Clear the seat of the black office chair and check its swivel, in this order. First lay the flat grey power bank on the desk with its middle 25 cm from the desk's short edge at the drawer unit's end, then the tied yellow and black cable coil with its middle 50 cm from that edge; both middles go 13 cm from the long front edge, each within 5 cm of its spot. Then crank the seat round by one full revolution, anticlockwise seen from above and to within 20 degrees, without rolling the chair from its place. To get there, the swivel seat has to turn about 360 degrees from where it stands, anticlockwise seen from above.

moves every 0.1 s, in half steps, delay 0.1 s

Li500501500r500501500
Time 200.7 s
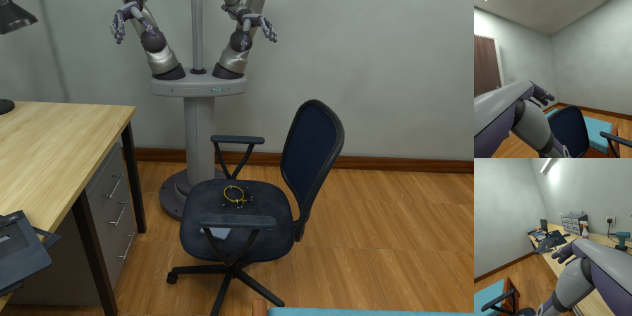C532 R414561548552564443430494429106t516488636i528615637m505616638r482616634 L522566562502572430427549548106t517512636i528385637m505384638r482384634

L496508497504502498500t500494501i499506501m500506500r501506500
L489520492511506495500t500489501i499511501m500512500r501512500
L482534487519510488500t500492501i499506500m500512500r501512500
L474552480528514484500t500495500i500504500m500505500r500505500
L469566475535518480500t500497500i500504500m500503500r500503500
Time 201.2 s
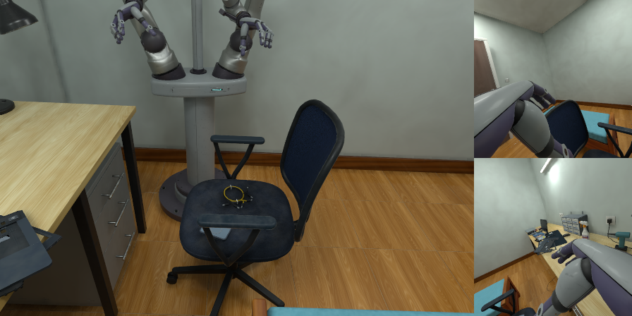C532 R414561548552564443429494429106t516488636i528615637m505616638r482616634 L519571561503577436431548555092t517503637i527394638m505395638r483395634

L466576473539522480500t500492501
L463582472541522479500t500498500i500502500
L464584473540522477500t500495500i500502500m500502500
L464590473542524476500t500488500i500507501m500505500
L464594473540526477500t500502500i500500499m500499500
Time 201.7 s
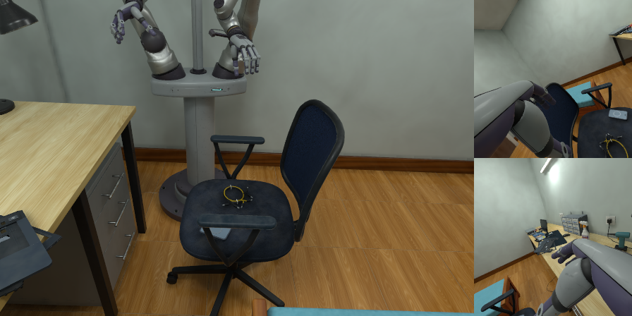C532 R414561548552564443429494429106t516488636i528615637m506616638r482616634 L509595555513594470457533584081t517496637i527399638m506398638r484397634

L466596477538526478500i500498500m500498500
L469602478540526477500t500508499
L472608481538526478500
L476616483537528479500
L480620488535526480500
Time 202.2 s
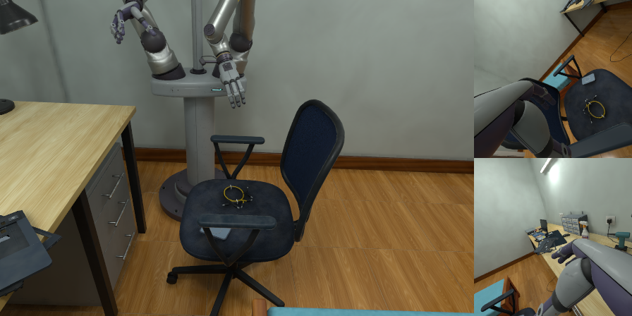C532 R414561548552564443429494429106t516488636i528615637m506616638r482616634 L501623550531595500484505599085t517499637i527398638m505397638r484397634

L487622493530524480500
L496622500522518486500
L506616504513512491500
L513600507507508496500
L515578508
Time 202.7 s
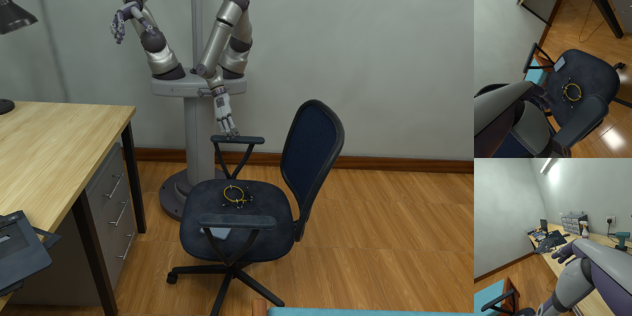C532 R414561548552564443429494429106t516488636i528615637m506616638r482616634 L501656550546588515500483599085t517499637i527398638m506397638r484397634

L513560509
L510546506
L506526504
L503510501
hold
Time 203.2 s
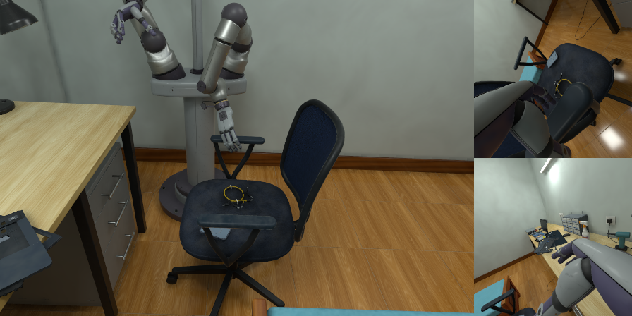C532 R414561548552564443430494429106t516488636i528615637m506616638r482616634 L504669552545588515501483599085t517499637i527398638m505397638r484397634

hold
Lt500495500i500501500m500503500r500503500
Lt500490500i499507500m500509500r501509500
Lt500487500i499510500m500512500r501512500
Lt500488500i499510500m500512500r501512500
Lt500489500i499510499m500512500r501512500
Lt500502500i499510500m500512500r501512500
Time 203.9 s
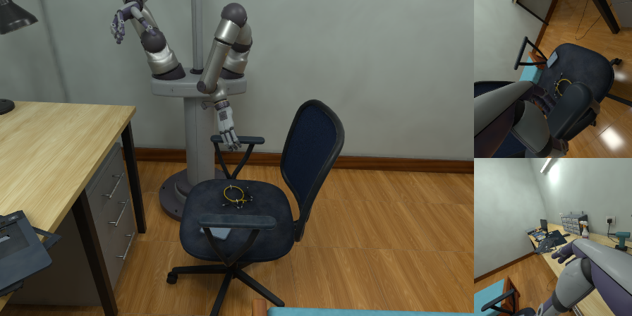C532 R414561548552564443430494429106t516488636i528615637m505616638r482616634 L504669552545588515501483599064t517488637i526407638m506409638r485409634

Li499511500m500512500r501512500
Li499512500m500505500r500505500
Li499506500m500505500r500505500
Li499506500m500504500
Lt500490500i500504499m500504499
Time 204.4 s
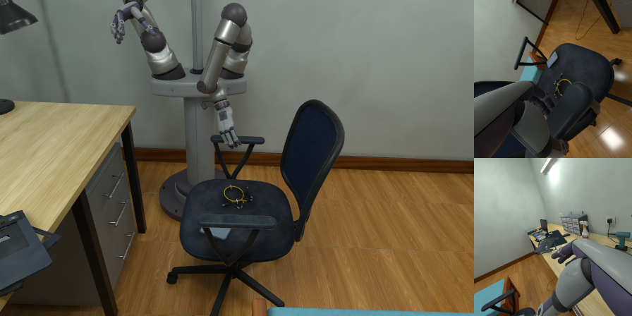C532 R414561548552564443430494429106t516488636i528615637m506616638r482616634 L504669552545588514501483599050t517490637i525423638m506423638r486423634

Lt500495500i500503500m500501500
Lt500495500i500502500m500501500r500502500
Lt500485498i499507498m500504499r501506500
Lt501474496i499513496m500507497
Lt502469494i499514495m500508497
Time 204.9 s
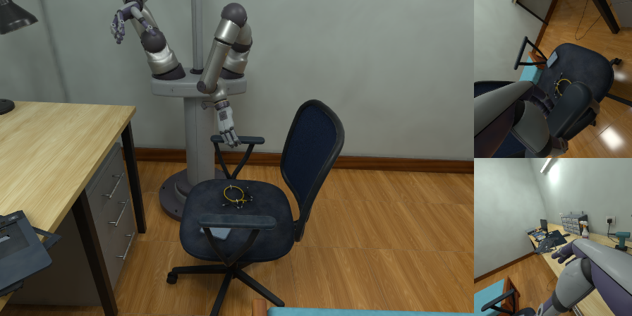C532 R414561548552564443430494429106t516488636i528615637m505616638r482616634 L504669552545588515501483599042t517487637i524429638m506427638r486428634

Lr500505498
Lt502468494i499515496m500510497r500506498
hold
Li499514496r500504499
Lt502468493
R502502499t500503501i500497501m500497500r500497500 L502500499t502469494i499513496m500508497
R507508492498494505500t500505501i500495501m500495500r500495500 L508498498499504498500
R516516483497488513500m500495500 L516498501499506498500t502471494i499512496
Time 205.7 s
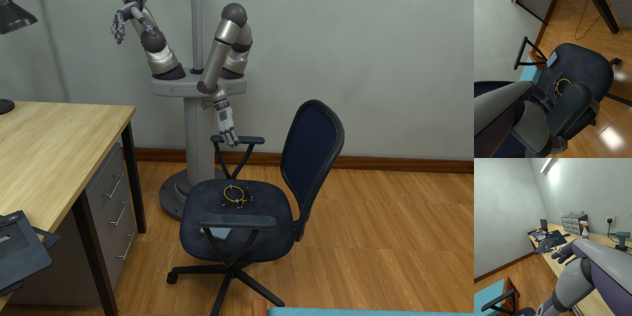C532 R415561548552564443430494429106t516489636i528613638m506614638r483614634 L504669552545588515502483599039t517486637i524431638m506429637r487430634

R525526474495482521500t500506501m500498500 L527500500499510498500
R532532466493476526500t500512502i500494501m500496500r500499500 L536500500499514498500t501472495i499512496
R539540458491470531500t500499500i500500499m500499500 L547498499500520500500
R542544454490466534500i500501499 L556498496500524500500
R544546455490466534500i500503499 L566498493499526498500
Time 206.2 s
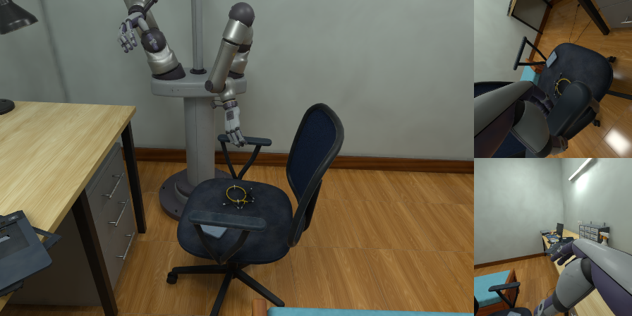C532 R423570539548573451452475416095t517497638i528608638m505609638r483611634 L513669552547588508516482597039t518486637i524431638m505429638r487430634

R543548453490466532500 L573498490499530498500t500473495i499511496
R545550452490464532500 L583498482497534499500
R543552453490464532500 L587498478497538499500
R540552455490464532500 L583498473497538499500
R540554455487464531500 L580498468497536499500t501472494i499512496
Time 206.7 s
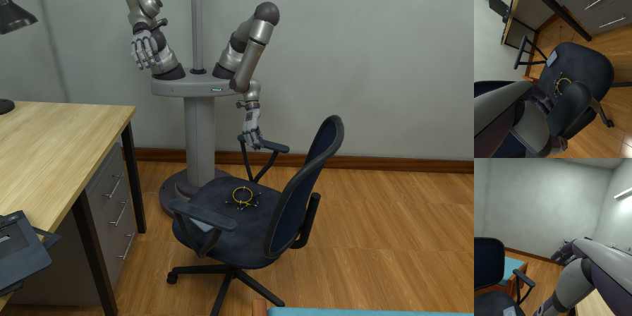C532 R434584527540583460494459409100t516493637i528610638m506610638r483611634 L533669547548588492546483587039t517485637i524431637m505428638r487430634

R540558455486462530500 L575496466497532499500
R538560456487462527500 L566496466498530496500t501470494i499513496m500509497r500505498
R535564455487462527500 L558496468498526496500
R536566457484460526500 L550496470497522499500
R535566458483460524500 L539496476499516498500t501473494i499515495m500511496
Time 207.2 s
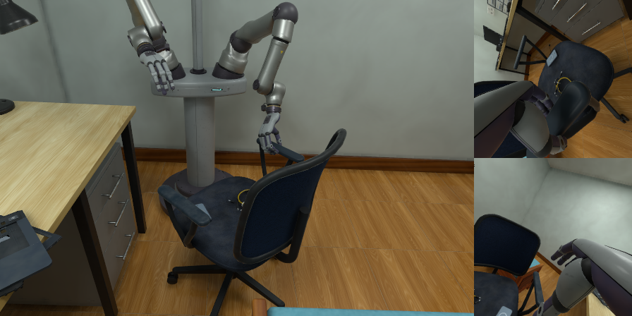C532 R444601515530588463539453420101t516493637i528610638m505610638r483611634 L549669537544587478569483570039t517484637i524430638m505427638r486428634

R531568460483460524500 L530496480499512498500
R529572460482460523500 L524496485499508498500t501475495i499514495
R528572463482460523500 L519496488499504498500
R527574464482460523500
R527578464482458523500
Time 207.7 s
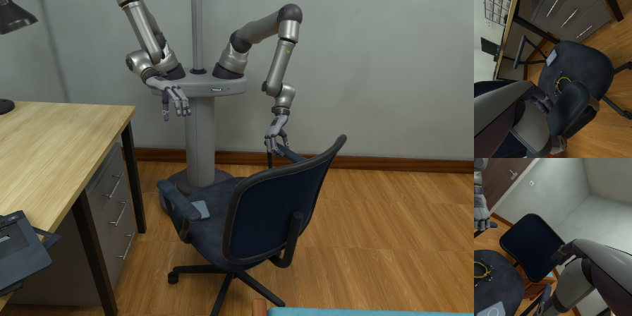C532 R453621505525589461575457450101t516493637i528610638m505610638r483611634 L554669533542587473576482562039t517484637i524430637m506427638r486428634

R526578467481460521500
R525580469481460521500
R525584469481460521500
R525584469480460522500
R524590472480460522500
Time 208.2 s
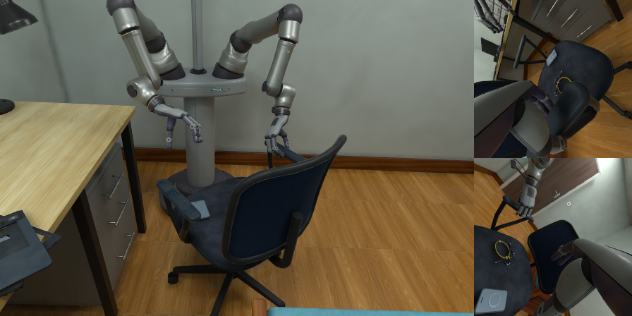C532 R461643496523587456595470490101t516493637i528610638m505610638r483611634 L554669533542587473576482562039t517484637i524430637m505427638r486429634

R525596474480460522500
R523604475480464522500
R522604477480468519500
R516598483486476512500
R512584487492486506500
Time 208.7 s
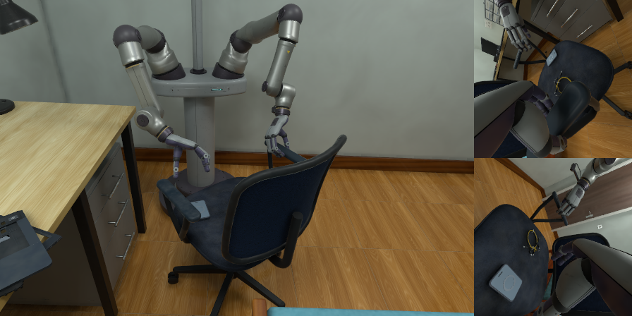C532 R467671489523583449596491528101t516493637i528610638m505610638r483611634 L554669533542587473576482562039t517484637i524430637m506427638r486429634

R506562490
R502538495
R501518497
hold
hold
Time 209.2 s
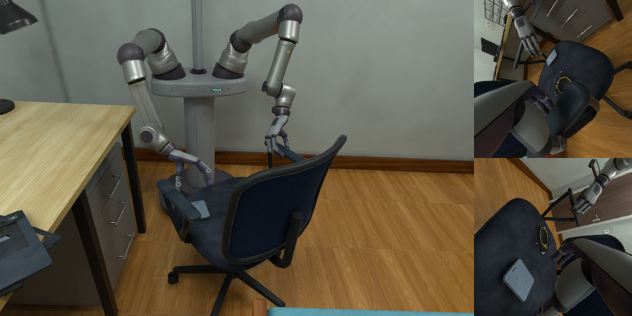C532 R468683488524582448595493532101t516493637i528610638m506610638r483611634 L554669533542587473576482562039t517484637i524430637m506427638r486429634

R502502499i500498500m500499500
R505516497498502501500t500501500r500497500
R510534493t500508501i500495501m500497500
R517554489500502500500t500502500i500498500m500498500r500498500
R518570486t500503501i500496501r500499500
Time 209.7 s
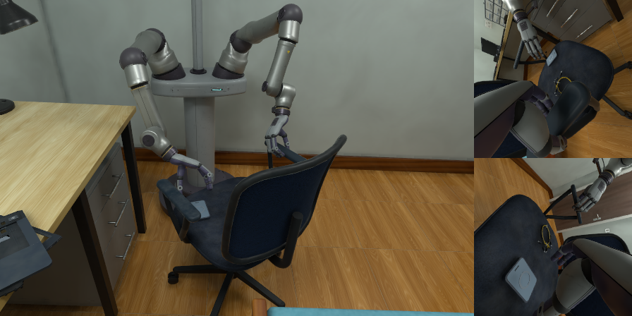C532 R470688486523582447595493531094t517497638i528606638m505608638r483608634 L554669533542587473576482562039t517484637i524430637m506427638r486429634

R515576490500502500500t500510501i500493501m500496500r500499500
R508570494t500501500i500499500m500499500
R503556496t500505500i500498500m500498500
R501536497t500493498i501505499m500502500
R502518499 Lt501473495i499513496
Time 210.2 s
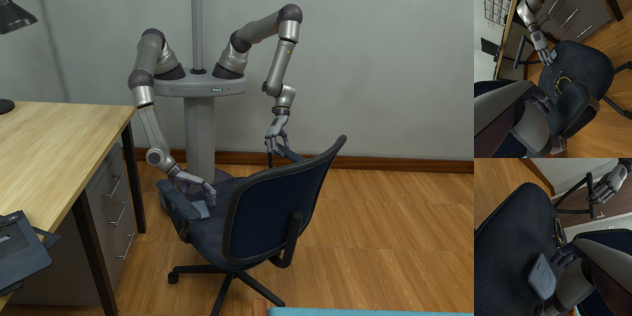C532 R473706484522582447595493530086t517502638i527602639m505605638r483607634 L554669533542587473576482562039t517484637i524430637m506427638r486429634

hold
hold
hold
R500502500
R502506499
R502508499
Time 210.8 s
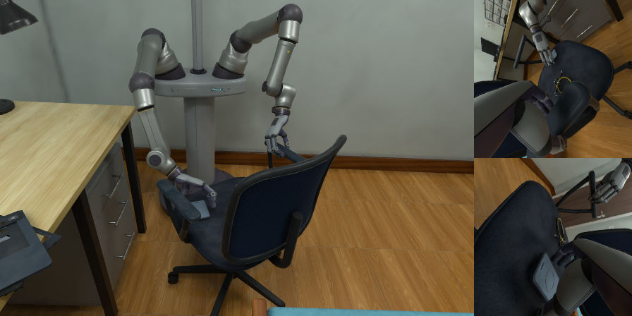C532 R473708484522582447595493530094t516496637i528606638m505607638r483607634 L554669533542587473576482562039t517484637i524430637m505427638r486428634

R500510500
R500500500 L500500500500500500500t501474495
hold
hold
hold
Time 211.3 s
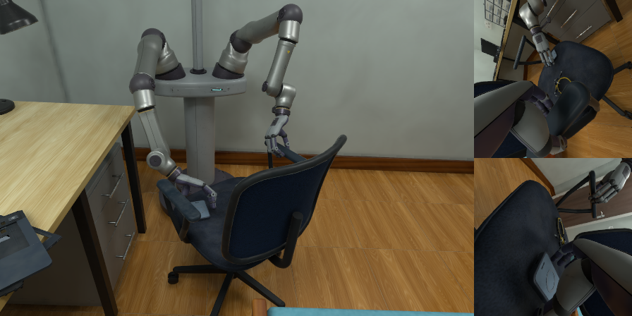C532 R473708484523582447595493530094t516496637i528606638m506607638r483607634 L554669533542587473577482562039t517484637i524430637m506427638r486429634

R500500500
hold
Rt500502500i500498500m500499500r500499500
Rt500508500i499493500m500493500r501493500
Rt500513500i499488500m500488500r501488500
Rt500513500i499487500m500488500r501488500
Rt500512500i499487500m500488500r501488500
Rt500512500i499487500m500488500r501488500
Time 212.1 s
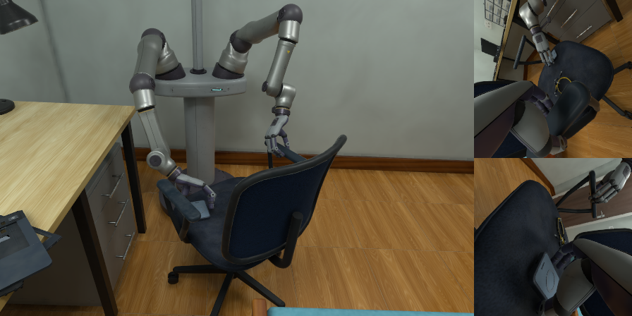C532 R473708484523582447595493530073t516507637i527597638m505596638r484596634 L554669533542587473577482562039t517484637i524430637m505427638r486429634

Rt501504500i500498500m500500499r500496500
Rt501511500i500493500m500501500
Rt502519498i499489499m500500499
Rt502520498i499488499
Rt502521497i499484499m500494499r500498500
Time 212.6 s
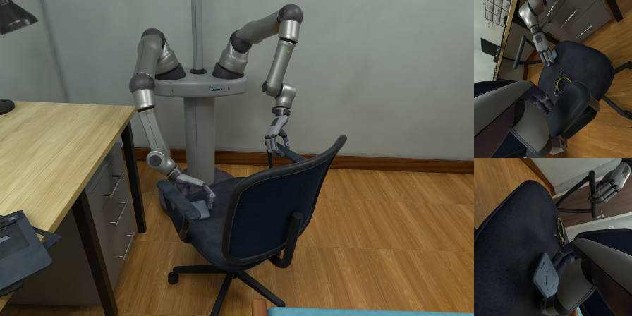C532 R473708484523582447595493530063t515512637i526594638m506590638r485589634 L554669533542587473577482562039t517484637i524430637m506427638r486429634

Rt502521497i499482498m500495499r500496500
hold
hold
R501490502
R501474502
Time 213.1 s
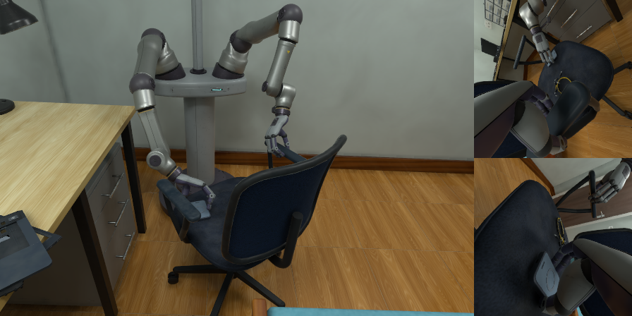C532 R473708484523582447595493529061t515513637i526594638m506588637r485585634 L554669533542587473577482562039t517484637i524430637m506427638r486429634

R499450498
R496428502
R490412512
R480404522
R469402527 L497500504500496500500
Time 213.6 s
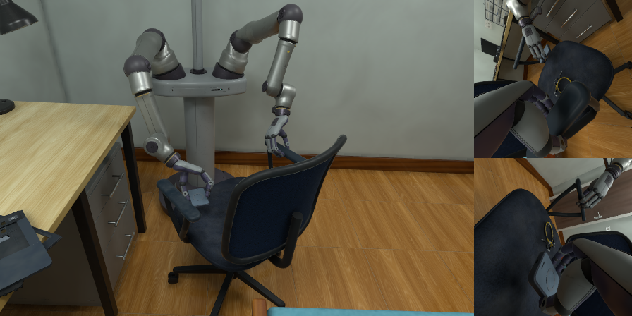C532 R471691486522582447595493529061t515513637i526594638m506588637r485585634 L554669533542587473577482562039t517484637i524430637m505427638r486429634

R462404531 L493498508500494500500
R456408529502502499500 L484498517500490500500
R451410527 L476498523500486500500i499512497m500511496
R443412525502504499500 L465500529501480502500
R439414522501508502500 L456500532501476502500
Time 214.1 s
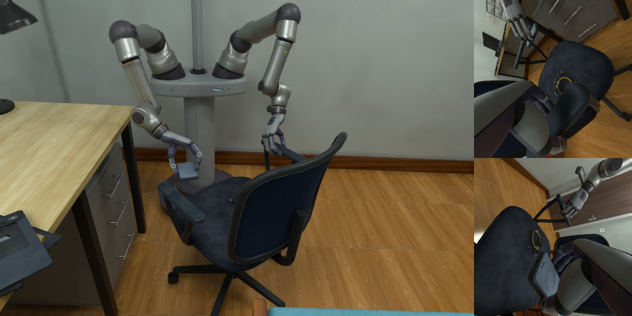C532 R460665494522581446596493528061t515513637i526594638m506588637r485585634 L551669536544587476571483568039t516484637i524430638m505427638r486429634

R436416519501508502500t504521497i498482499 L442500536501470502500
R434420520502508499500 L431500537503466501500t502474495i499510497
R429424518502510499500 L422500537503464501500m500509496r500505498
R426426518500512500500 L416500534503462501500i500508497
R421430518500514500500 L415500528503464501500t503473495r500504499
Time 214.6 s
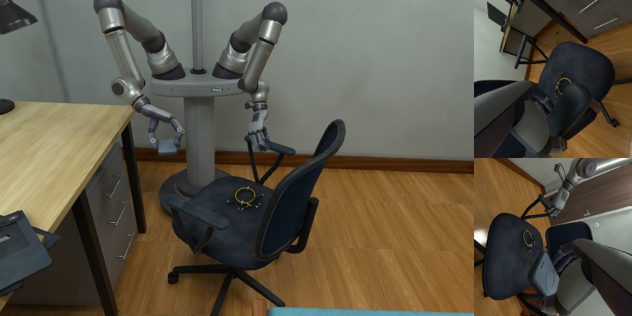C532 R442643499517582445598493520061t517514637i526594638m506588637r485585634 L535669546548588491547483586039t516486637i524431638m506429637r487430634

R420436519500514500500 L421500520502466499500t503472495i499509497r500503499
R413442519500514500500 L430500513500470500500t502470494i499510497m500509497r500503499
R411448519500514500500t501521497 L437500508500474500500t502469494i499511497r500504499
R406458519500514500500 L448500504500478500500
R403470520501516502500 L456500502498482501500t502470494
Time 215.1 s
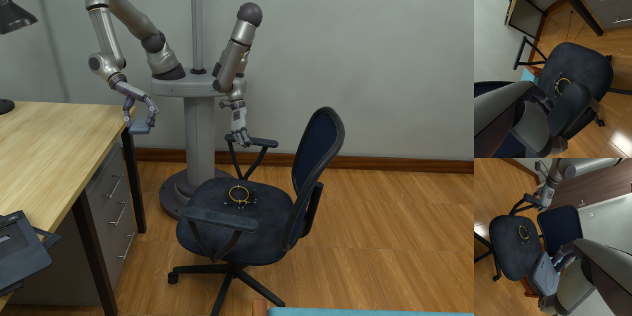C532 R418627505510581442600493506061t516514637i526594638m506588637r485585634 L517669552548587506521482596039t517485637i524431638m505429637r487430634

R399480522501516502500 L466500499498486501500t501471494
R398486520500516500500 L475500499501492502500
R398494520502516499500 L486502498500496500500t501473495i499510497
R400500520502514499500
R397506519500514500500 Lt501474495
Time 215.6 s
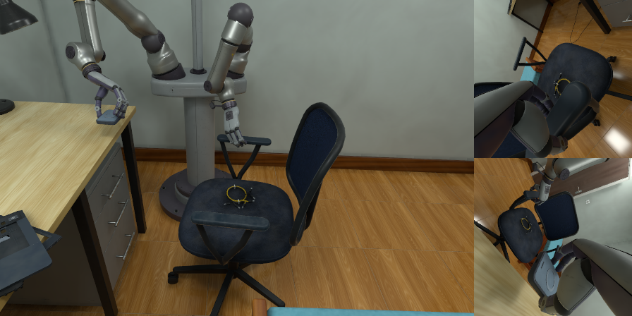C532 R390623511501582442599493491061t516514637i526594638m506588637r485585634 L510669553548587510512482598039t517485637i524431638m506428638r487430634

R400512520501514502500 Li499509497
R402520519501512502500 Lm500509497
R404528520500510500500
R433540514500506500500
R471552506
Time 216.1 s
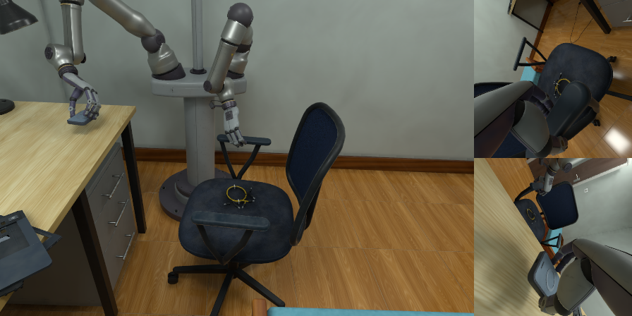C532 R363628516495581442598492481061t516514637i526594638m505588637r485585634 L510669552548587510512482598039t517485637i524431638m505429638r487430634

R494550501
R500536500
R500520500
R500508500
hold
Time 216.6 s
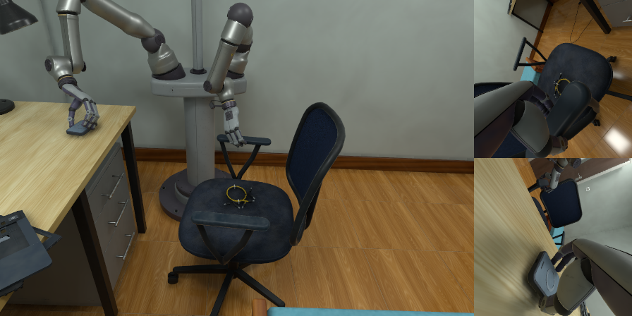C532 R361638517495581442598493481061t516514637i526594638m506588637r485585634 L510669552548587510512482598039t517485637i524431638m506429638r487430634

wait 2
R500502500
R500506500
R500508500
R500510500
R500500500 L500500500500500500500
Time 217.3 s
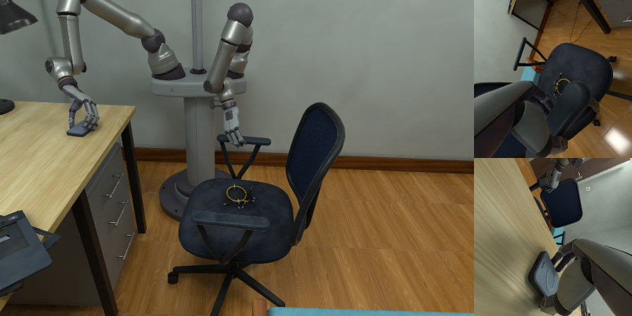C532 R361639517495581442598493480061t516514637i526594638m506588637r485585634 L510669552548587510512482598039t517485637i524431638m505429638r487430634

Ri499484499
Rt502521497i499482498
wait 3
Rt501516498i499487499m500496499 Lt500480497i500507498m500507497r500503499
Rt500505500i500496500m500499500 Lt500493499i500503499m500502499r500501500
Rt500499500i500501500m500501500r500501500 Lt500501500i500499500m500499500r500499500
Rt500499500i500501500m500502500r500502500 Lt500501500i500499500m500499500r500499500
Rt500499500i500502500m500503500r500503500 Lt500501500i500498500m500498500r500498500
Rt500498500i500502500m500503500r500503500 Lt500502500i500498500m500497500r500497500
Rt500493500i501505500m500506500r499507500 Lt500504500i501493500m500492500r499493500
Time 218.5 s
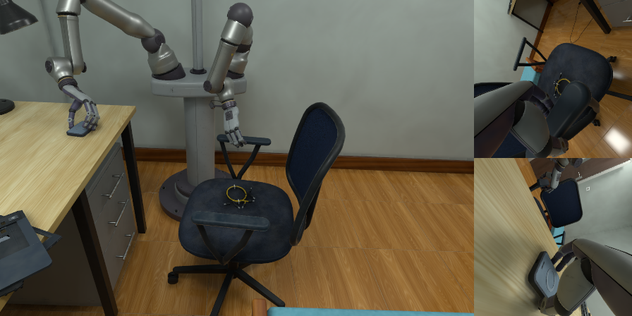C532 R361639517494581442598493480065t515511637i527596638m505590637r485587634 L510669552548587510512482598044t517488637i524429638m505427638r486429634

Rt501488500i501510500m500511501r499515500 Lt500507500i502483500m500485500r499488500
Ri501508500m500511501r499514500 Lt499510500i502479500m500483500r498483500
Rt501494500i500503500 Lt499509500i502482500m500484500r499485500
Ri500498500 Lt500504500r499486500
Lt500499500
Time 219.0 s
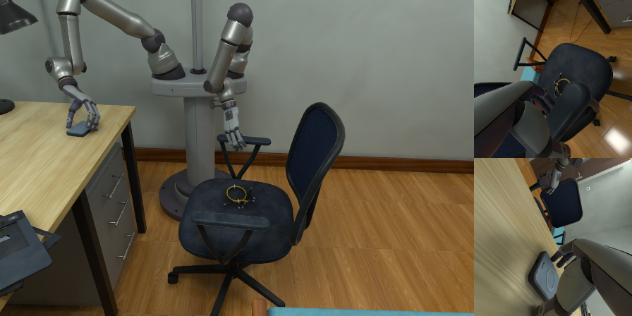C532 R361639517494581442598493480088t516500637i527605638m505602638r484603634 L510669553548587510512482598074t516498637i526407638m506407638r485411634

Lt500496500
Lm500499500
hold
Rt501501500
Lt500499500
R500498500t501498500i500503500m500503500r500503500 L500498500
R500482500t501492500i501508500m500509500r499509500 L500482500
R504462500t501488499i501511500m500512500r499512500 L500460500
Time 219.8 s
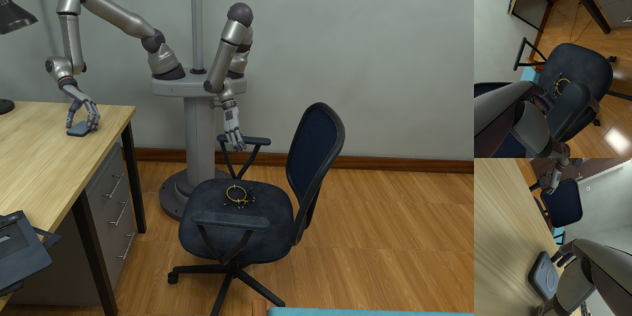C532 R361639517494582442598493480088t516499637i527604638m505604638r483604634 L510669552548587510511482598076t517495637i527403638m506402638r484402634

R523448497500498500500t500491499r499508500 L500436500
R547446492500496500500r500505500 L502414499499496503500
R577454488500490500500 L512400496496482509500
R603466486503484501500r500501500 L520396494492468515500
R612480486503482501500 L525410492490460521500
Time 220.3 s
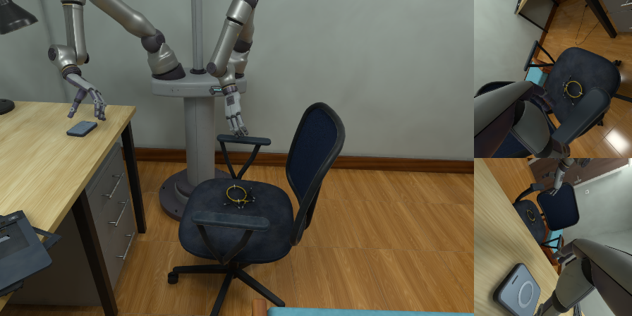C532 R371627515497581442599493484106t517488636i528614637m506615638r482616634 L511649552544589511506485599076t517495637i527403638m505402638r484402634

R618488489500478500500 L529420490489454522500
R616498490500476500500 L529434490489454522500
R617504492503474501500 L529440492489456523500
R617512492502474499500 L531444491489456523500
R614518494502474499500 L531448491489456522500
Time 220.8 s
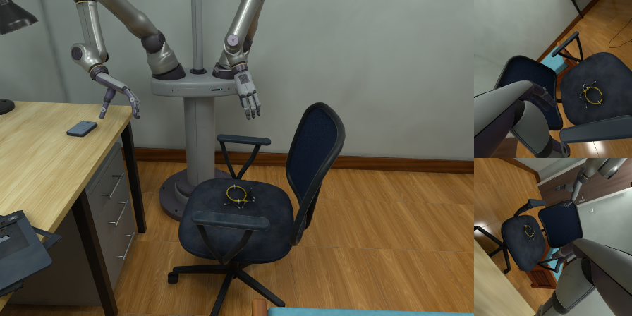C532 R404624512507583444600495505106t517487636i528614637m505616638r482616634 L517629550519597514468492594076t517495637i527403638m505402638r484402634

R616524495502472499500 L534448492489454522500
R613530496502474499500 L532450493489456522500
R611536497502474499500 L532452493489456522500
R609538498502474499500 L532452493487456522500
R607542499501476497500 L532454493488456524500
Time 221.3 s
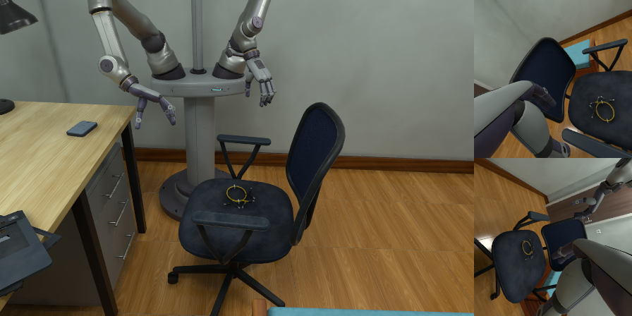C532 R436632510521584450595494530106t517487636i528614637m506616638r482616634 L525615547494600506433491574076t517495637i527403638m506402638r484402634

R608546501501476497500 L534454492489456523500
R605548503499476498500 L532456493489456522500
R605552503499476498500 L533456494489456522500
R603554504499476498500 L533456494489458523500
R602560506497478499500 L533456494488458524500
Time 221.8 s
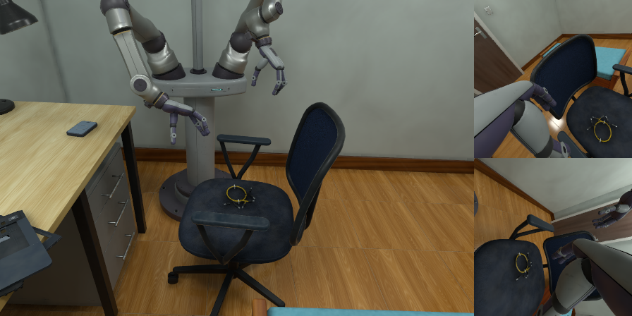C532 R466645511532584457586493551106t517487636i528614637m505616638r482616634 L532602544473596488411480541076t517495637i527403638m506402638r484402634

R596564507496480497500 L527460495489462522500
R593568506496480497500 L524466494491466518500
R588578505496482497500 L519476497493474513500
R578584503496484497500 L513484498496484509500
R557586502496488497500 L506492499498492505500
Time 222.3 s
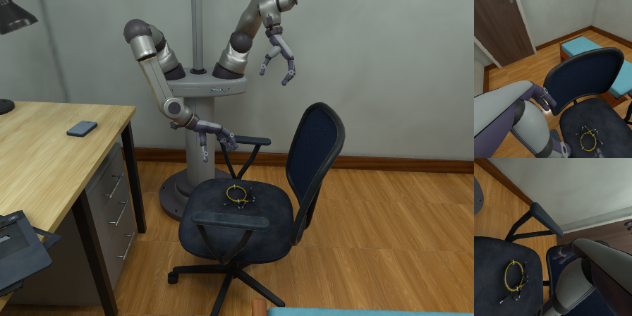C532 R493664513541583462574494567106t517487636i528614637m506616638r482616634 L539591542463588468407465512076t517495637i527403638m505402638r484402634

R538580499497492499500
R518566495
R506546495
R500522496
hold
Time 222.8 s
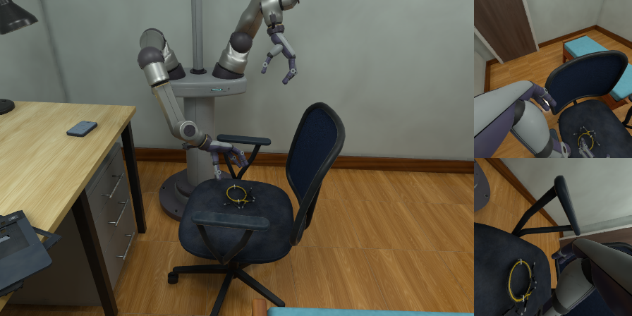C532 R502683513544582464569494572106t517487636i528614637m505616638r482616634 L540590541462586466407463509076t517495637i527403638m505402638r484402634

hold
hold
Rm500499500
Rm500484500r501492501
Rm500457494r503463500
Rm500434475r506433482
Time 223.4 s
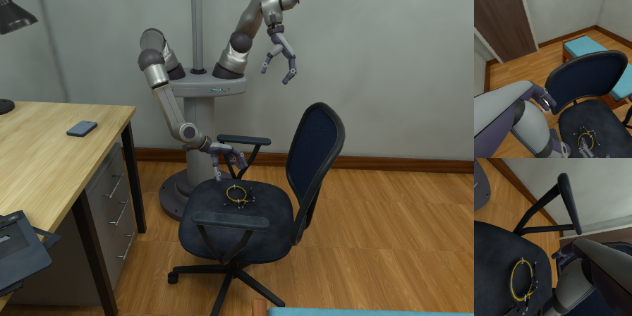C532 R502683513544582464569495572106t517488636i528614637m506606638r483611635 L540590541462586466407463509076t517495637i527403638m505402638r484402634

Rm500443468r505430461
Rr503455462
hold
Rm500494490r500494490
Rm500496492r500496491
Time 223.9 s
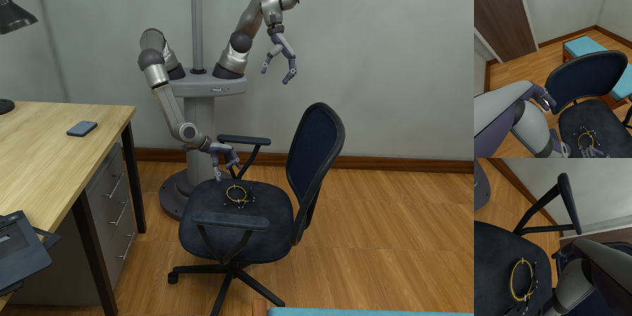C532 R502683513544582464569494572074t517488636i528614637m505541607r489534597 L540590541462586466407463509076t517495637i527403638m505402638r484402634

R504508500
R511524499
R518544500
R524564499499500498500
R521574498
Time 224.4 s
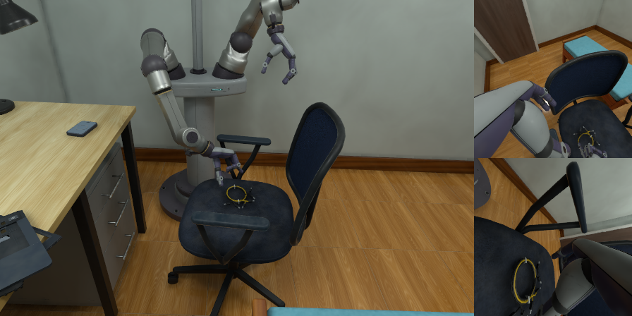C532 R505690513544582464569494572072t517488636i528614637m506537599r489530588 L540590541463586466407463509076t517495637i527403638m505402638r484402634

R514572497
R508562498
R503546501
R500526500
hold
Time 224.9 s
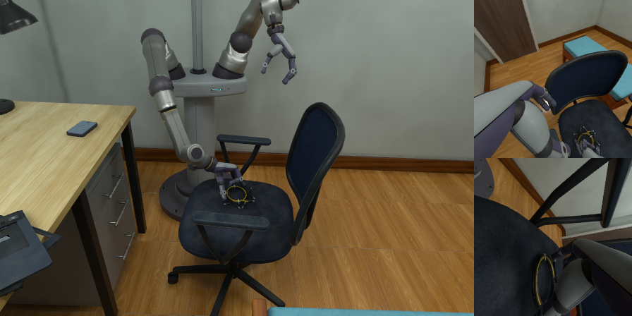C532 R508707513545582464569494572072t517488636i528614637m506537599r489530588 L540590541463586466407463509076t517495637i527403638m506402638r484402634

hold
hold
hold
R502502499
R504506500
R505510502
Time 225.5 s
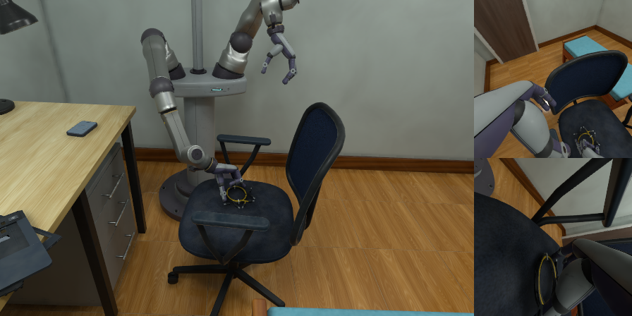C532 R508707513545582463569494572072t517488636i528614637m505537599r489530588 L540590541462586466407463509076t517495637i527403638m506402638r484402634

R503512501
R500512500
R500500500
hold
Ri500499500
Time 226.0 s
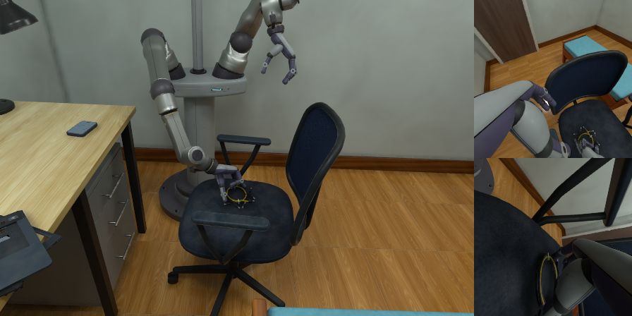C532 R509708513545582464569494572072t516487636i528615637m505537599r489530588 L540590541462586466407463509076t517495637i527403638m506402638r484402634

hold
R500500500
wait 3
Rt500505501i499497501
Rt500511501i499489501
Rt500516501i498484501
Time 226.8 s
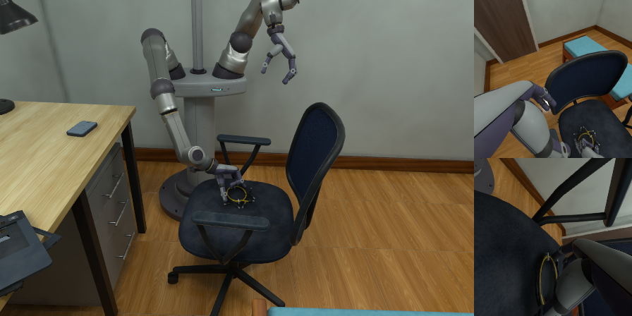C532 R509708513545582464569494572069t516490636i528614637m505537599r489530588 L540590541462586466407463509076t517495637i527403638m506402638r484402634

Rt501513501
Rt501502501i500497501
Rt501509502i499490503m500499497r500500497
Rt501518502i498481503m500498495r500498495
Rt501524501i498476502m500498495r500498495
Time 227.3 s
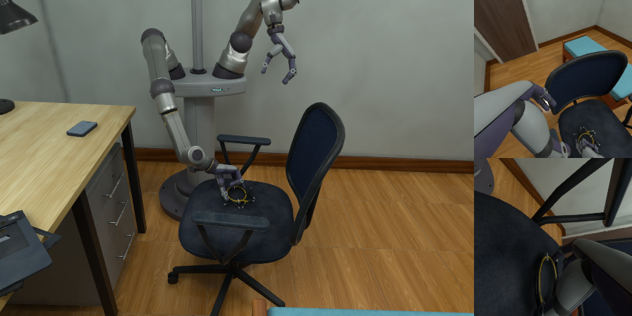C532 R509708513545582464569494572058t516498637i528607638m506536597r489530587 L540590541462586466407463509076t517495637i527403638m506402638r484402634

Ri498476501m500498495r500499495
Ri498477501m500498495r500499495
R500504500m500498495r500499495
Rt503522501m500498495r500499495
Rm500499495r500499495
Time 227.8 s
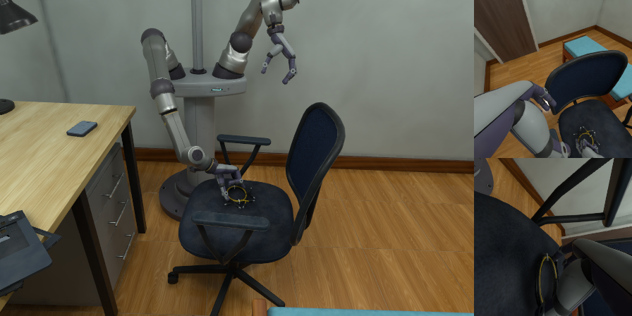C532 R509708513545582464569493572054t515499637i527606638m505533589r489528579 L540590541462586466407463509076t517495637i527403638m506402638r484402634

Rm500499495r500499495
R500492500m500499495r500500495
R500474500m500499495
R498448496500502500500
R492428493m500500497r500500498
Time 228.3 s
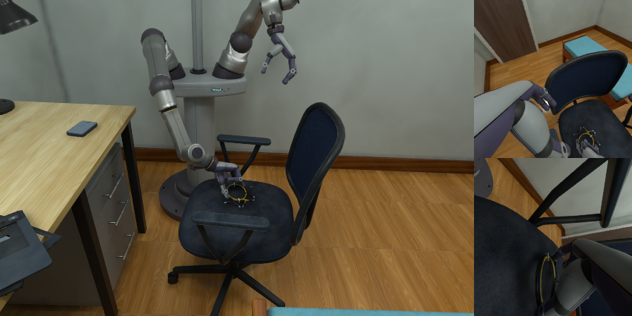C532 R509706513545582464569494572054t515498637i527605639m506531582r489527572 L540590541462586466407463509076t517495637i527403638m505402638r484402634

R477414481500506500500
R460410469500510500500
R446418460501512502500
R439424455501514502500
R433428453500516500500
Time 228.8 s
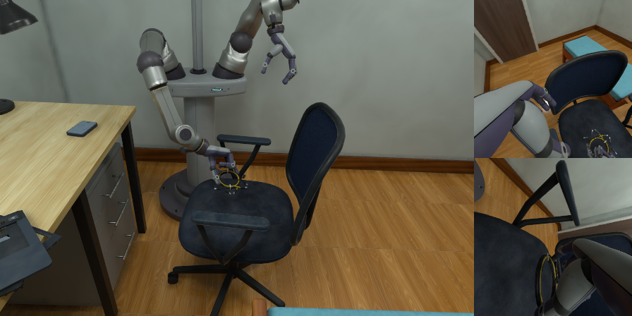C532 R500684506542582460574494566054t515498637i527605639m505531580r489527570 L540590541462586466407463509076t517495637i527403638m506402638r484402634

R431428452500518500500
R428432451500518500500
R427436454500516500500
R425436455500518500500
R424436456500520500500
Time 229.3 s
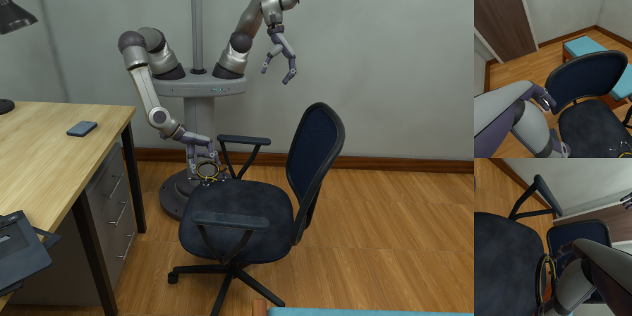C532 R481665493535582454584494554054t515498637i527605639m505531580r489527570 L540590541462586466407463509076t517495637i527403638m505402638r484402634

R422438457501520502500
R419438456501520502500
R417440457500520500500
R418442459500520500500
R419444460500520500500
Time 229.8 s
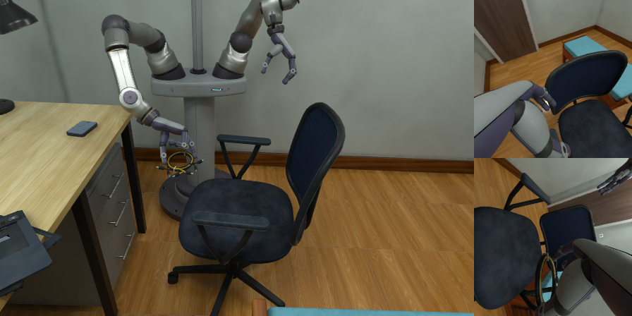C532 R456646480525582448594494535054t515498637i527605639m505531580r489527570 L540590541462586466407463509076t517495637i527403638m505402638r484402634

R415446460500522500500
R411448462500522500500
R411450462500522500500
R410454465500524500500
R408458466500524500500
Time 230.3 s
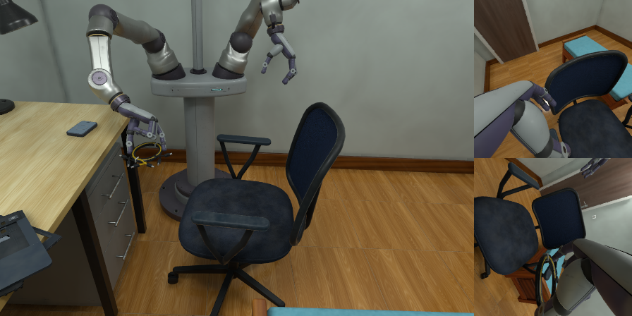C532 R432632469513582444599494515054t515498637i527605639m505531580r489527570 L540590541462586466407463509076t517495637i527403638m505402638r484402634

R406464469500524500500
R401470469498524501500
R397476470498524501500
R399482473500524500500
R398488476500524500500
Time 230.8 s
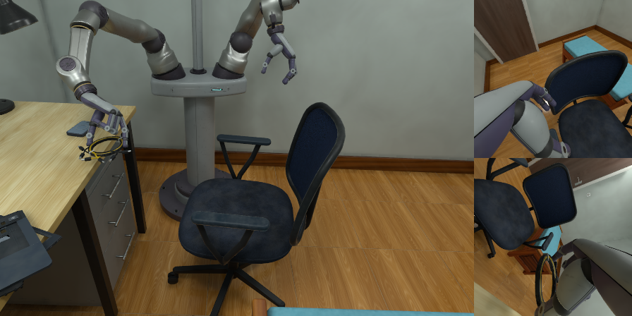C532 R407624461501582442600494494054t515498637i527605639m506531580r489527570 L540590541462586466407463509076t517495637i527403638m506402638r484402634

R396494477500524500500
R393502480498524501500
R396508486498524501500
R397518492500522500500
R399530500500520500500
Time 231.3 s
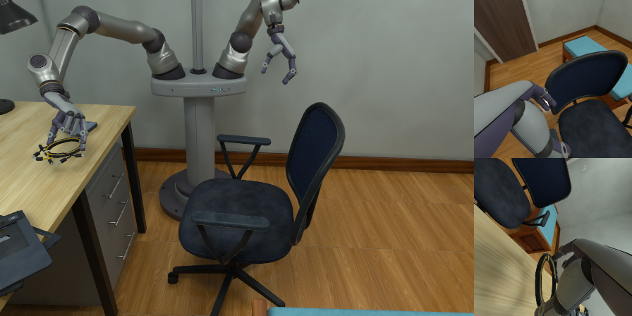C532 R375624456487582444595494469054t515498637i527605639m506531580r489527570 L540590541462586466407463509076t517495637i527403638m506402638r484402634

R428544503498514501500
R467554501
R493554499
R498540501
R500522500
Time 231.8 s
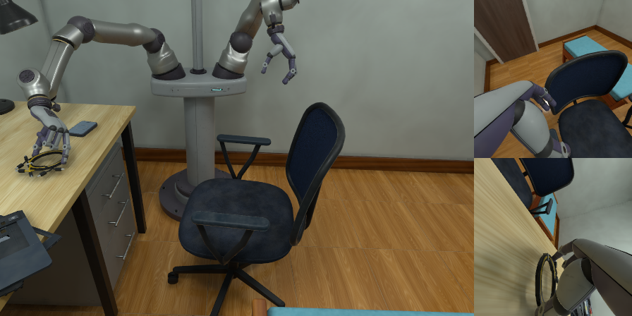C532 R362636456483582445592494462054t515498637i527605639m506531579r489527570 L540590541462586466407463509076t517495637i527403638m505402638r484402634

R500508500
hold
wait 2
R500502500t503523501m500501499
R500506500
R500508500
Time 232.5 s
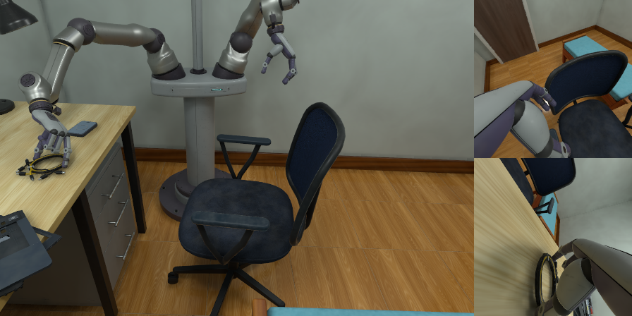C532 R362639456483581445592494462054t515498637i527605639m506532579r489527570 L540590541462586466407463509076t517495637i527403638m506402638r484402634

R500510500
R500512500
R500500500
hold
hold
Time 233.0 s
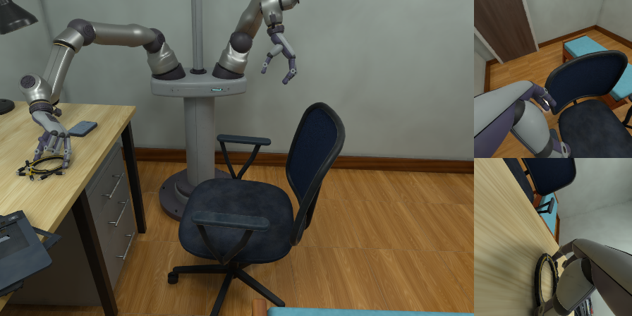C532 R362640456483581445592494462054t515498637i527605639m505532579r489527570 L540590541462586466407463509076t517495637i527403638m506402638r484402634

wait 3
Rt503517501i499484501
Rt501506501i500495501
Rt500499500i500501500
Rt500499500i500501500
Rt500499500i500501500
Rt500498500i500502500
Rt500494500i500505500m500500503r500500503
Rt501493499i501506499m500502510r500501510
Rm500502510r500502513
Rm500503510
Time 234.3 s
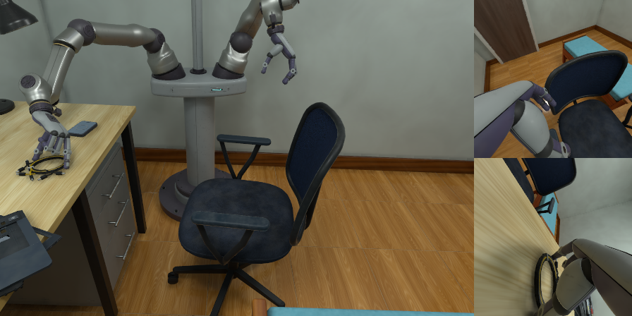C532 R362640456483581445592494462065t516491636i528613638m505533582r489527574 L540590541462586466407463509076t517495637i527403638m505402638r484402634

Rm500502509r500502508
Rt500499500m500502508r500501505
Rm500501506r500501504
hold
hold
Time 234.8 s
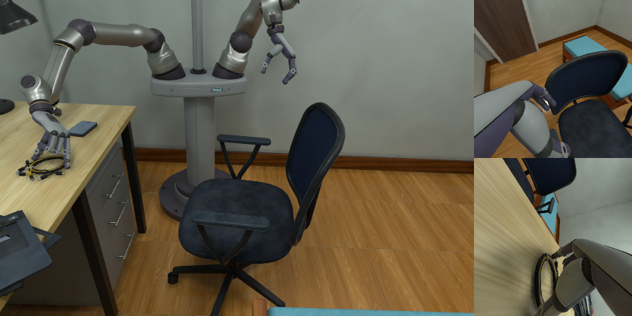C532 R362640456483581445592494462072t516487635i528615637m505536597r489530587 L540590541462586466407463509076t517495637i527403638m505402638r484402634

hold
R500492500 L511498486497500499500t500495500i500505500m500506500r500505500
R501484502 L523496470495502498500m500510500r501509500
R501474502 L539492453492502497500t500495500i500505500m500505500r500504500
R500466500 L551490438492502497500t500495500i500505500m500505500r500505500
R505458497501502497500 L562488423489504497500t500495500i500505500
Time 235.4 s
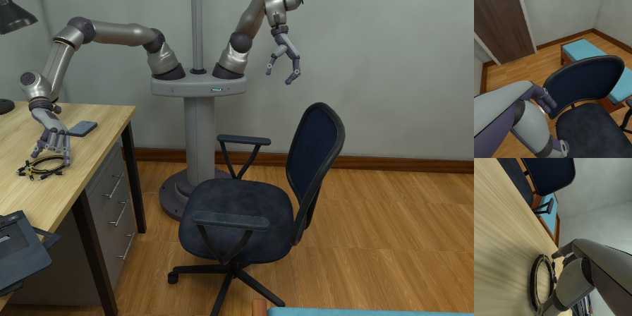C532 R362637456482581445592494462072t516487635i528615637m505536598r489530588 L545589535463586464407465511065t517491637i526408638m505410638r485409634

R512458494500506496500 L567488416486504494500t500495500
R523458488500512491500 L572490412483504493500t500494500i500503500m500502500
R535464485499518485500 L571490410481504494500t500499500i500501500m500501500
R535468485499522480500 L569492411481504494500
R532474488499522480500 L569496411483504493500m500499500
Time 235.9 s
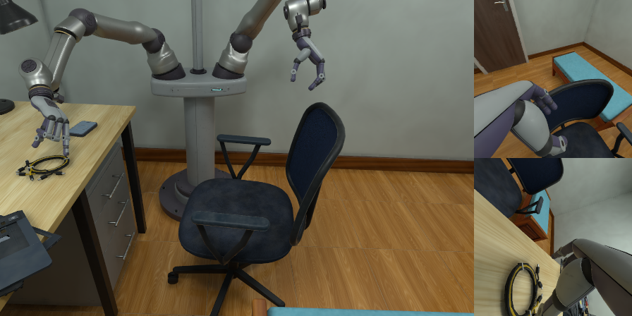C532 R367626454484582446588487454072t516487635i528615637m506536598r489530588 L563586511465582455407470520054t517483637i526413638m505413638r485412634

R530478489500520482500 L568502409482504491500
R531482491502520481500 L565506406480502492500
R530486493502520481500 L560516407478502493500
R530486493500520482500 L556528404478502493500
R529488494501518484500 L542544407480502492500
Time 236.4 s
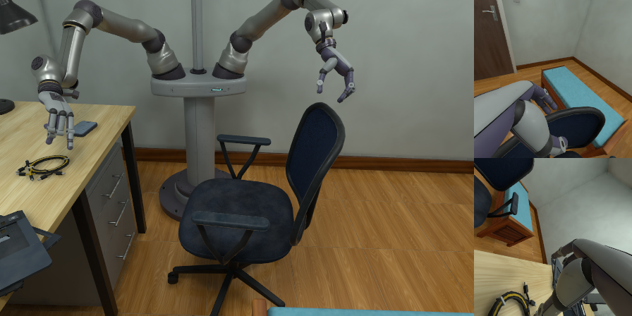C532 R375620451489585449573473437072t516487635i528615637m505536598r489530588 L580587485467575443406480527056t517485637i526413638m505412638r485412634

R527490495502516486500 L527562412481502494500
R522490495500514487500 L507580427487500496500
R521492496501514488500 L491588442492500497500
R514494497502512490500 L484576459
R515494499501508493500 L485566471
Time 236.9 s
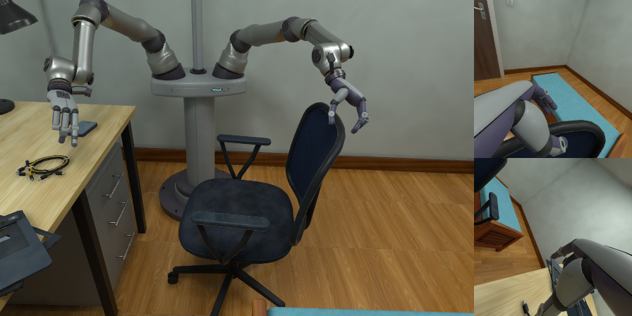C532 R382617450493587451558464427072t516487635i528615637m505536598r489530588 L585604464469569435406487531056t517485637i526413638m506412638r485412634

R509498500502506495500 L488546481
R509498500500504496500 L493536486
L496518493
hold
L500498500
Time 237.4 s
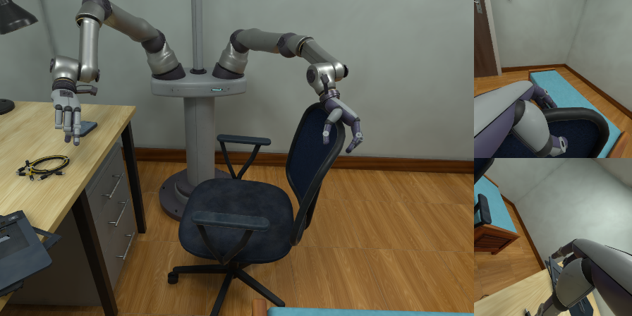C532 R385617450495588452552461424072t516487635i528615637m506536598r489530588 L583616459469569434406488531056t517485637i526413638m505412638r485412634

hold
hold
Rm500503505r500501502
Rm500512516r500506511
Rm500537534r498527536
Rm500567534r496559544
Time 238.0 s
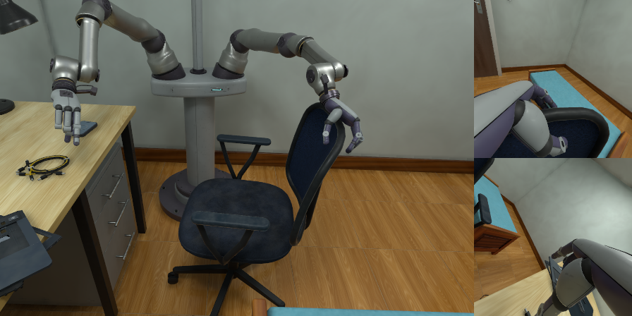C532 R385617450495588452553461424074t516487635i528615637m505540604r489532591 L583616459469569434406488531056t517485637i526413638m506412638r485412634

Rm500557522r494570532
Rm500534506
Rm500520500r498526500
Rr499514498
Rr499509499 Lt500497500i500503500m500503500r500503500
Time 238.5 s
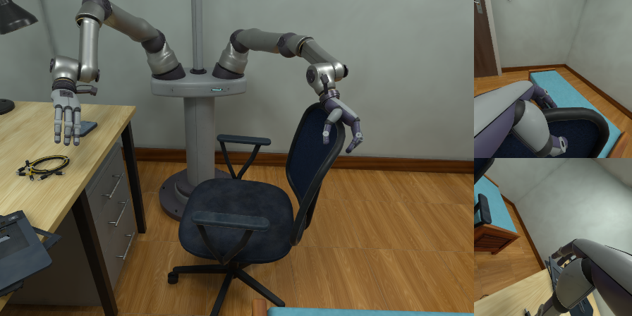C532 R385617450495588452553461424106t516488636i528615637m506608638r483607635 L583616459469569434406488531056t517485637i526413638m505412638r485412634

Lt500495500i500505500m500506500r500505500
Lr500506500
Rr500501500 Lt500496500i500505500m500506500r501506499
Lt500496500i500505500m500506500r501506499
Lt500496500i500505500m500506500r501506500
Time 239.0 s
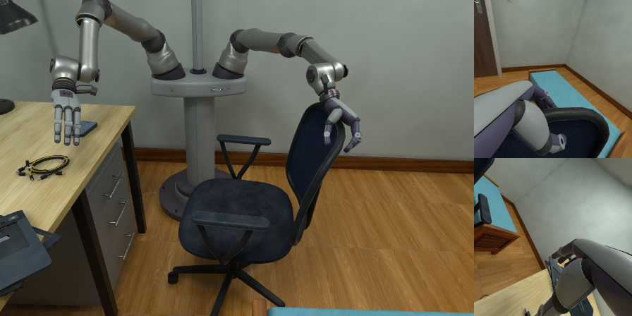C532 R385617450495588452553461424106t516487636i528615637m505616638r482616634 L583616459469569434406488531046t517480637i525418638m506418638r485418634

Lt500496500i500505500m500506500
Lt500496500i500505500m500506500r500504500
Lt499496500i500505500m500506500r500505500
Lt499496500i500505500m500506500r500505500
Lt500495500i500505500m500506500r500505500
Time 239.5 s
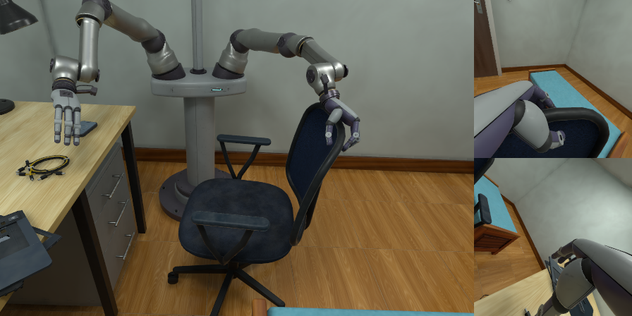C532 R385617450495588452553461424106t516487636i528615637m505616638r482616634 L583616459469569434406488531030t517474637i524427638m505429638r486427634

Lt500495500i500505500m500506500r500505500
Lt500495500i500505500m500506500r500505500
Lt500495500i500505500m500501500r500505500
Lt500495500i500505500m500500499r500505500
Lt500495500i500501500r500505500
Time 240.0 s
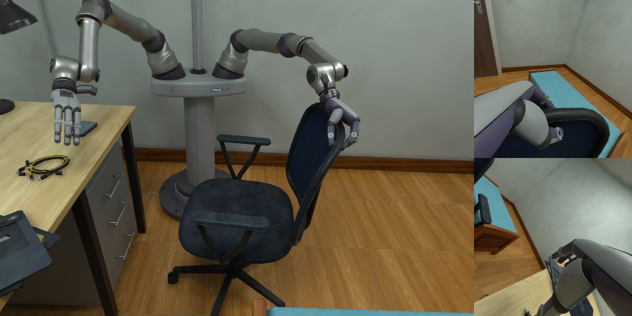C532 R385617450495588452553461424106t516487636i528615637m505616638r482616634 L583616459469569434406488531016t517467637i524434638m505434639r487434634

Lt500498499i500502499m500503499r500501500
Lt501489496i499508497m500506498r500503499
Lt502478492i499514495m500508497r500505498
Lt503472489i499518493m500510496r500506498
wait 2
R504498500501502497500t500510502i499495501m500494500r501494500 L501500506503496501500
R508498498502506495500t500515502i499489501m500489500r501489500 L504500516505494502500
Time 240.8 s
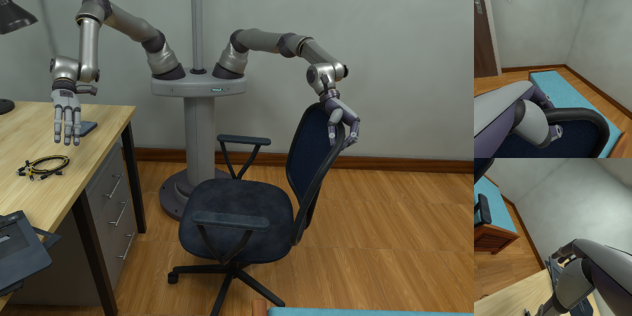C532 R385617450495588452552461424106t516488636i528614637m506616638r482616634 L583616459470569434406488531012t517464636i524436638m505435638r487436634

R513496498501508493500t500514501i499488501m500489500r501488500 L507500528509490500500
R516496501500510491500t500509500i499490500m500489500r501489500 L511500539513486498500
R521496501501514488500t500508499i499491499m500489499r501489500 L514500554513482500500r501507497
R525496501502516486500t500509499i499491499m500489499r501489500 L516498566516478501500
R530494501503516483500t500510500i499490500m500488500r501489500 L514498580516472501500
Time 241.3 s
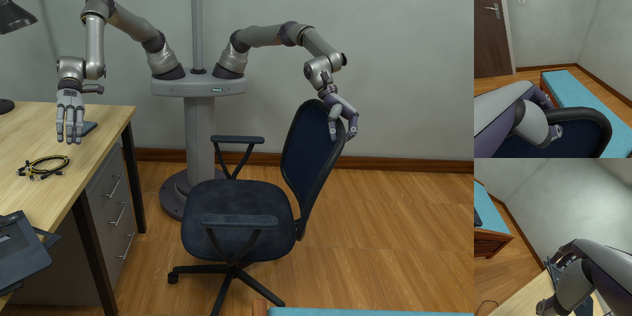C532 R390616450499588453540457419074t516507637i527597638m505598638r484598634 L586616469478575437403486518012t517464636i524436638m506435638r487435635

R530494501503516483500t500502500i500499500m500499500r500495500 L511498591513468500500
R530492501503518483500t501509500i500495500m500498500r500496500 L504498604512466501500
R530494501503518483500t500502500i500496500m500497500r500498500 L497500609510464502500
R530492501503518483500t500505500i500496500m500496500 L487500612508460503500
R530492501503518483500t500499500m500499500 L478500610506460504500
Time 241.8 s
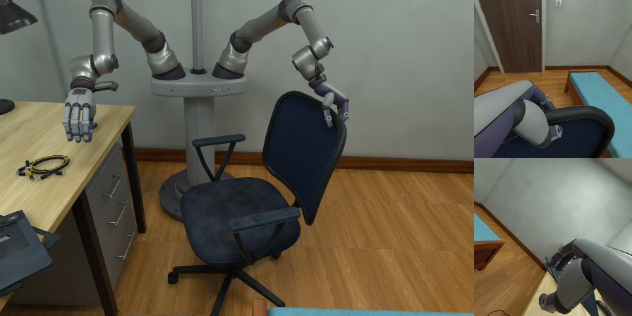C532 R398614450506589454519454413056t517517637i526589638m506590638r485589634 L589616496496580440402485486012t517464636i524436638m505435638r487435634

R530492501502518481500i500499500m500499500 L469500610504460503500
R530494502502516481500t500498500 L461500605502460504500
R528494502503516480500 L452500603502458504500t502474490i499515494m500510495
R528492502503516480500m500499500 L444500598499460503500
R529492499503518480500 L435500594499460503500
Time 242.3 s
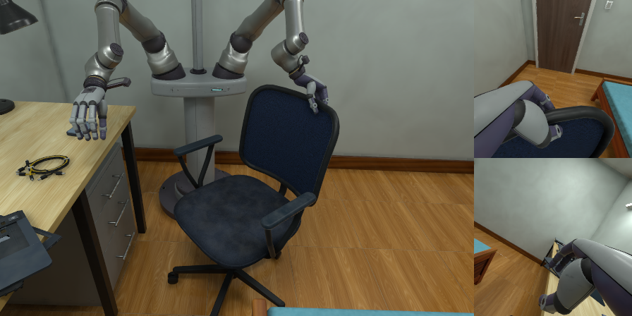C532 R407612450514588454496454411056t517515637i526587638m506588638r485589634 L581616525518579442414484451012t516464636i524436638m505435638r487435634

R529492499503516480500 L428500588499458503500
R529490499503516480500 L420500581498458501500
R529488499503516480500 L413500576498460501500
R529490496505516479500 L406502571496460502500
R529490494507516478500 L402502563496458502500
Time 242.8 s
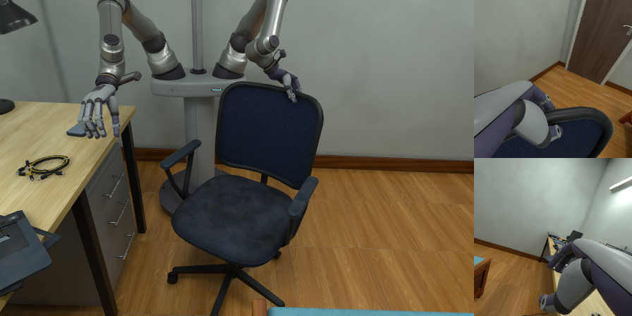C532 R415609450523586454474460412056t517515637i526587638m505588638r485589634 L563616550540577451438483423012t516464636i524436638m506435638r487435634

R529488494507516478500 L396502555496458500500
R529488494506516477500 L394502547497458499500
R528488493506516477500 L389502538497458499500
R529486490509516478500 L386502531495458498500
R528484488511514477500 L383502521494460496500
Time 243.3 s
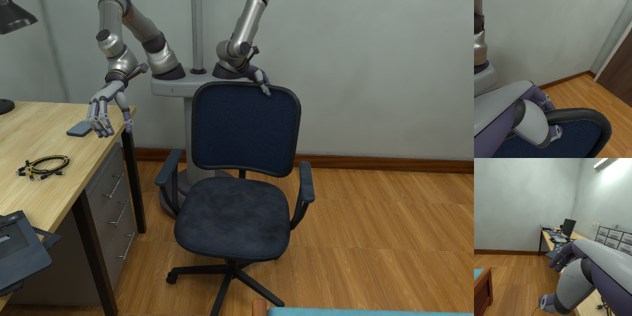C532 R423605448533583455453473416056t517515637i526587638m505588638r485589634 L536616565559574468471482406012t516464636i524436638m506435638r487435634

R528484488510514475500 L383502513495458496500
R527484486510516475500 L383502504495458496500
R529482485511514472500 L385502498497460495500
R528480484512512471500 L394502491497462495500t504473490i499514495m500510495r500506497
R525480483514512470500 L402502485496466497500
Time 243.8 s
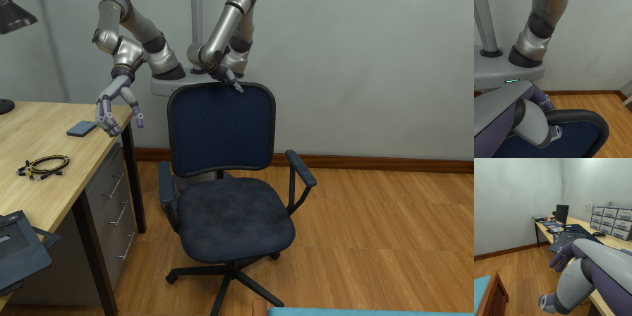C532 R431601444546578457437494422056t517515637i526587638m505588638r485589634 L507616570572569491506481402012t516465636i524437637m505436638r487435634

R524482485514510470500 L417500482496470497500
R520482486513508473500 L426500479496474497500r500505498
R516486487509506478500 L443500480497480499500
R512488489506504481500 L452500482497484499500
R510492493506504486500 L465500484497488499500t505473490r500504499
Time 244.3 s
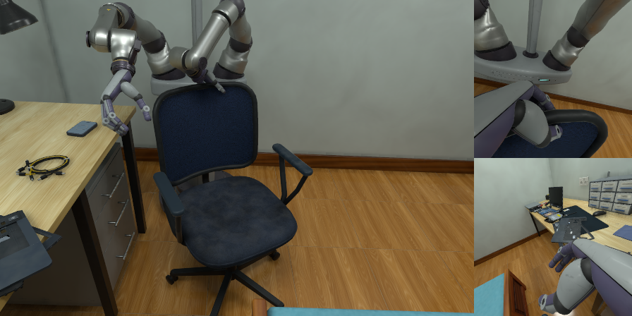C532 R438596440560570462433519429056t517515637i526587638m506588638r485589634 L488616567574567508528480406012t516465637i524436638m506435638r487435633

R504494495504502491500 L478500487497492499500
R504498498502500495500 L488500490496494502500
L495500494
hold
hold
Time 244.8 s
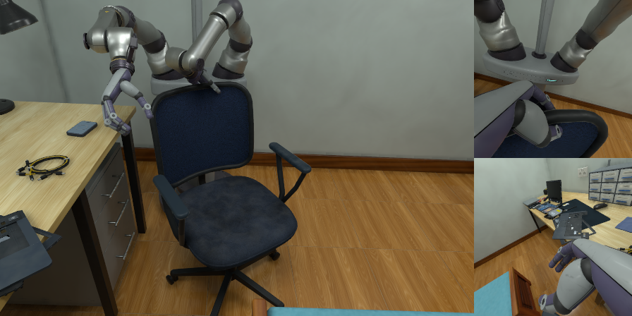C532 R439595440564567463433525430056t517515637i526587638m506588638r485589634 L484616566573567512533480408012t516465637i524436638m506435638r487434633

L500500500500500500500
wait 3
Lt503483495i499508497m500506497r500502499
Lt500497499i500501499m500501499r500501500
Lt500501500i500499500m500499500r500499500
Lt500501500i500499500m500498500r500498500
Lt500502500i500498500m500498500r500498500
Lt500502500i500498500m500498500r500497500
Lt500506500i501492500m500493500r499493500
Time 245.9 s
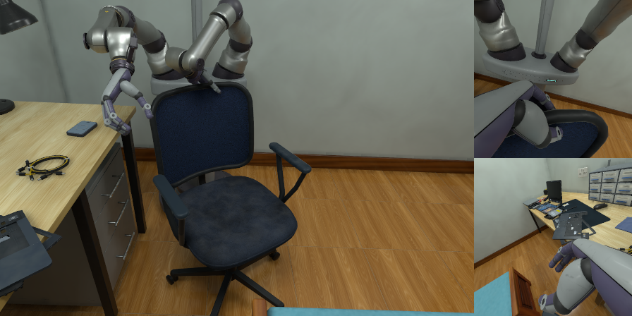C532 R439595440564567463433525430056t517515637i526587638m506588638r485589634 L484616566573567512533480408017t516467637i524434638m506433638r487432633

Lt501510500i501487500m500488500r499489500
Lt501510500i501486500m500487500r499488500
hold
hold
hold
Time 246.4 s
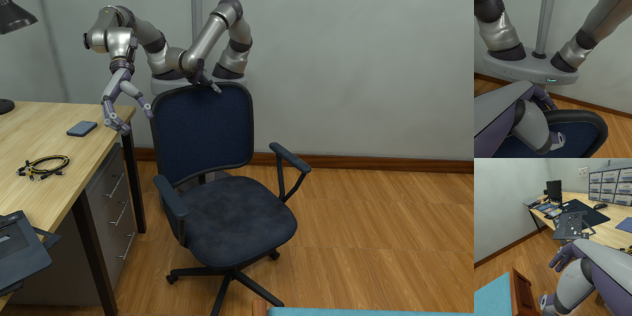C532 R439595440564567463433525430056t517515637i526587638m506588638r485589634 L484616566573567512533480408043t516478637i525419638m505419638r485419633

hold
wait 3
L494484496498500496500t500503500i500497500m500496500r500496501
L485466492497500495500t500509500i501491500m500491500r499491501
L476442492495502496500t500514500i501486500m500486500r499486500
L479424495495506496500t500517500i502484500m500484500r499484500
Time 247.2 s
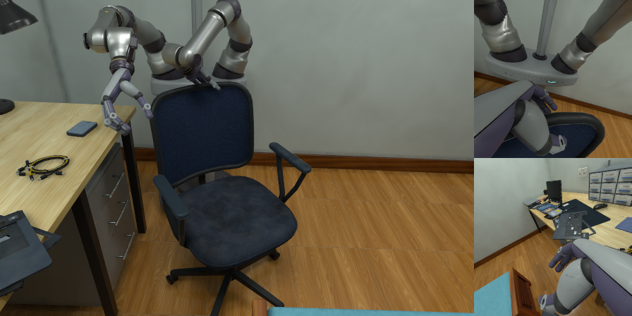C532 R439595440564567463433525430056t517515637i526587638m505588638r485589634 L482610565575566510533478408056t516485637i526412638m505412638r485412634

L509412500495520498500
R501498502 L547412503493536504500
R511494512504504498500 L577430497496542506500i500498500r500498500
R522490525508510498500 L600452485501542506500
R534486541512518496500 L609472476504540507500
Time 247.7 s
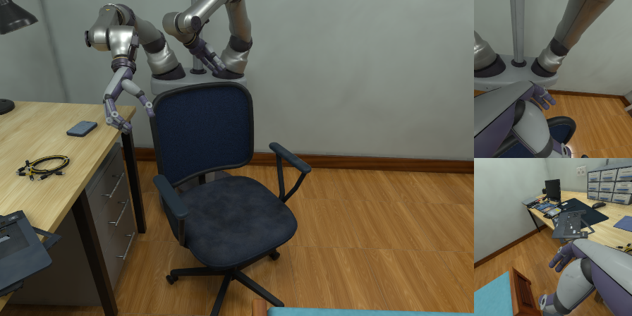C532 R441594441564567463432527432056t517515637i526587638m505588638r485589634 L492589563572568487507474404084t516499637i527399638m506398638r484398634

R544478560513526495500 L613482471504538507500
R554476580516532496500 L613492467503536505500
R563474593518536495500 L615498466503534505500
R567476601516538496500 L617500465505534504500
R563480602514538497500 L614504464505534504500
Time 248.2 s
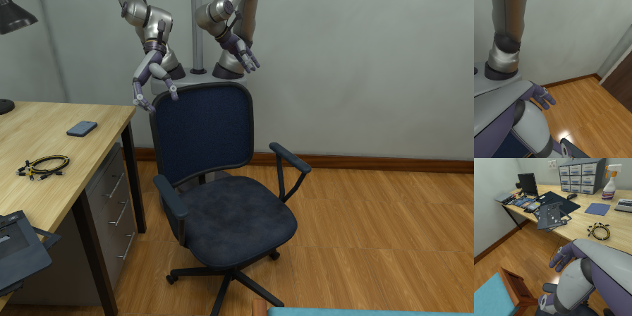C532 R453588459557570456419537454056t517515637i526587638m505588638r485589634 L520586554561573468479476405085t516499637i527398638m506398638r484398634

R563480607512538496500 L616506463502534504500
R561484606510538497500 L612508465502532504500
R561486610510540497500 L617510465504532503500
R558490610508540498500 L615510466504532503500
R558490610506538499500 L615510466502532504500
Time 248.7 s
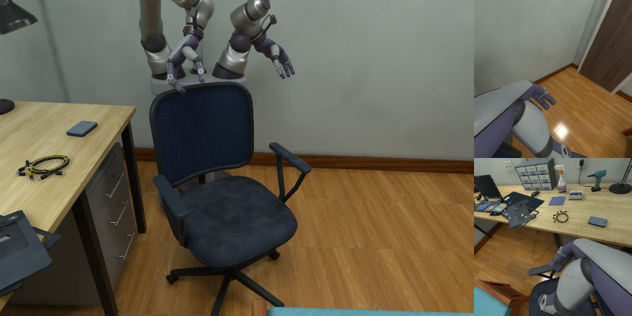C532 R470583489539572443410543493056t517515637i526587638m506588638r485589634 L553588542544577453449477417085t516499637i527398638m506398638r484398634

R557494612506538499500 L617512465502534504500
R555496613505538497500 L618514467503534501500
R554498614505538497500 L617516470502532499500
R553500612504540498500 L615516470500532500500
R553502612504540498500 L618518471500534500500
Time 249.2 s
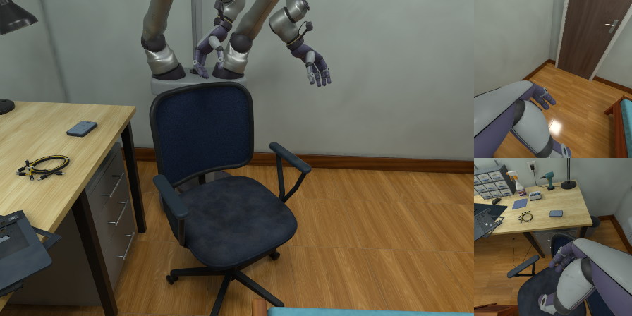C532 R483581517520574435413544524056t517515637i526587638m506588638r485589634 L580591533527579444429478433085t516499637i527398638m505398638r484398634

R551506613504540500500 L619520473499534498500
R551510613504542500500 L615522475499534498500
R550516611502544499500 L604522479498530496500
R549520610503548501500 L592520482497526495500
R547532606503550501500 L570516487497520495500
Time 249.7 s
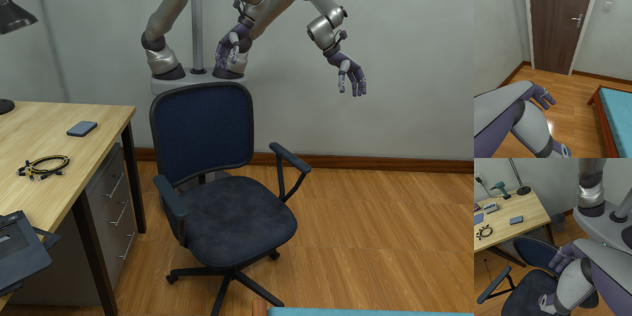C532 R495582547494574433430544555056t517515637i526587638m506588638r485589634 L609596525510578439412478458085t516499637i527398638m505398638r484398634

R544544594502550504500 L546512492497514495500
R535558572503552505500 L523506497
R524572551504552507500
R502582517506550512500
R481586489510544515500 L502502499500500500500
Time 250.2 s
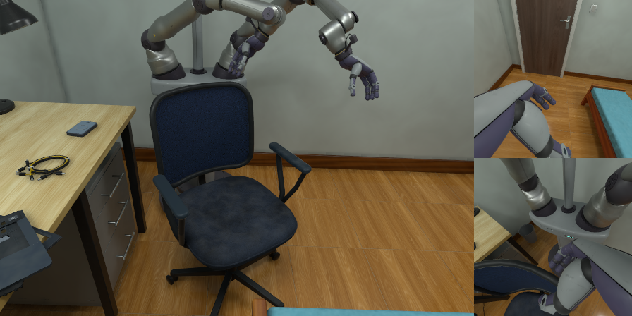C532 R504597570457573446465541584056t517515637i526587638m506588638r485589634 L620598523505577437407481469085t516499637i527398638m506398638r484398634

R460578480511528517500
R451562487509510518500 L500500500
R464546491505502511500
R481536489
R495520494
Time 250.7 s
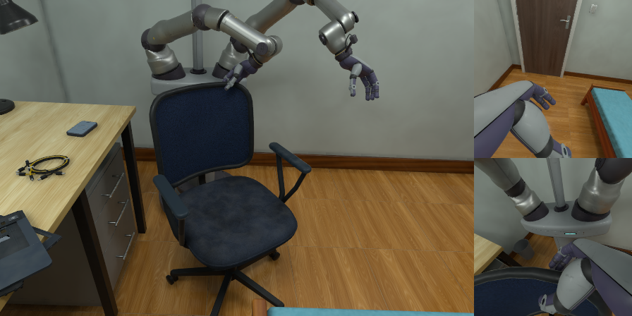C532 R494614567439569460475531592056t517515637i526587638m506588638r485589634 L620599522505577437407481469085t516499637i527398638m506398638r484398634

hold
R500500500
hold
Rt500503500i500497500m500497500r500497500
Rt500505500i500495500m500495500r500495500
Ri500495500m500495500r500495500
Rt500504500i499495500m500495500r500495500
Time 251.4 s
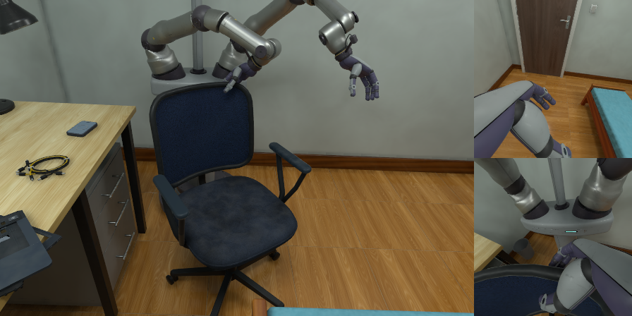C532 R493616567439569460475531592051t517517637i526585638m505585638r485586634 L620599522505577437407481469085t516499637i527398638m505398638r484398634

Rt500504500i499494500m500495500r500494500
Rt500504500i499494500m500495500r500494500
Rt500504500i499494500m500495500r501494500
Rt500504500i499494500m500495500r501494500
Rt500505500i499494500m500495500r501494500
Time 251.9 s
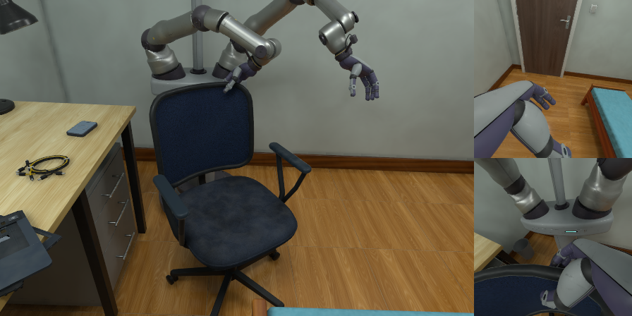C532 R493616567439569460475531592037t517523637i525576638m506577638r486578634 L620599522505577437407481469085t516499637i527398638m505398638r484398634

Rt500505500i499494500m500499500r501494500
Rt500505500i500499500m500501500r500500499
Rt500505500
Rt500505500
Rt499505500
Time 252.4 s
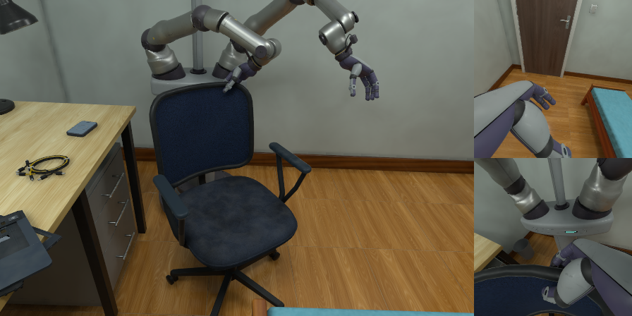C532 R493616567439569460475531592028t517530637i524572639m505576638r486574634 L620599522505577437407481469085t516499637i527398638m506398638r484398634

Rt499505500
Rt500505500r500500501
Rt500505500r500500501
Rt500505500r500501500
Rt500505500r500500499
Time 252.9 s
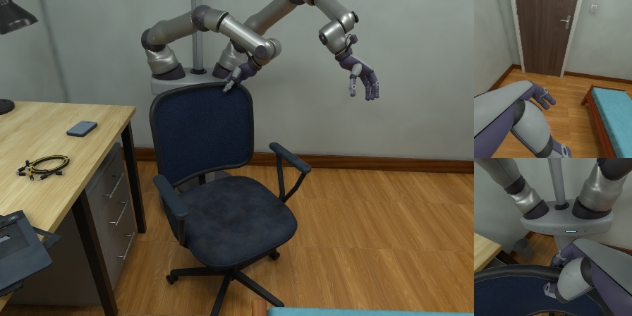C532 R493616567439569460475531592020t517538637i524572639m505576638r486576634 L620599522505577437407481469085t516499637i527398638m505398638r484398634

Rt500505500
Rt500505498i500495499m500498499r500499500
Rt502515494i499488497m500494498r500498500
Rt503524489i499482494m500491497r500497499
Rt503526488i499482494m500491497r500495499
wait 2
R491498500500496500500 L496502497502502499500
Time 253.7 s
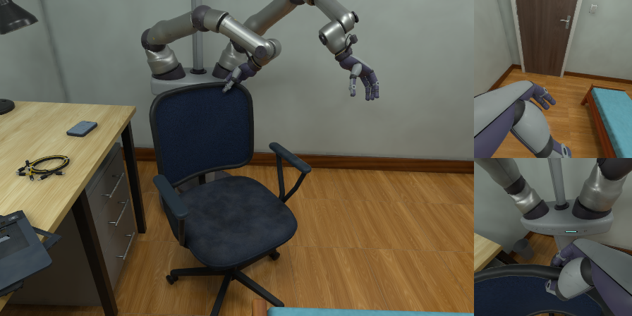C532 R493616567439569461475530592013t516543636i524571638m505574637r486574634 L620599522505577437407481469085t516499637i527398638m506398638r484398634

R481500498501492502500 L492504493502504499500
R467500497499488503500 L486508487504506498500
R459500494498484501500 L485510483505508497500
R444500488498480501500 L479510481504510495500
R433498483501476502500 L476512479504510495500
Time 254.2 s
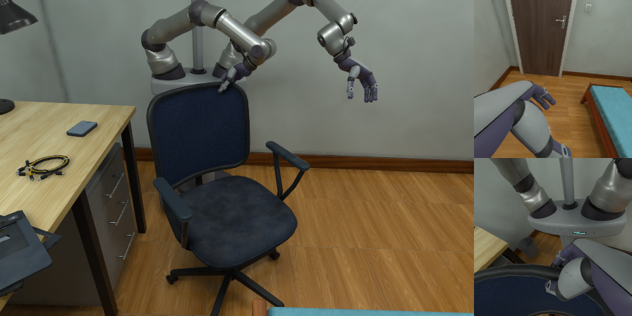C532 R488616566442569457469530590013t516542636i524570638m506574637r486574633 L618600521504579438406482472085t516499637i527398638m506398638r484398634

R418498475502472499500 L473516473506512495500
R409500468501468497500 L469518471508514494500
R402498458503462496500 L467518470510516493500
R399498448505458497500 L463522467510518493500
R399498439507458496500 L459522465510518493500
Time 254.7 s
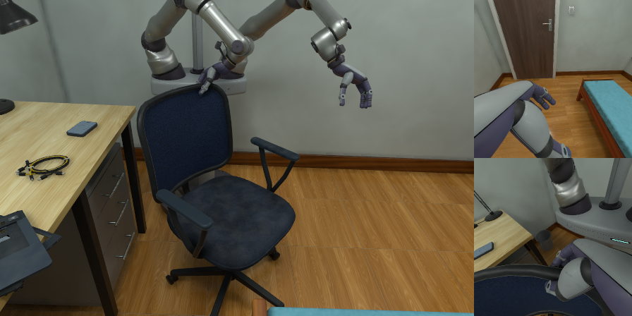C532 R468616558456570444447530579013t516542636i524570638m505573637r486573633 L611604514501582443402489482085t516499637i527398638m506398638r484398634

R405498432507458496500 L463522467509516491500
R410498425507458496500 L462522465509516491500
R415498417507458496500 L463524467509516491500
R422498409507458496500 L461526468509518491500
R431498405506458499500t505526489m500495498r500497499 L461526468509518491500
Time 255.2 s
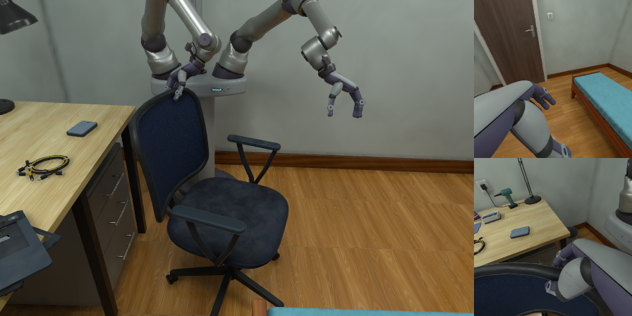C532 R443616537486576436419528552013t516542636i524570638m506573637r486573633 L599611504499587451400499499085t516499637i527398638m506398638r484398634

R439498399504456500500 L462526465507516492500
R447498397504458500500 L464526469508516494500
R456498392504460500500 L462528470509516491500
R464498390504460500500 L465530471509516491500
R474498388503458501500 L464530469507516492500
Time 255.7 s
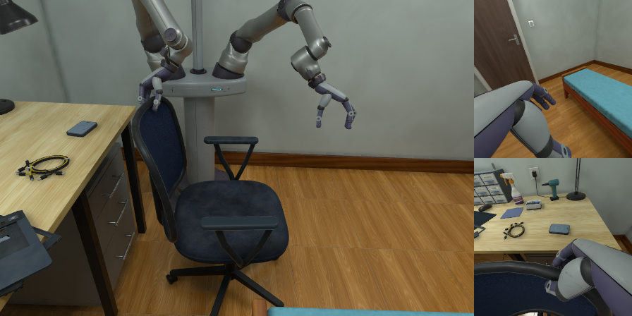C532 R429616510511579440405527518013t516542636i524570638m506573637r486572633 L588619496499591459401506516085t516499637i527398638m505398638r484398634

R481498384501458502500 L467530470507516492500
R491498381500458500500 L465534471507516492500
R501498383500460500500 L468536472507516492500
R512498386497460499500 L470540473507514492500
R519498387496460500500 L474542475505514493500
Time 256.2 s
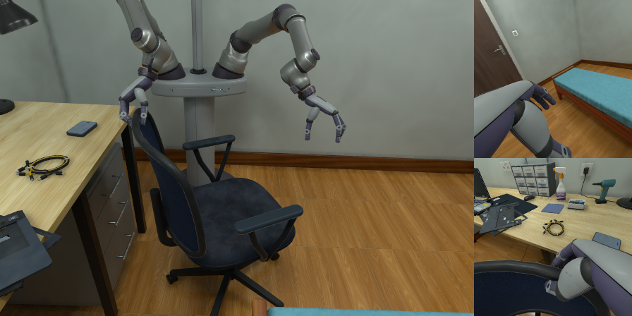C532 R426616483530581449405526486013t516542636i524570638m506573637r486572633 L580627489501594465405512530085t516499637i527398638m506398638r484398634

R530498391493462499500 L475542477505512493500
R536498394489462497500 L480544479505510493500
R540498408488466495500 L486544482504508494500
R544498419487472493500 L491542487501506497500
R543498431487476491500 L495538489500504500500
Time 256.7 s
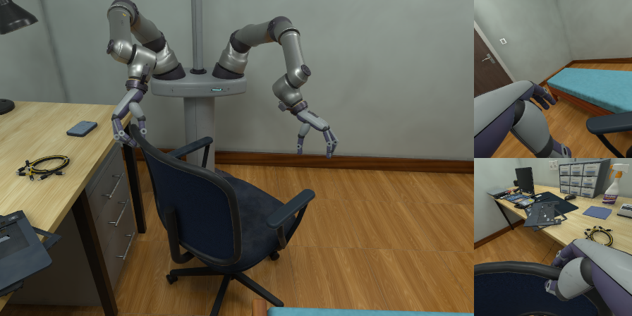C532 R435617452549578460418526449013t517543636i524570638m505574637r486572633 L573640483504595471411517542085t516499637i527398638m505398638r484398634

R542498442487478491500 L501534493
R535498455488484490500 L502530495
R532498466487488488500 L503524496
R526498476490492489500 L503516496
R519498484492496493500i499481493m500493498r500498500 L502512499
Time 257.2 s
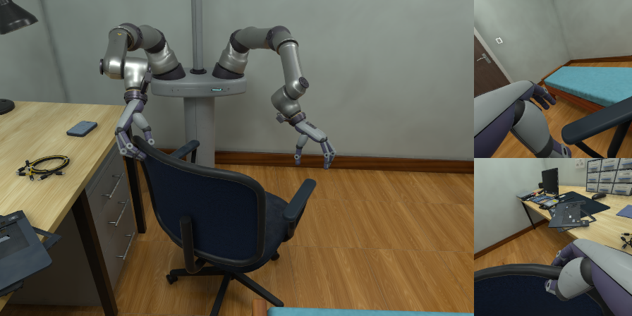C532 R445617437561570463430525433013t517543636i524571638m506574637r486572633 L573649481504596471412517544085t516499637i527398638m505398638r484398634

R513496491495498496500 L500508500
hold
R504496500498500496500
hold
hold
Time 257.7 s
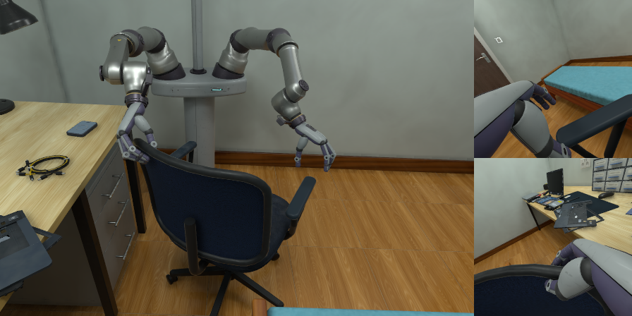C532 R447617435563568462433524430013t517544636i524571638m505574637r486573633 L573651481504596471412517544085t516499637i527398638m506398638r484398634

R500500500500500500500
hold
hold
hold
Rt502520492i499484495m500495499 L493508490
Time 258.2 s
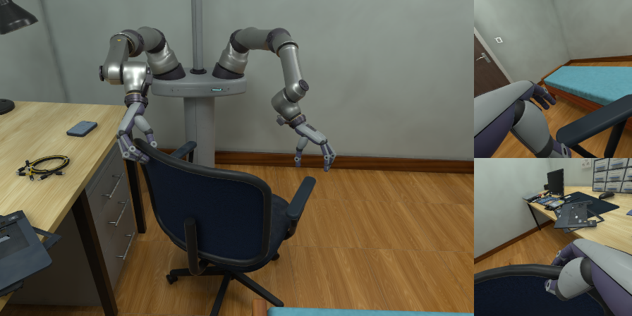C532 R447617435563568463433524430013t517543636i524571638m505573637r486573633 L573651481504595471412517544085t516499637i527398638m505398638r484398634

Rt501509497i500493498m500498499r500499500 L486518482
Rt500499500i500501500m500501500r500501500 L486540480497500499500
Rt500499500i500501500m500501500 L493556481
Rt500498500i500501500m500502500r500502500 L499560485
Rt500498500i500502500m500502500r500503500 L503554489
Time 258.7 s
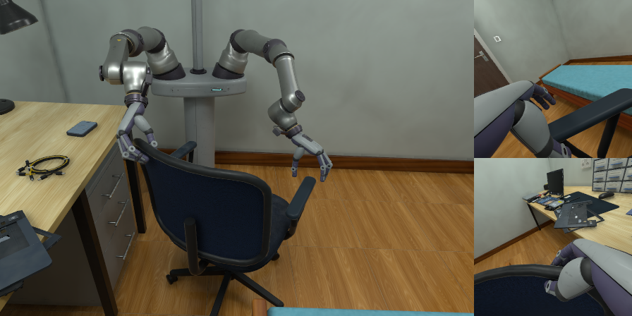C532 R447617435563568462433524430017t517541636i524573639m506575637r486574633 L570660476504595470412517543085t516499637i527398638m505398638r484398634

Rt500495500i500504500m500505500r500505500 L504544494
Rt500485500i501509499m500510500r499510500 L502532495
Rt500479500i501513499m500515500r499514500 L501516497
Rt500480500i501511499m500513500r499513500 L502504499
Ri501505500m500507500r499507500
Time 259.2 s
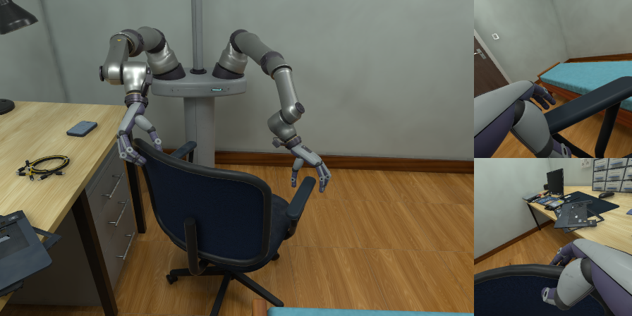C532 R447617435563568462433524430046t517524637i526585638m505589637r485587633 L571669475504595469412518543085t516499637i527398638m505398638r484398634

Rm500501500r500501500
Rm500498500r500497500
Rm500496500
R500498500m500496500 Lt500498500i500502500m500503500r500502500
R502488504499500498500 Lt500493500i499508500m500508500r501508500
R503478505499502494500 Lt500489500i499511500m500512500r501511500
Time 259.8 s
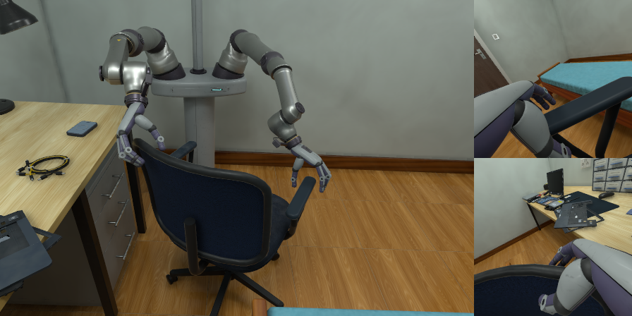C532 R447616435563568462433524430056t517515636i526587638m505589637r485589633 L571669474504595469412518543083t516499637i527399638m505399638r484399634

R496474506 Lt500489500i499511500m500512500r501511500
R489474505 Lt500490500i499511500m500512500r501511500
R485470505 Lt500490500i499511500m500512500r501512500
R483464506 Lt500490500i499512500m500513500r501512500
R481458507 Lt500491500i499511500m500506500r501507500
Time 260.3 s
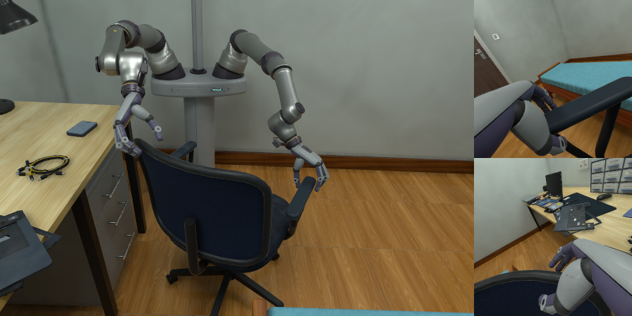C532 R445609437565566461433525431056t517515636i526587638m506588637r485589633 L571669475504595469412518543048t516482637i525417638m505419638r485417634

R479458508 Lt500499500i499506500m500505500r501506500
R481460507 Lt501496499i500503499m500503499r501506500
R483462506 Lt501484497i499509498m500506498r500504499
R488470506 Lt502473493i499514495m500508496r500505498
R489476505 Lt502471492i499516495m500509496r500506498
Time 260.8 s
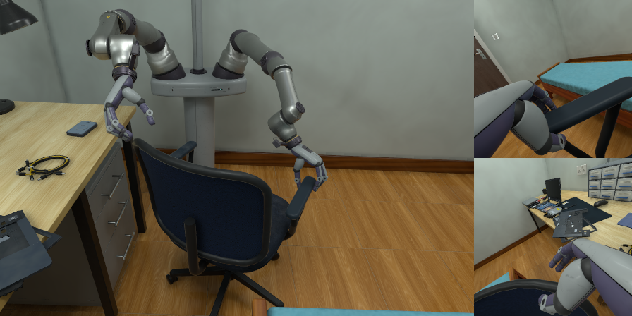C532 R440598438565566461433525431056t517515636i526587638m505588637r485589633 L571669474504595469412518543040t516480637i525423638m505423638r486424634

R493482504 Lt503470492i499518495m500512496r500505499
R495486503
R496492502
Lm500511497
hold
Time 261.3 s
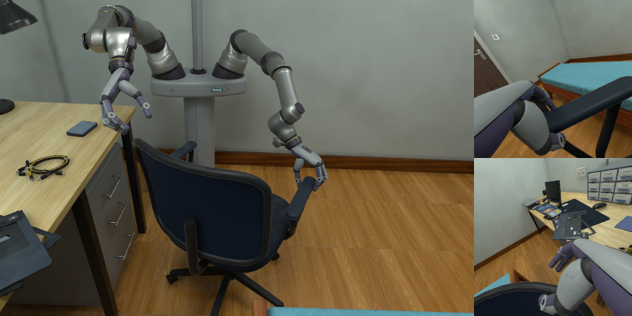C532 R438594439565566462433525431056t517515636i526587638m506588637r485589633 L571669474504595469412518544039t516479637i525423638m505424638r486424634

hold
R496498506 L498500505501498502500
R489494514 L500500513503496501500
R481490525501500502500 L501500524503490501500
R478488531502498504500 L501500533504486503500
R472484541 L502502544502480504500
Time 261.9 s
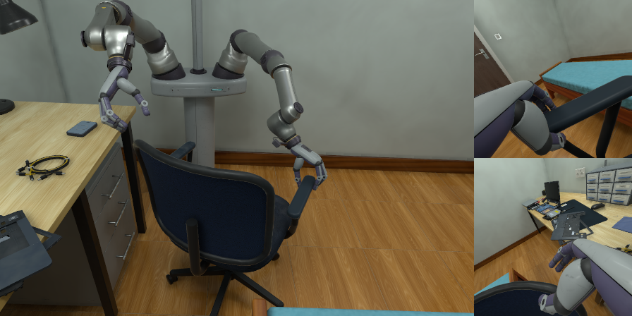C532 R436593442564566462433525431056t517515636i526587638m506588637r485589633 L571669477506595470410518541039t517478637i525423638m506423638r486424634

R466482549501498502500 L501500551501476502500
R464480557 L499500564503472501500
R462482562501498502500 L496500572503468501500
R462482562 L492500581501466502500
R460482563501498502500 L486500588501462502500
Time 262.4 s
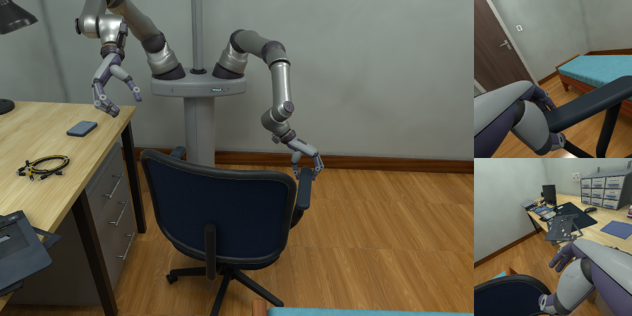C532 R427588456564568463433524430056t517515636i526587638m505588637r485589633 L572669492512595473404518519039t516479637i525423638m505423638r486424634

R463482559 L478500590502460504500
R471486553 L474500585502462504500
R475488544498500501500 L468500583501460502500
R480490535 L464500579499460503500
R485494528 L458500575499462503500
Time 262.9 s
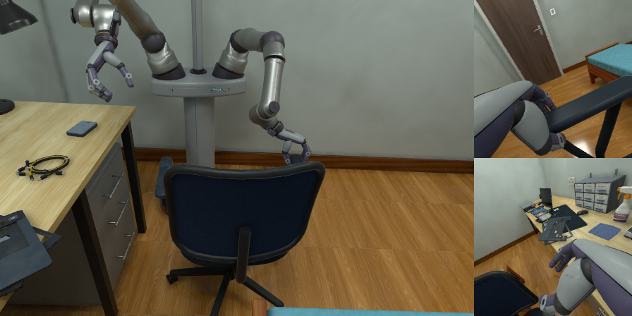C532 R418584472563568462433523429056t517515636i526587638m506588637r485589633 L567669515520595478403517484039t516479637i525424638m506424638r486424634

R489496519 L452500574501462502500
R496498509 L448500569501460502500
L443502565501460502500
L437502561499462503500t502470493i499515496
L433502559500460504500
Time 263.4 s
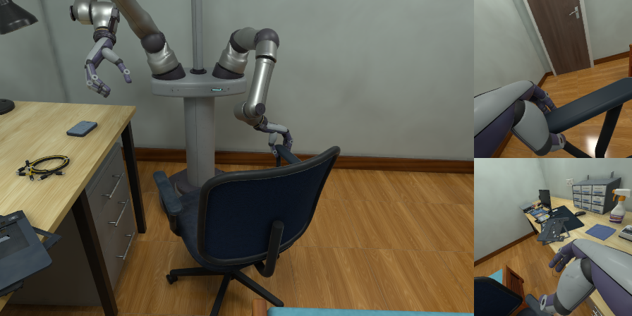C532 R416583476563568462433523429056t517515636i526587638m505588637r485589633 L554669535527595486415517451039t516480637i525425638m505424638r486424634

L430502552500460504500
L425502547499460503500
L423502542501462502500
L421502534501462502500
L416502529499462503500
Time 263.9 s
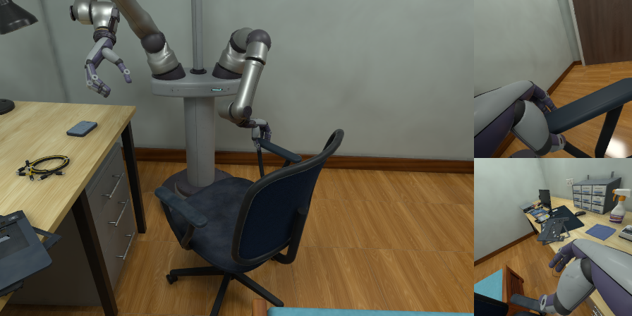C532 R416583476563568462433523429056t517515636i526587638m506588637r485589633 L534669549530595497438517424039t515481637i525425638m505425638r486425634

L415502523499462503500t504470493i499513497m500509497
L416502516499462503500
L417502509499462503500
L423504503498466501500
L429504498498470501500
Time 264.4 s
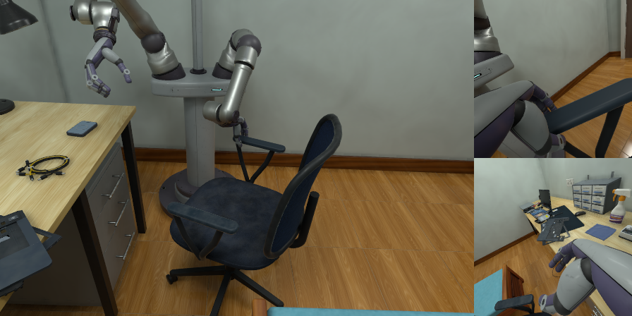C532 R416583476563568462433523429056t517515636i526587638m505588637r485589633 L512668556529595508469517407039t515481637i525425638m506425638r486425634

L439502495497472504500t504472493i499512496m500508497
L449502492497476504500
L460504491496482502500
L464502491496484502500t505469493i499513497m500509497
L474502493498488501500t505468492i499514496
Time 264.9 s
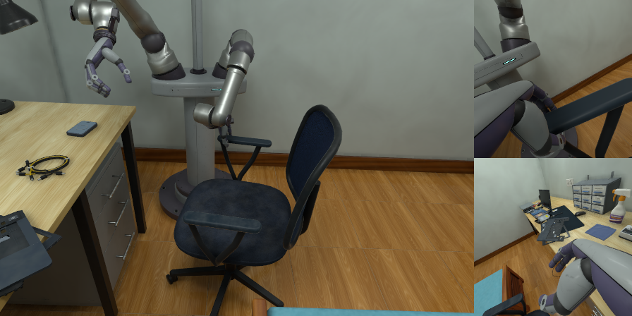C532 R416583476563568462433523429056t517515636i526587638m506588637r485589633 L496669555527595514491517402039t515480637i525425638m505425638r486424634

L484502495498492501500
Li499515496
L498502496t505469492
hold
L499502498
Lt504476495i499511497m500508497r500504499
L499502498497498499500t501492499i500504499m500503499r500501500
Lt500501500i500499500m500499500r500499500
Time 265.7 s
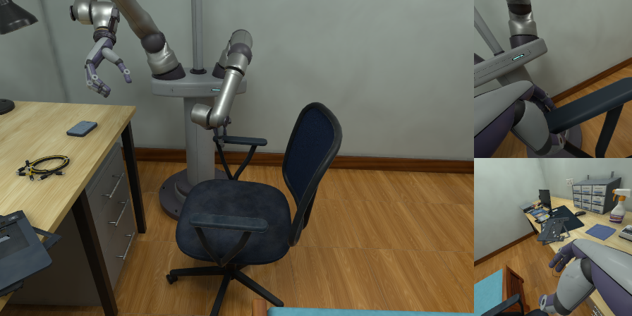C532 R416583476563568462433523429056t517515636i526587638m506588637r485589633 L492669555525595516496517402039t515480637i525425638m506424638r486424634

Lt500501500i500499500m500499500r500499500
Lt500501500i500498500m500498500r500498500
Lt500502500i500498500m500498500r500498500
Lt500505500i501493500m500493500r499493500
Lt501509500i501488500m500488500r499488499
Lt501512500i501485500m500484500r499484499
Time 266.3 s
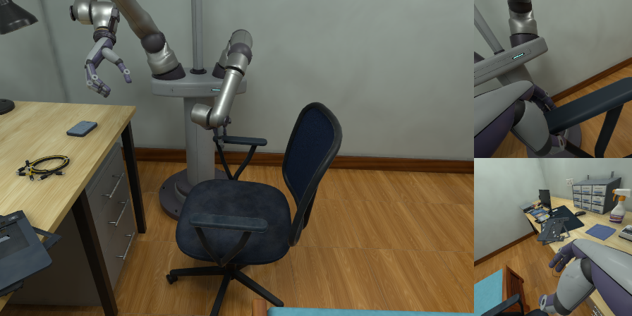C532 R416583476563568462433523429056t517515636i526587638m505588637r485589633 L492669554526596515497516401047t515484637i525420638m505420638r486420634

Lt501509500i501488500r499487499
Lt501504500
hold
hold
hold
L498484496t500505500i501495500m500494500r500495500
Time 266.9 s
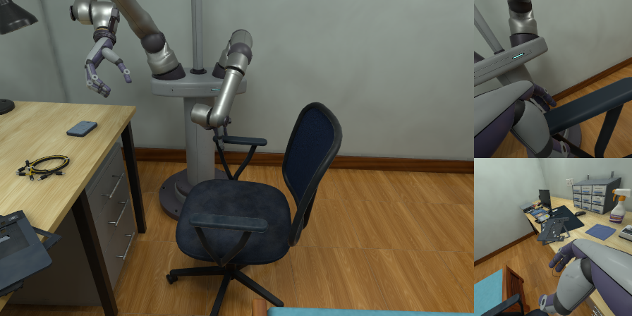C532 R416583476563568462433523429056t517515636i526587638m505588637r485589633 L492669554526596515497516401074t517494637i527404638m505404638r484403633

L496466493t500510500i501489500m500488500r499490500
L494442492t500515500i501485500m500484500r499486500
L491424491t500513498i501490500m500486499r499486500
L487406488500504500500i501494499
L487398488500510500500i500496499
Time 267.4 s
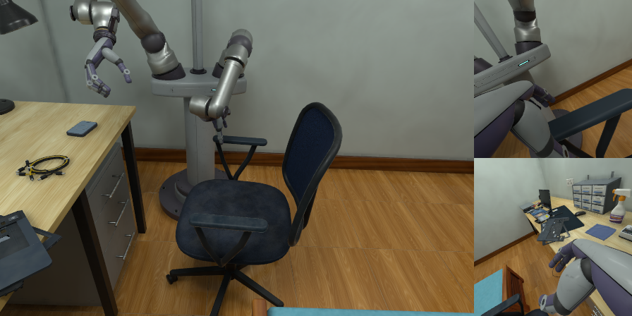C532 R416583476563568462433523429056t517515636i526587638m506588637r485589633 L491657553525596515497516401104t517509636i528389638m506388638r483388634

L490406489499518498500t500502500m500499500
L495426491501526497500
L497448495501524497500
L498468496499518498500
L501484497
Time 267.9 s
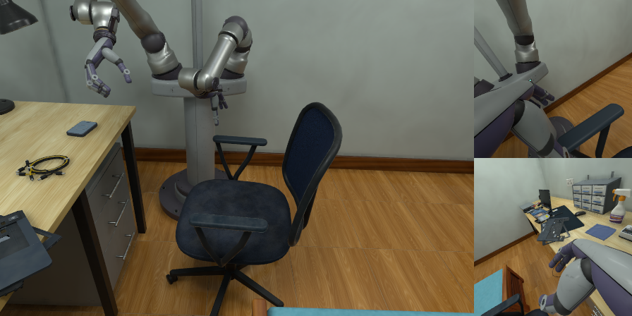C532 R416583476563568462433523429056t517515636i526587638m505588637r485589633 L488635550528595509480515403106t517513635i528385637m505384638r482384633

L499496498
hold
hold
hold
hold
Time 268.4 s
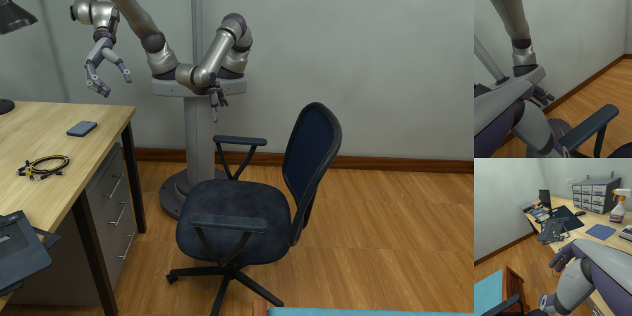C532 R416583476563568462433523429056t517515636i526587638m506588637r485589633 L488632549529595508476515404106t517513636i528385637m505384638r482384633

hold
hold
hold
hold
hold
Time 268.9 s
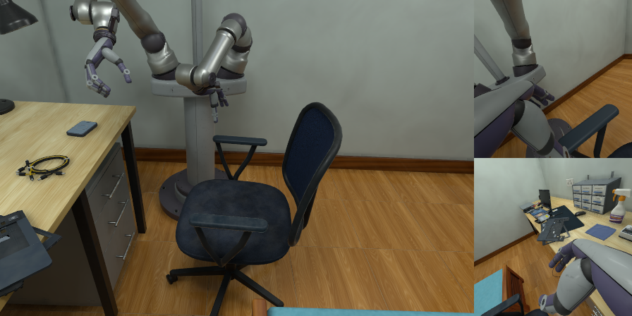C532 R416583476563568462433523429056t517515636i526587638m506588637r485589633 L488632549529595508476515404106t517513636i528385637m505384638r482384633

done
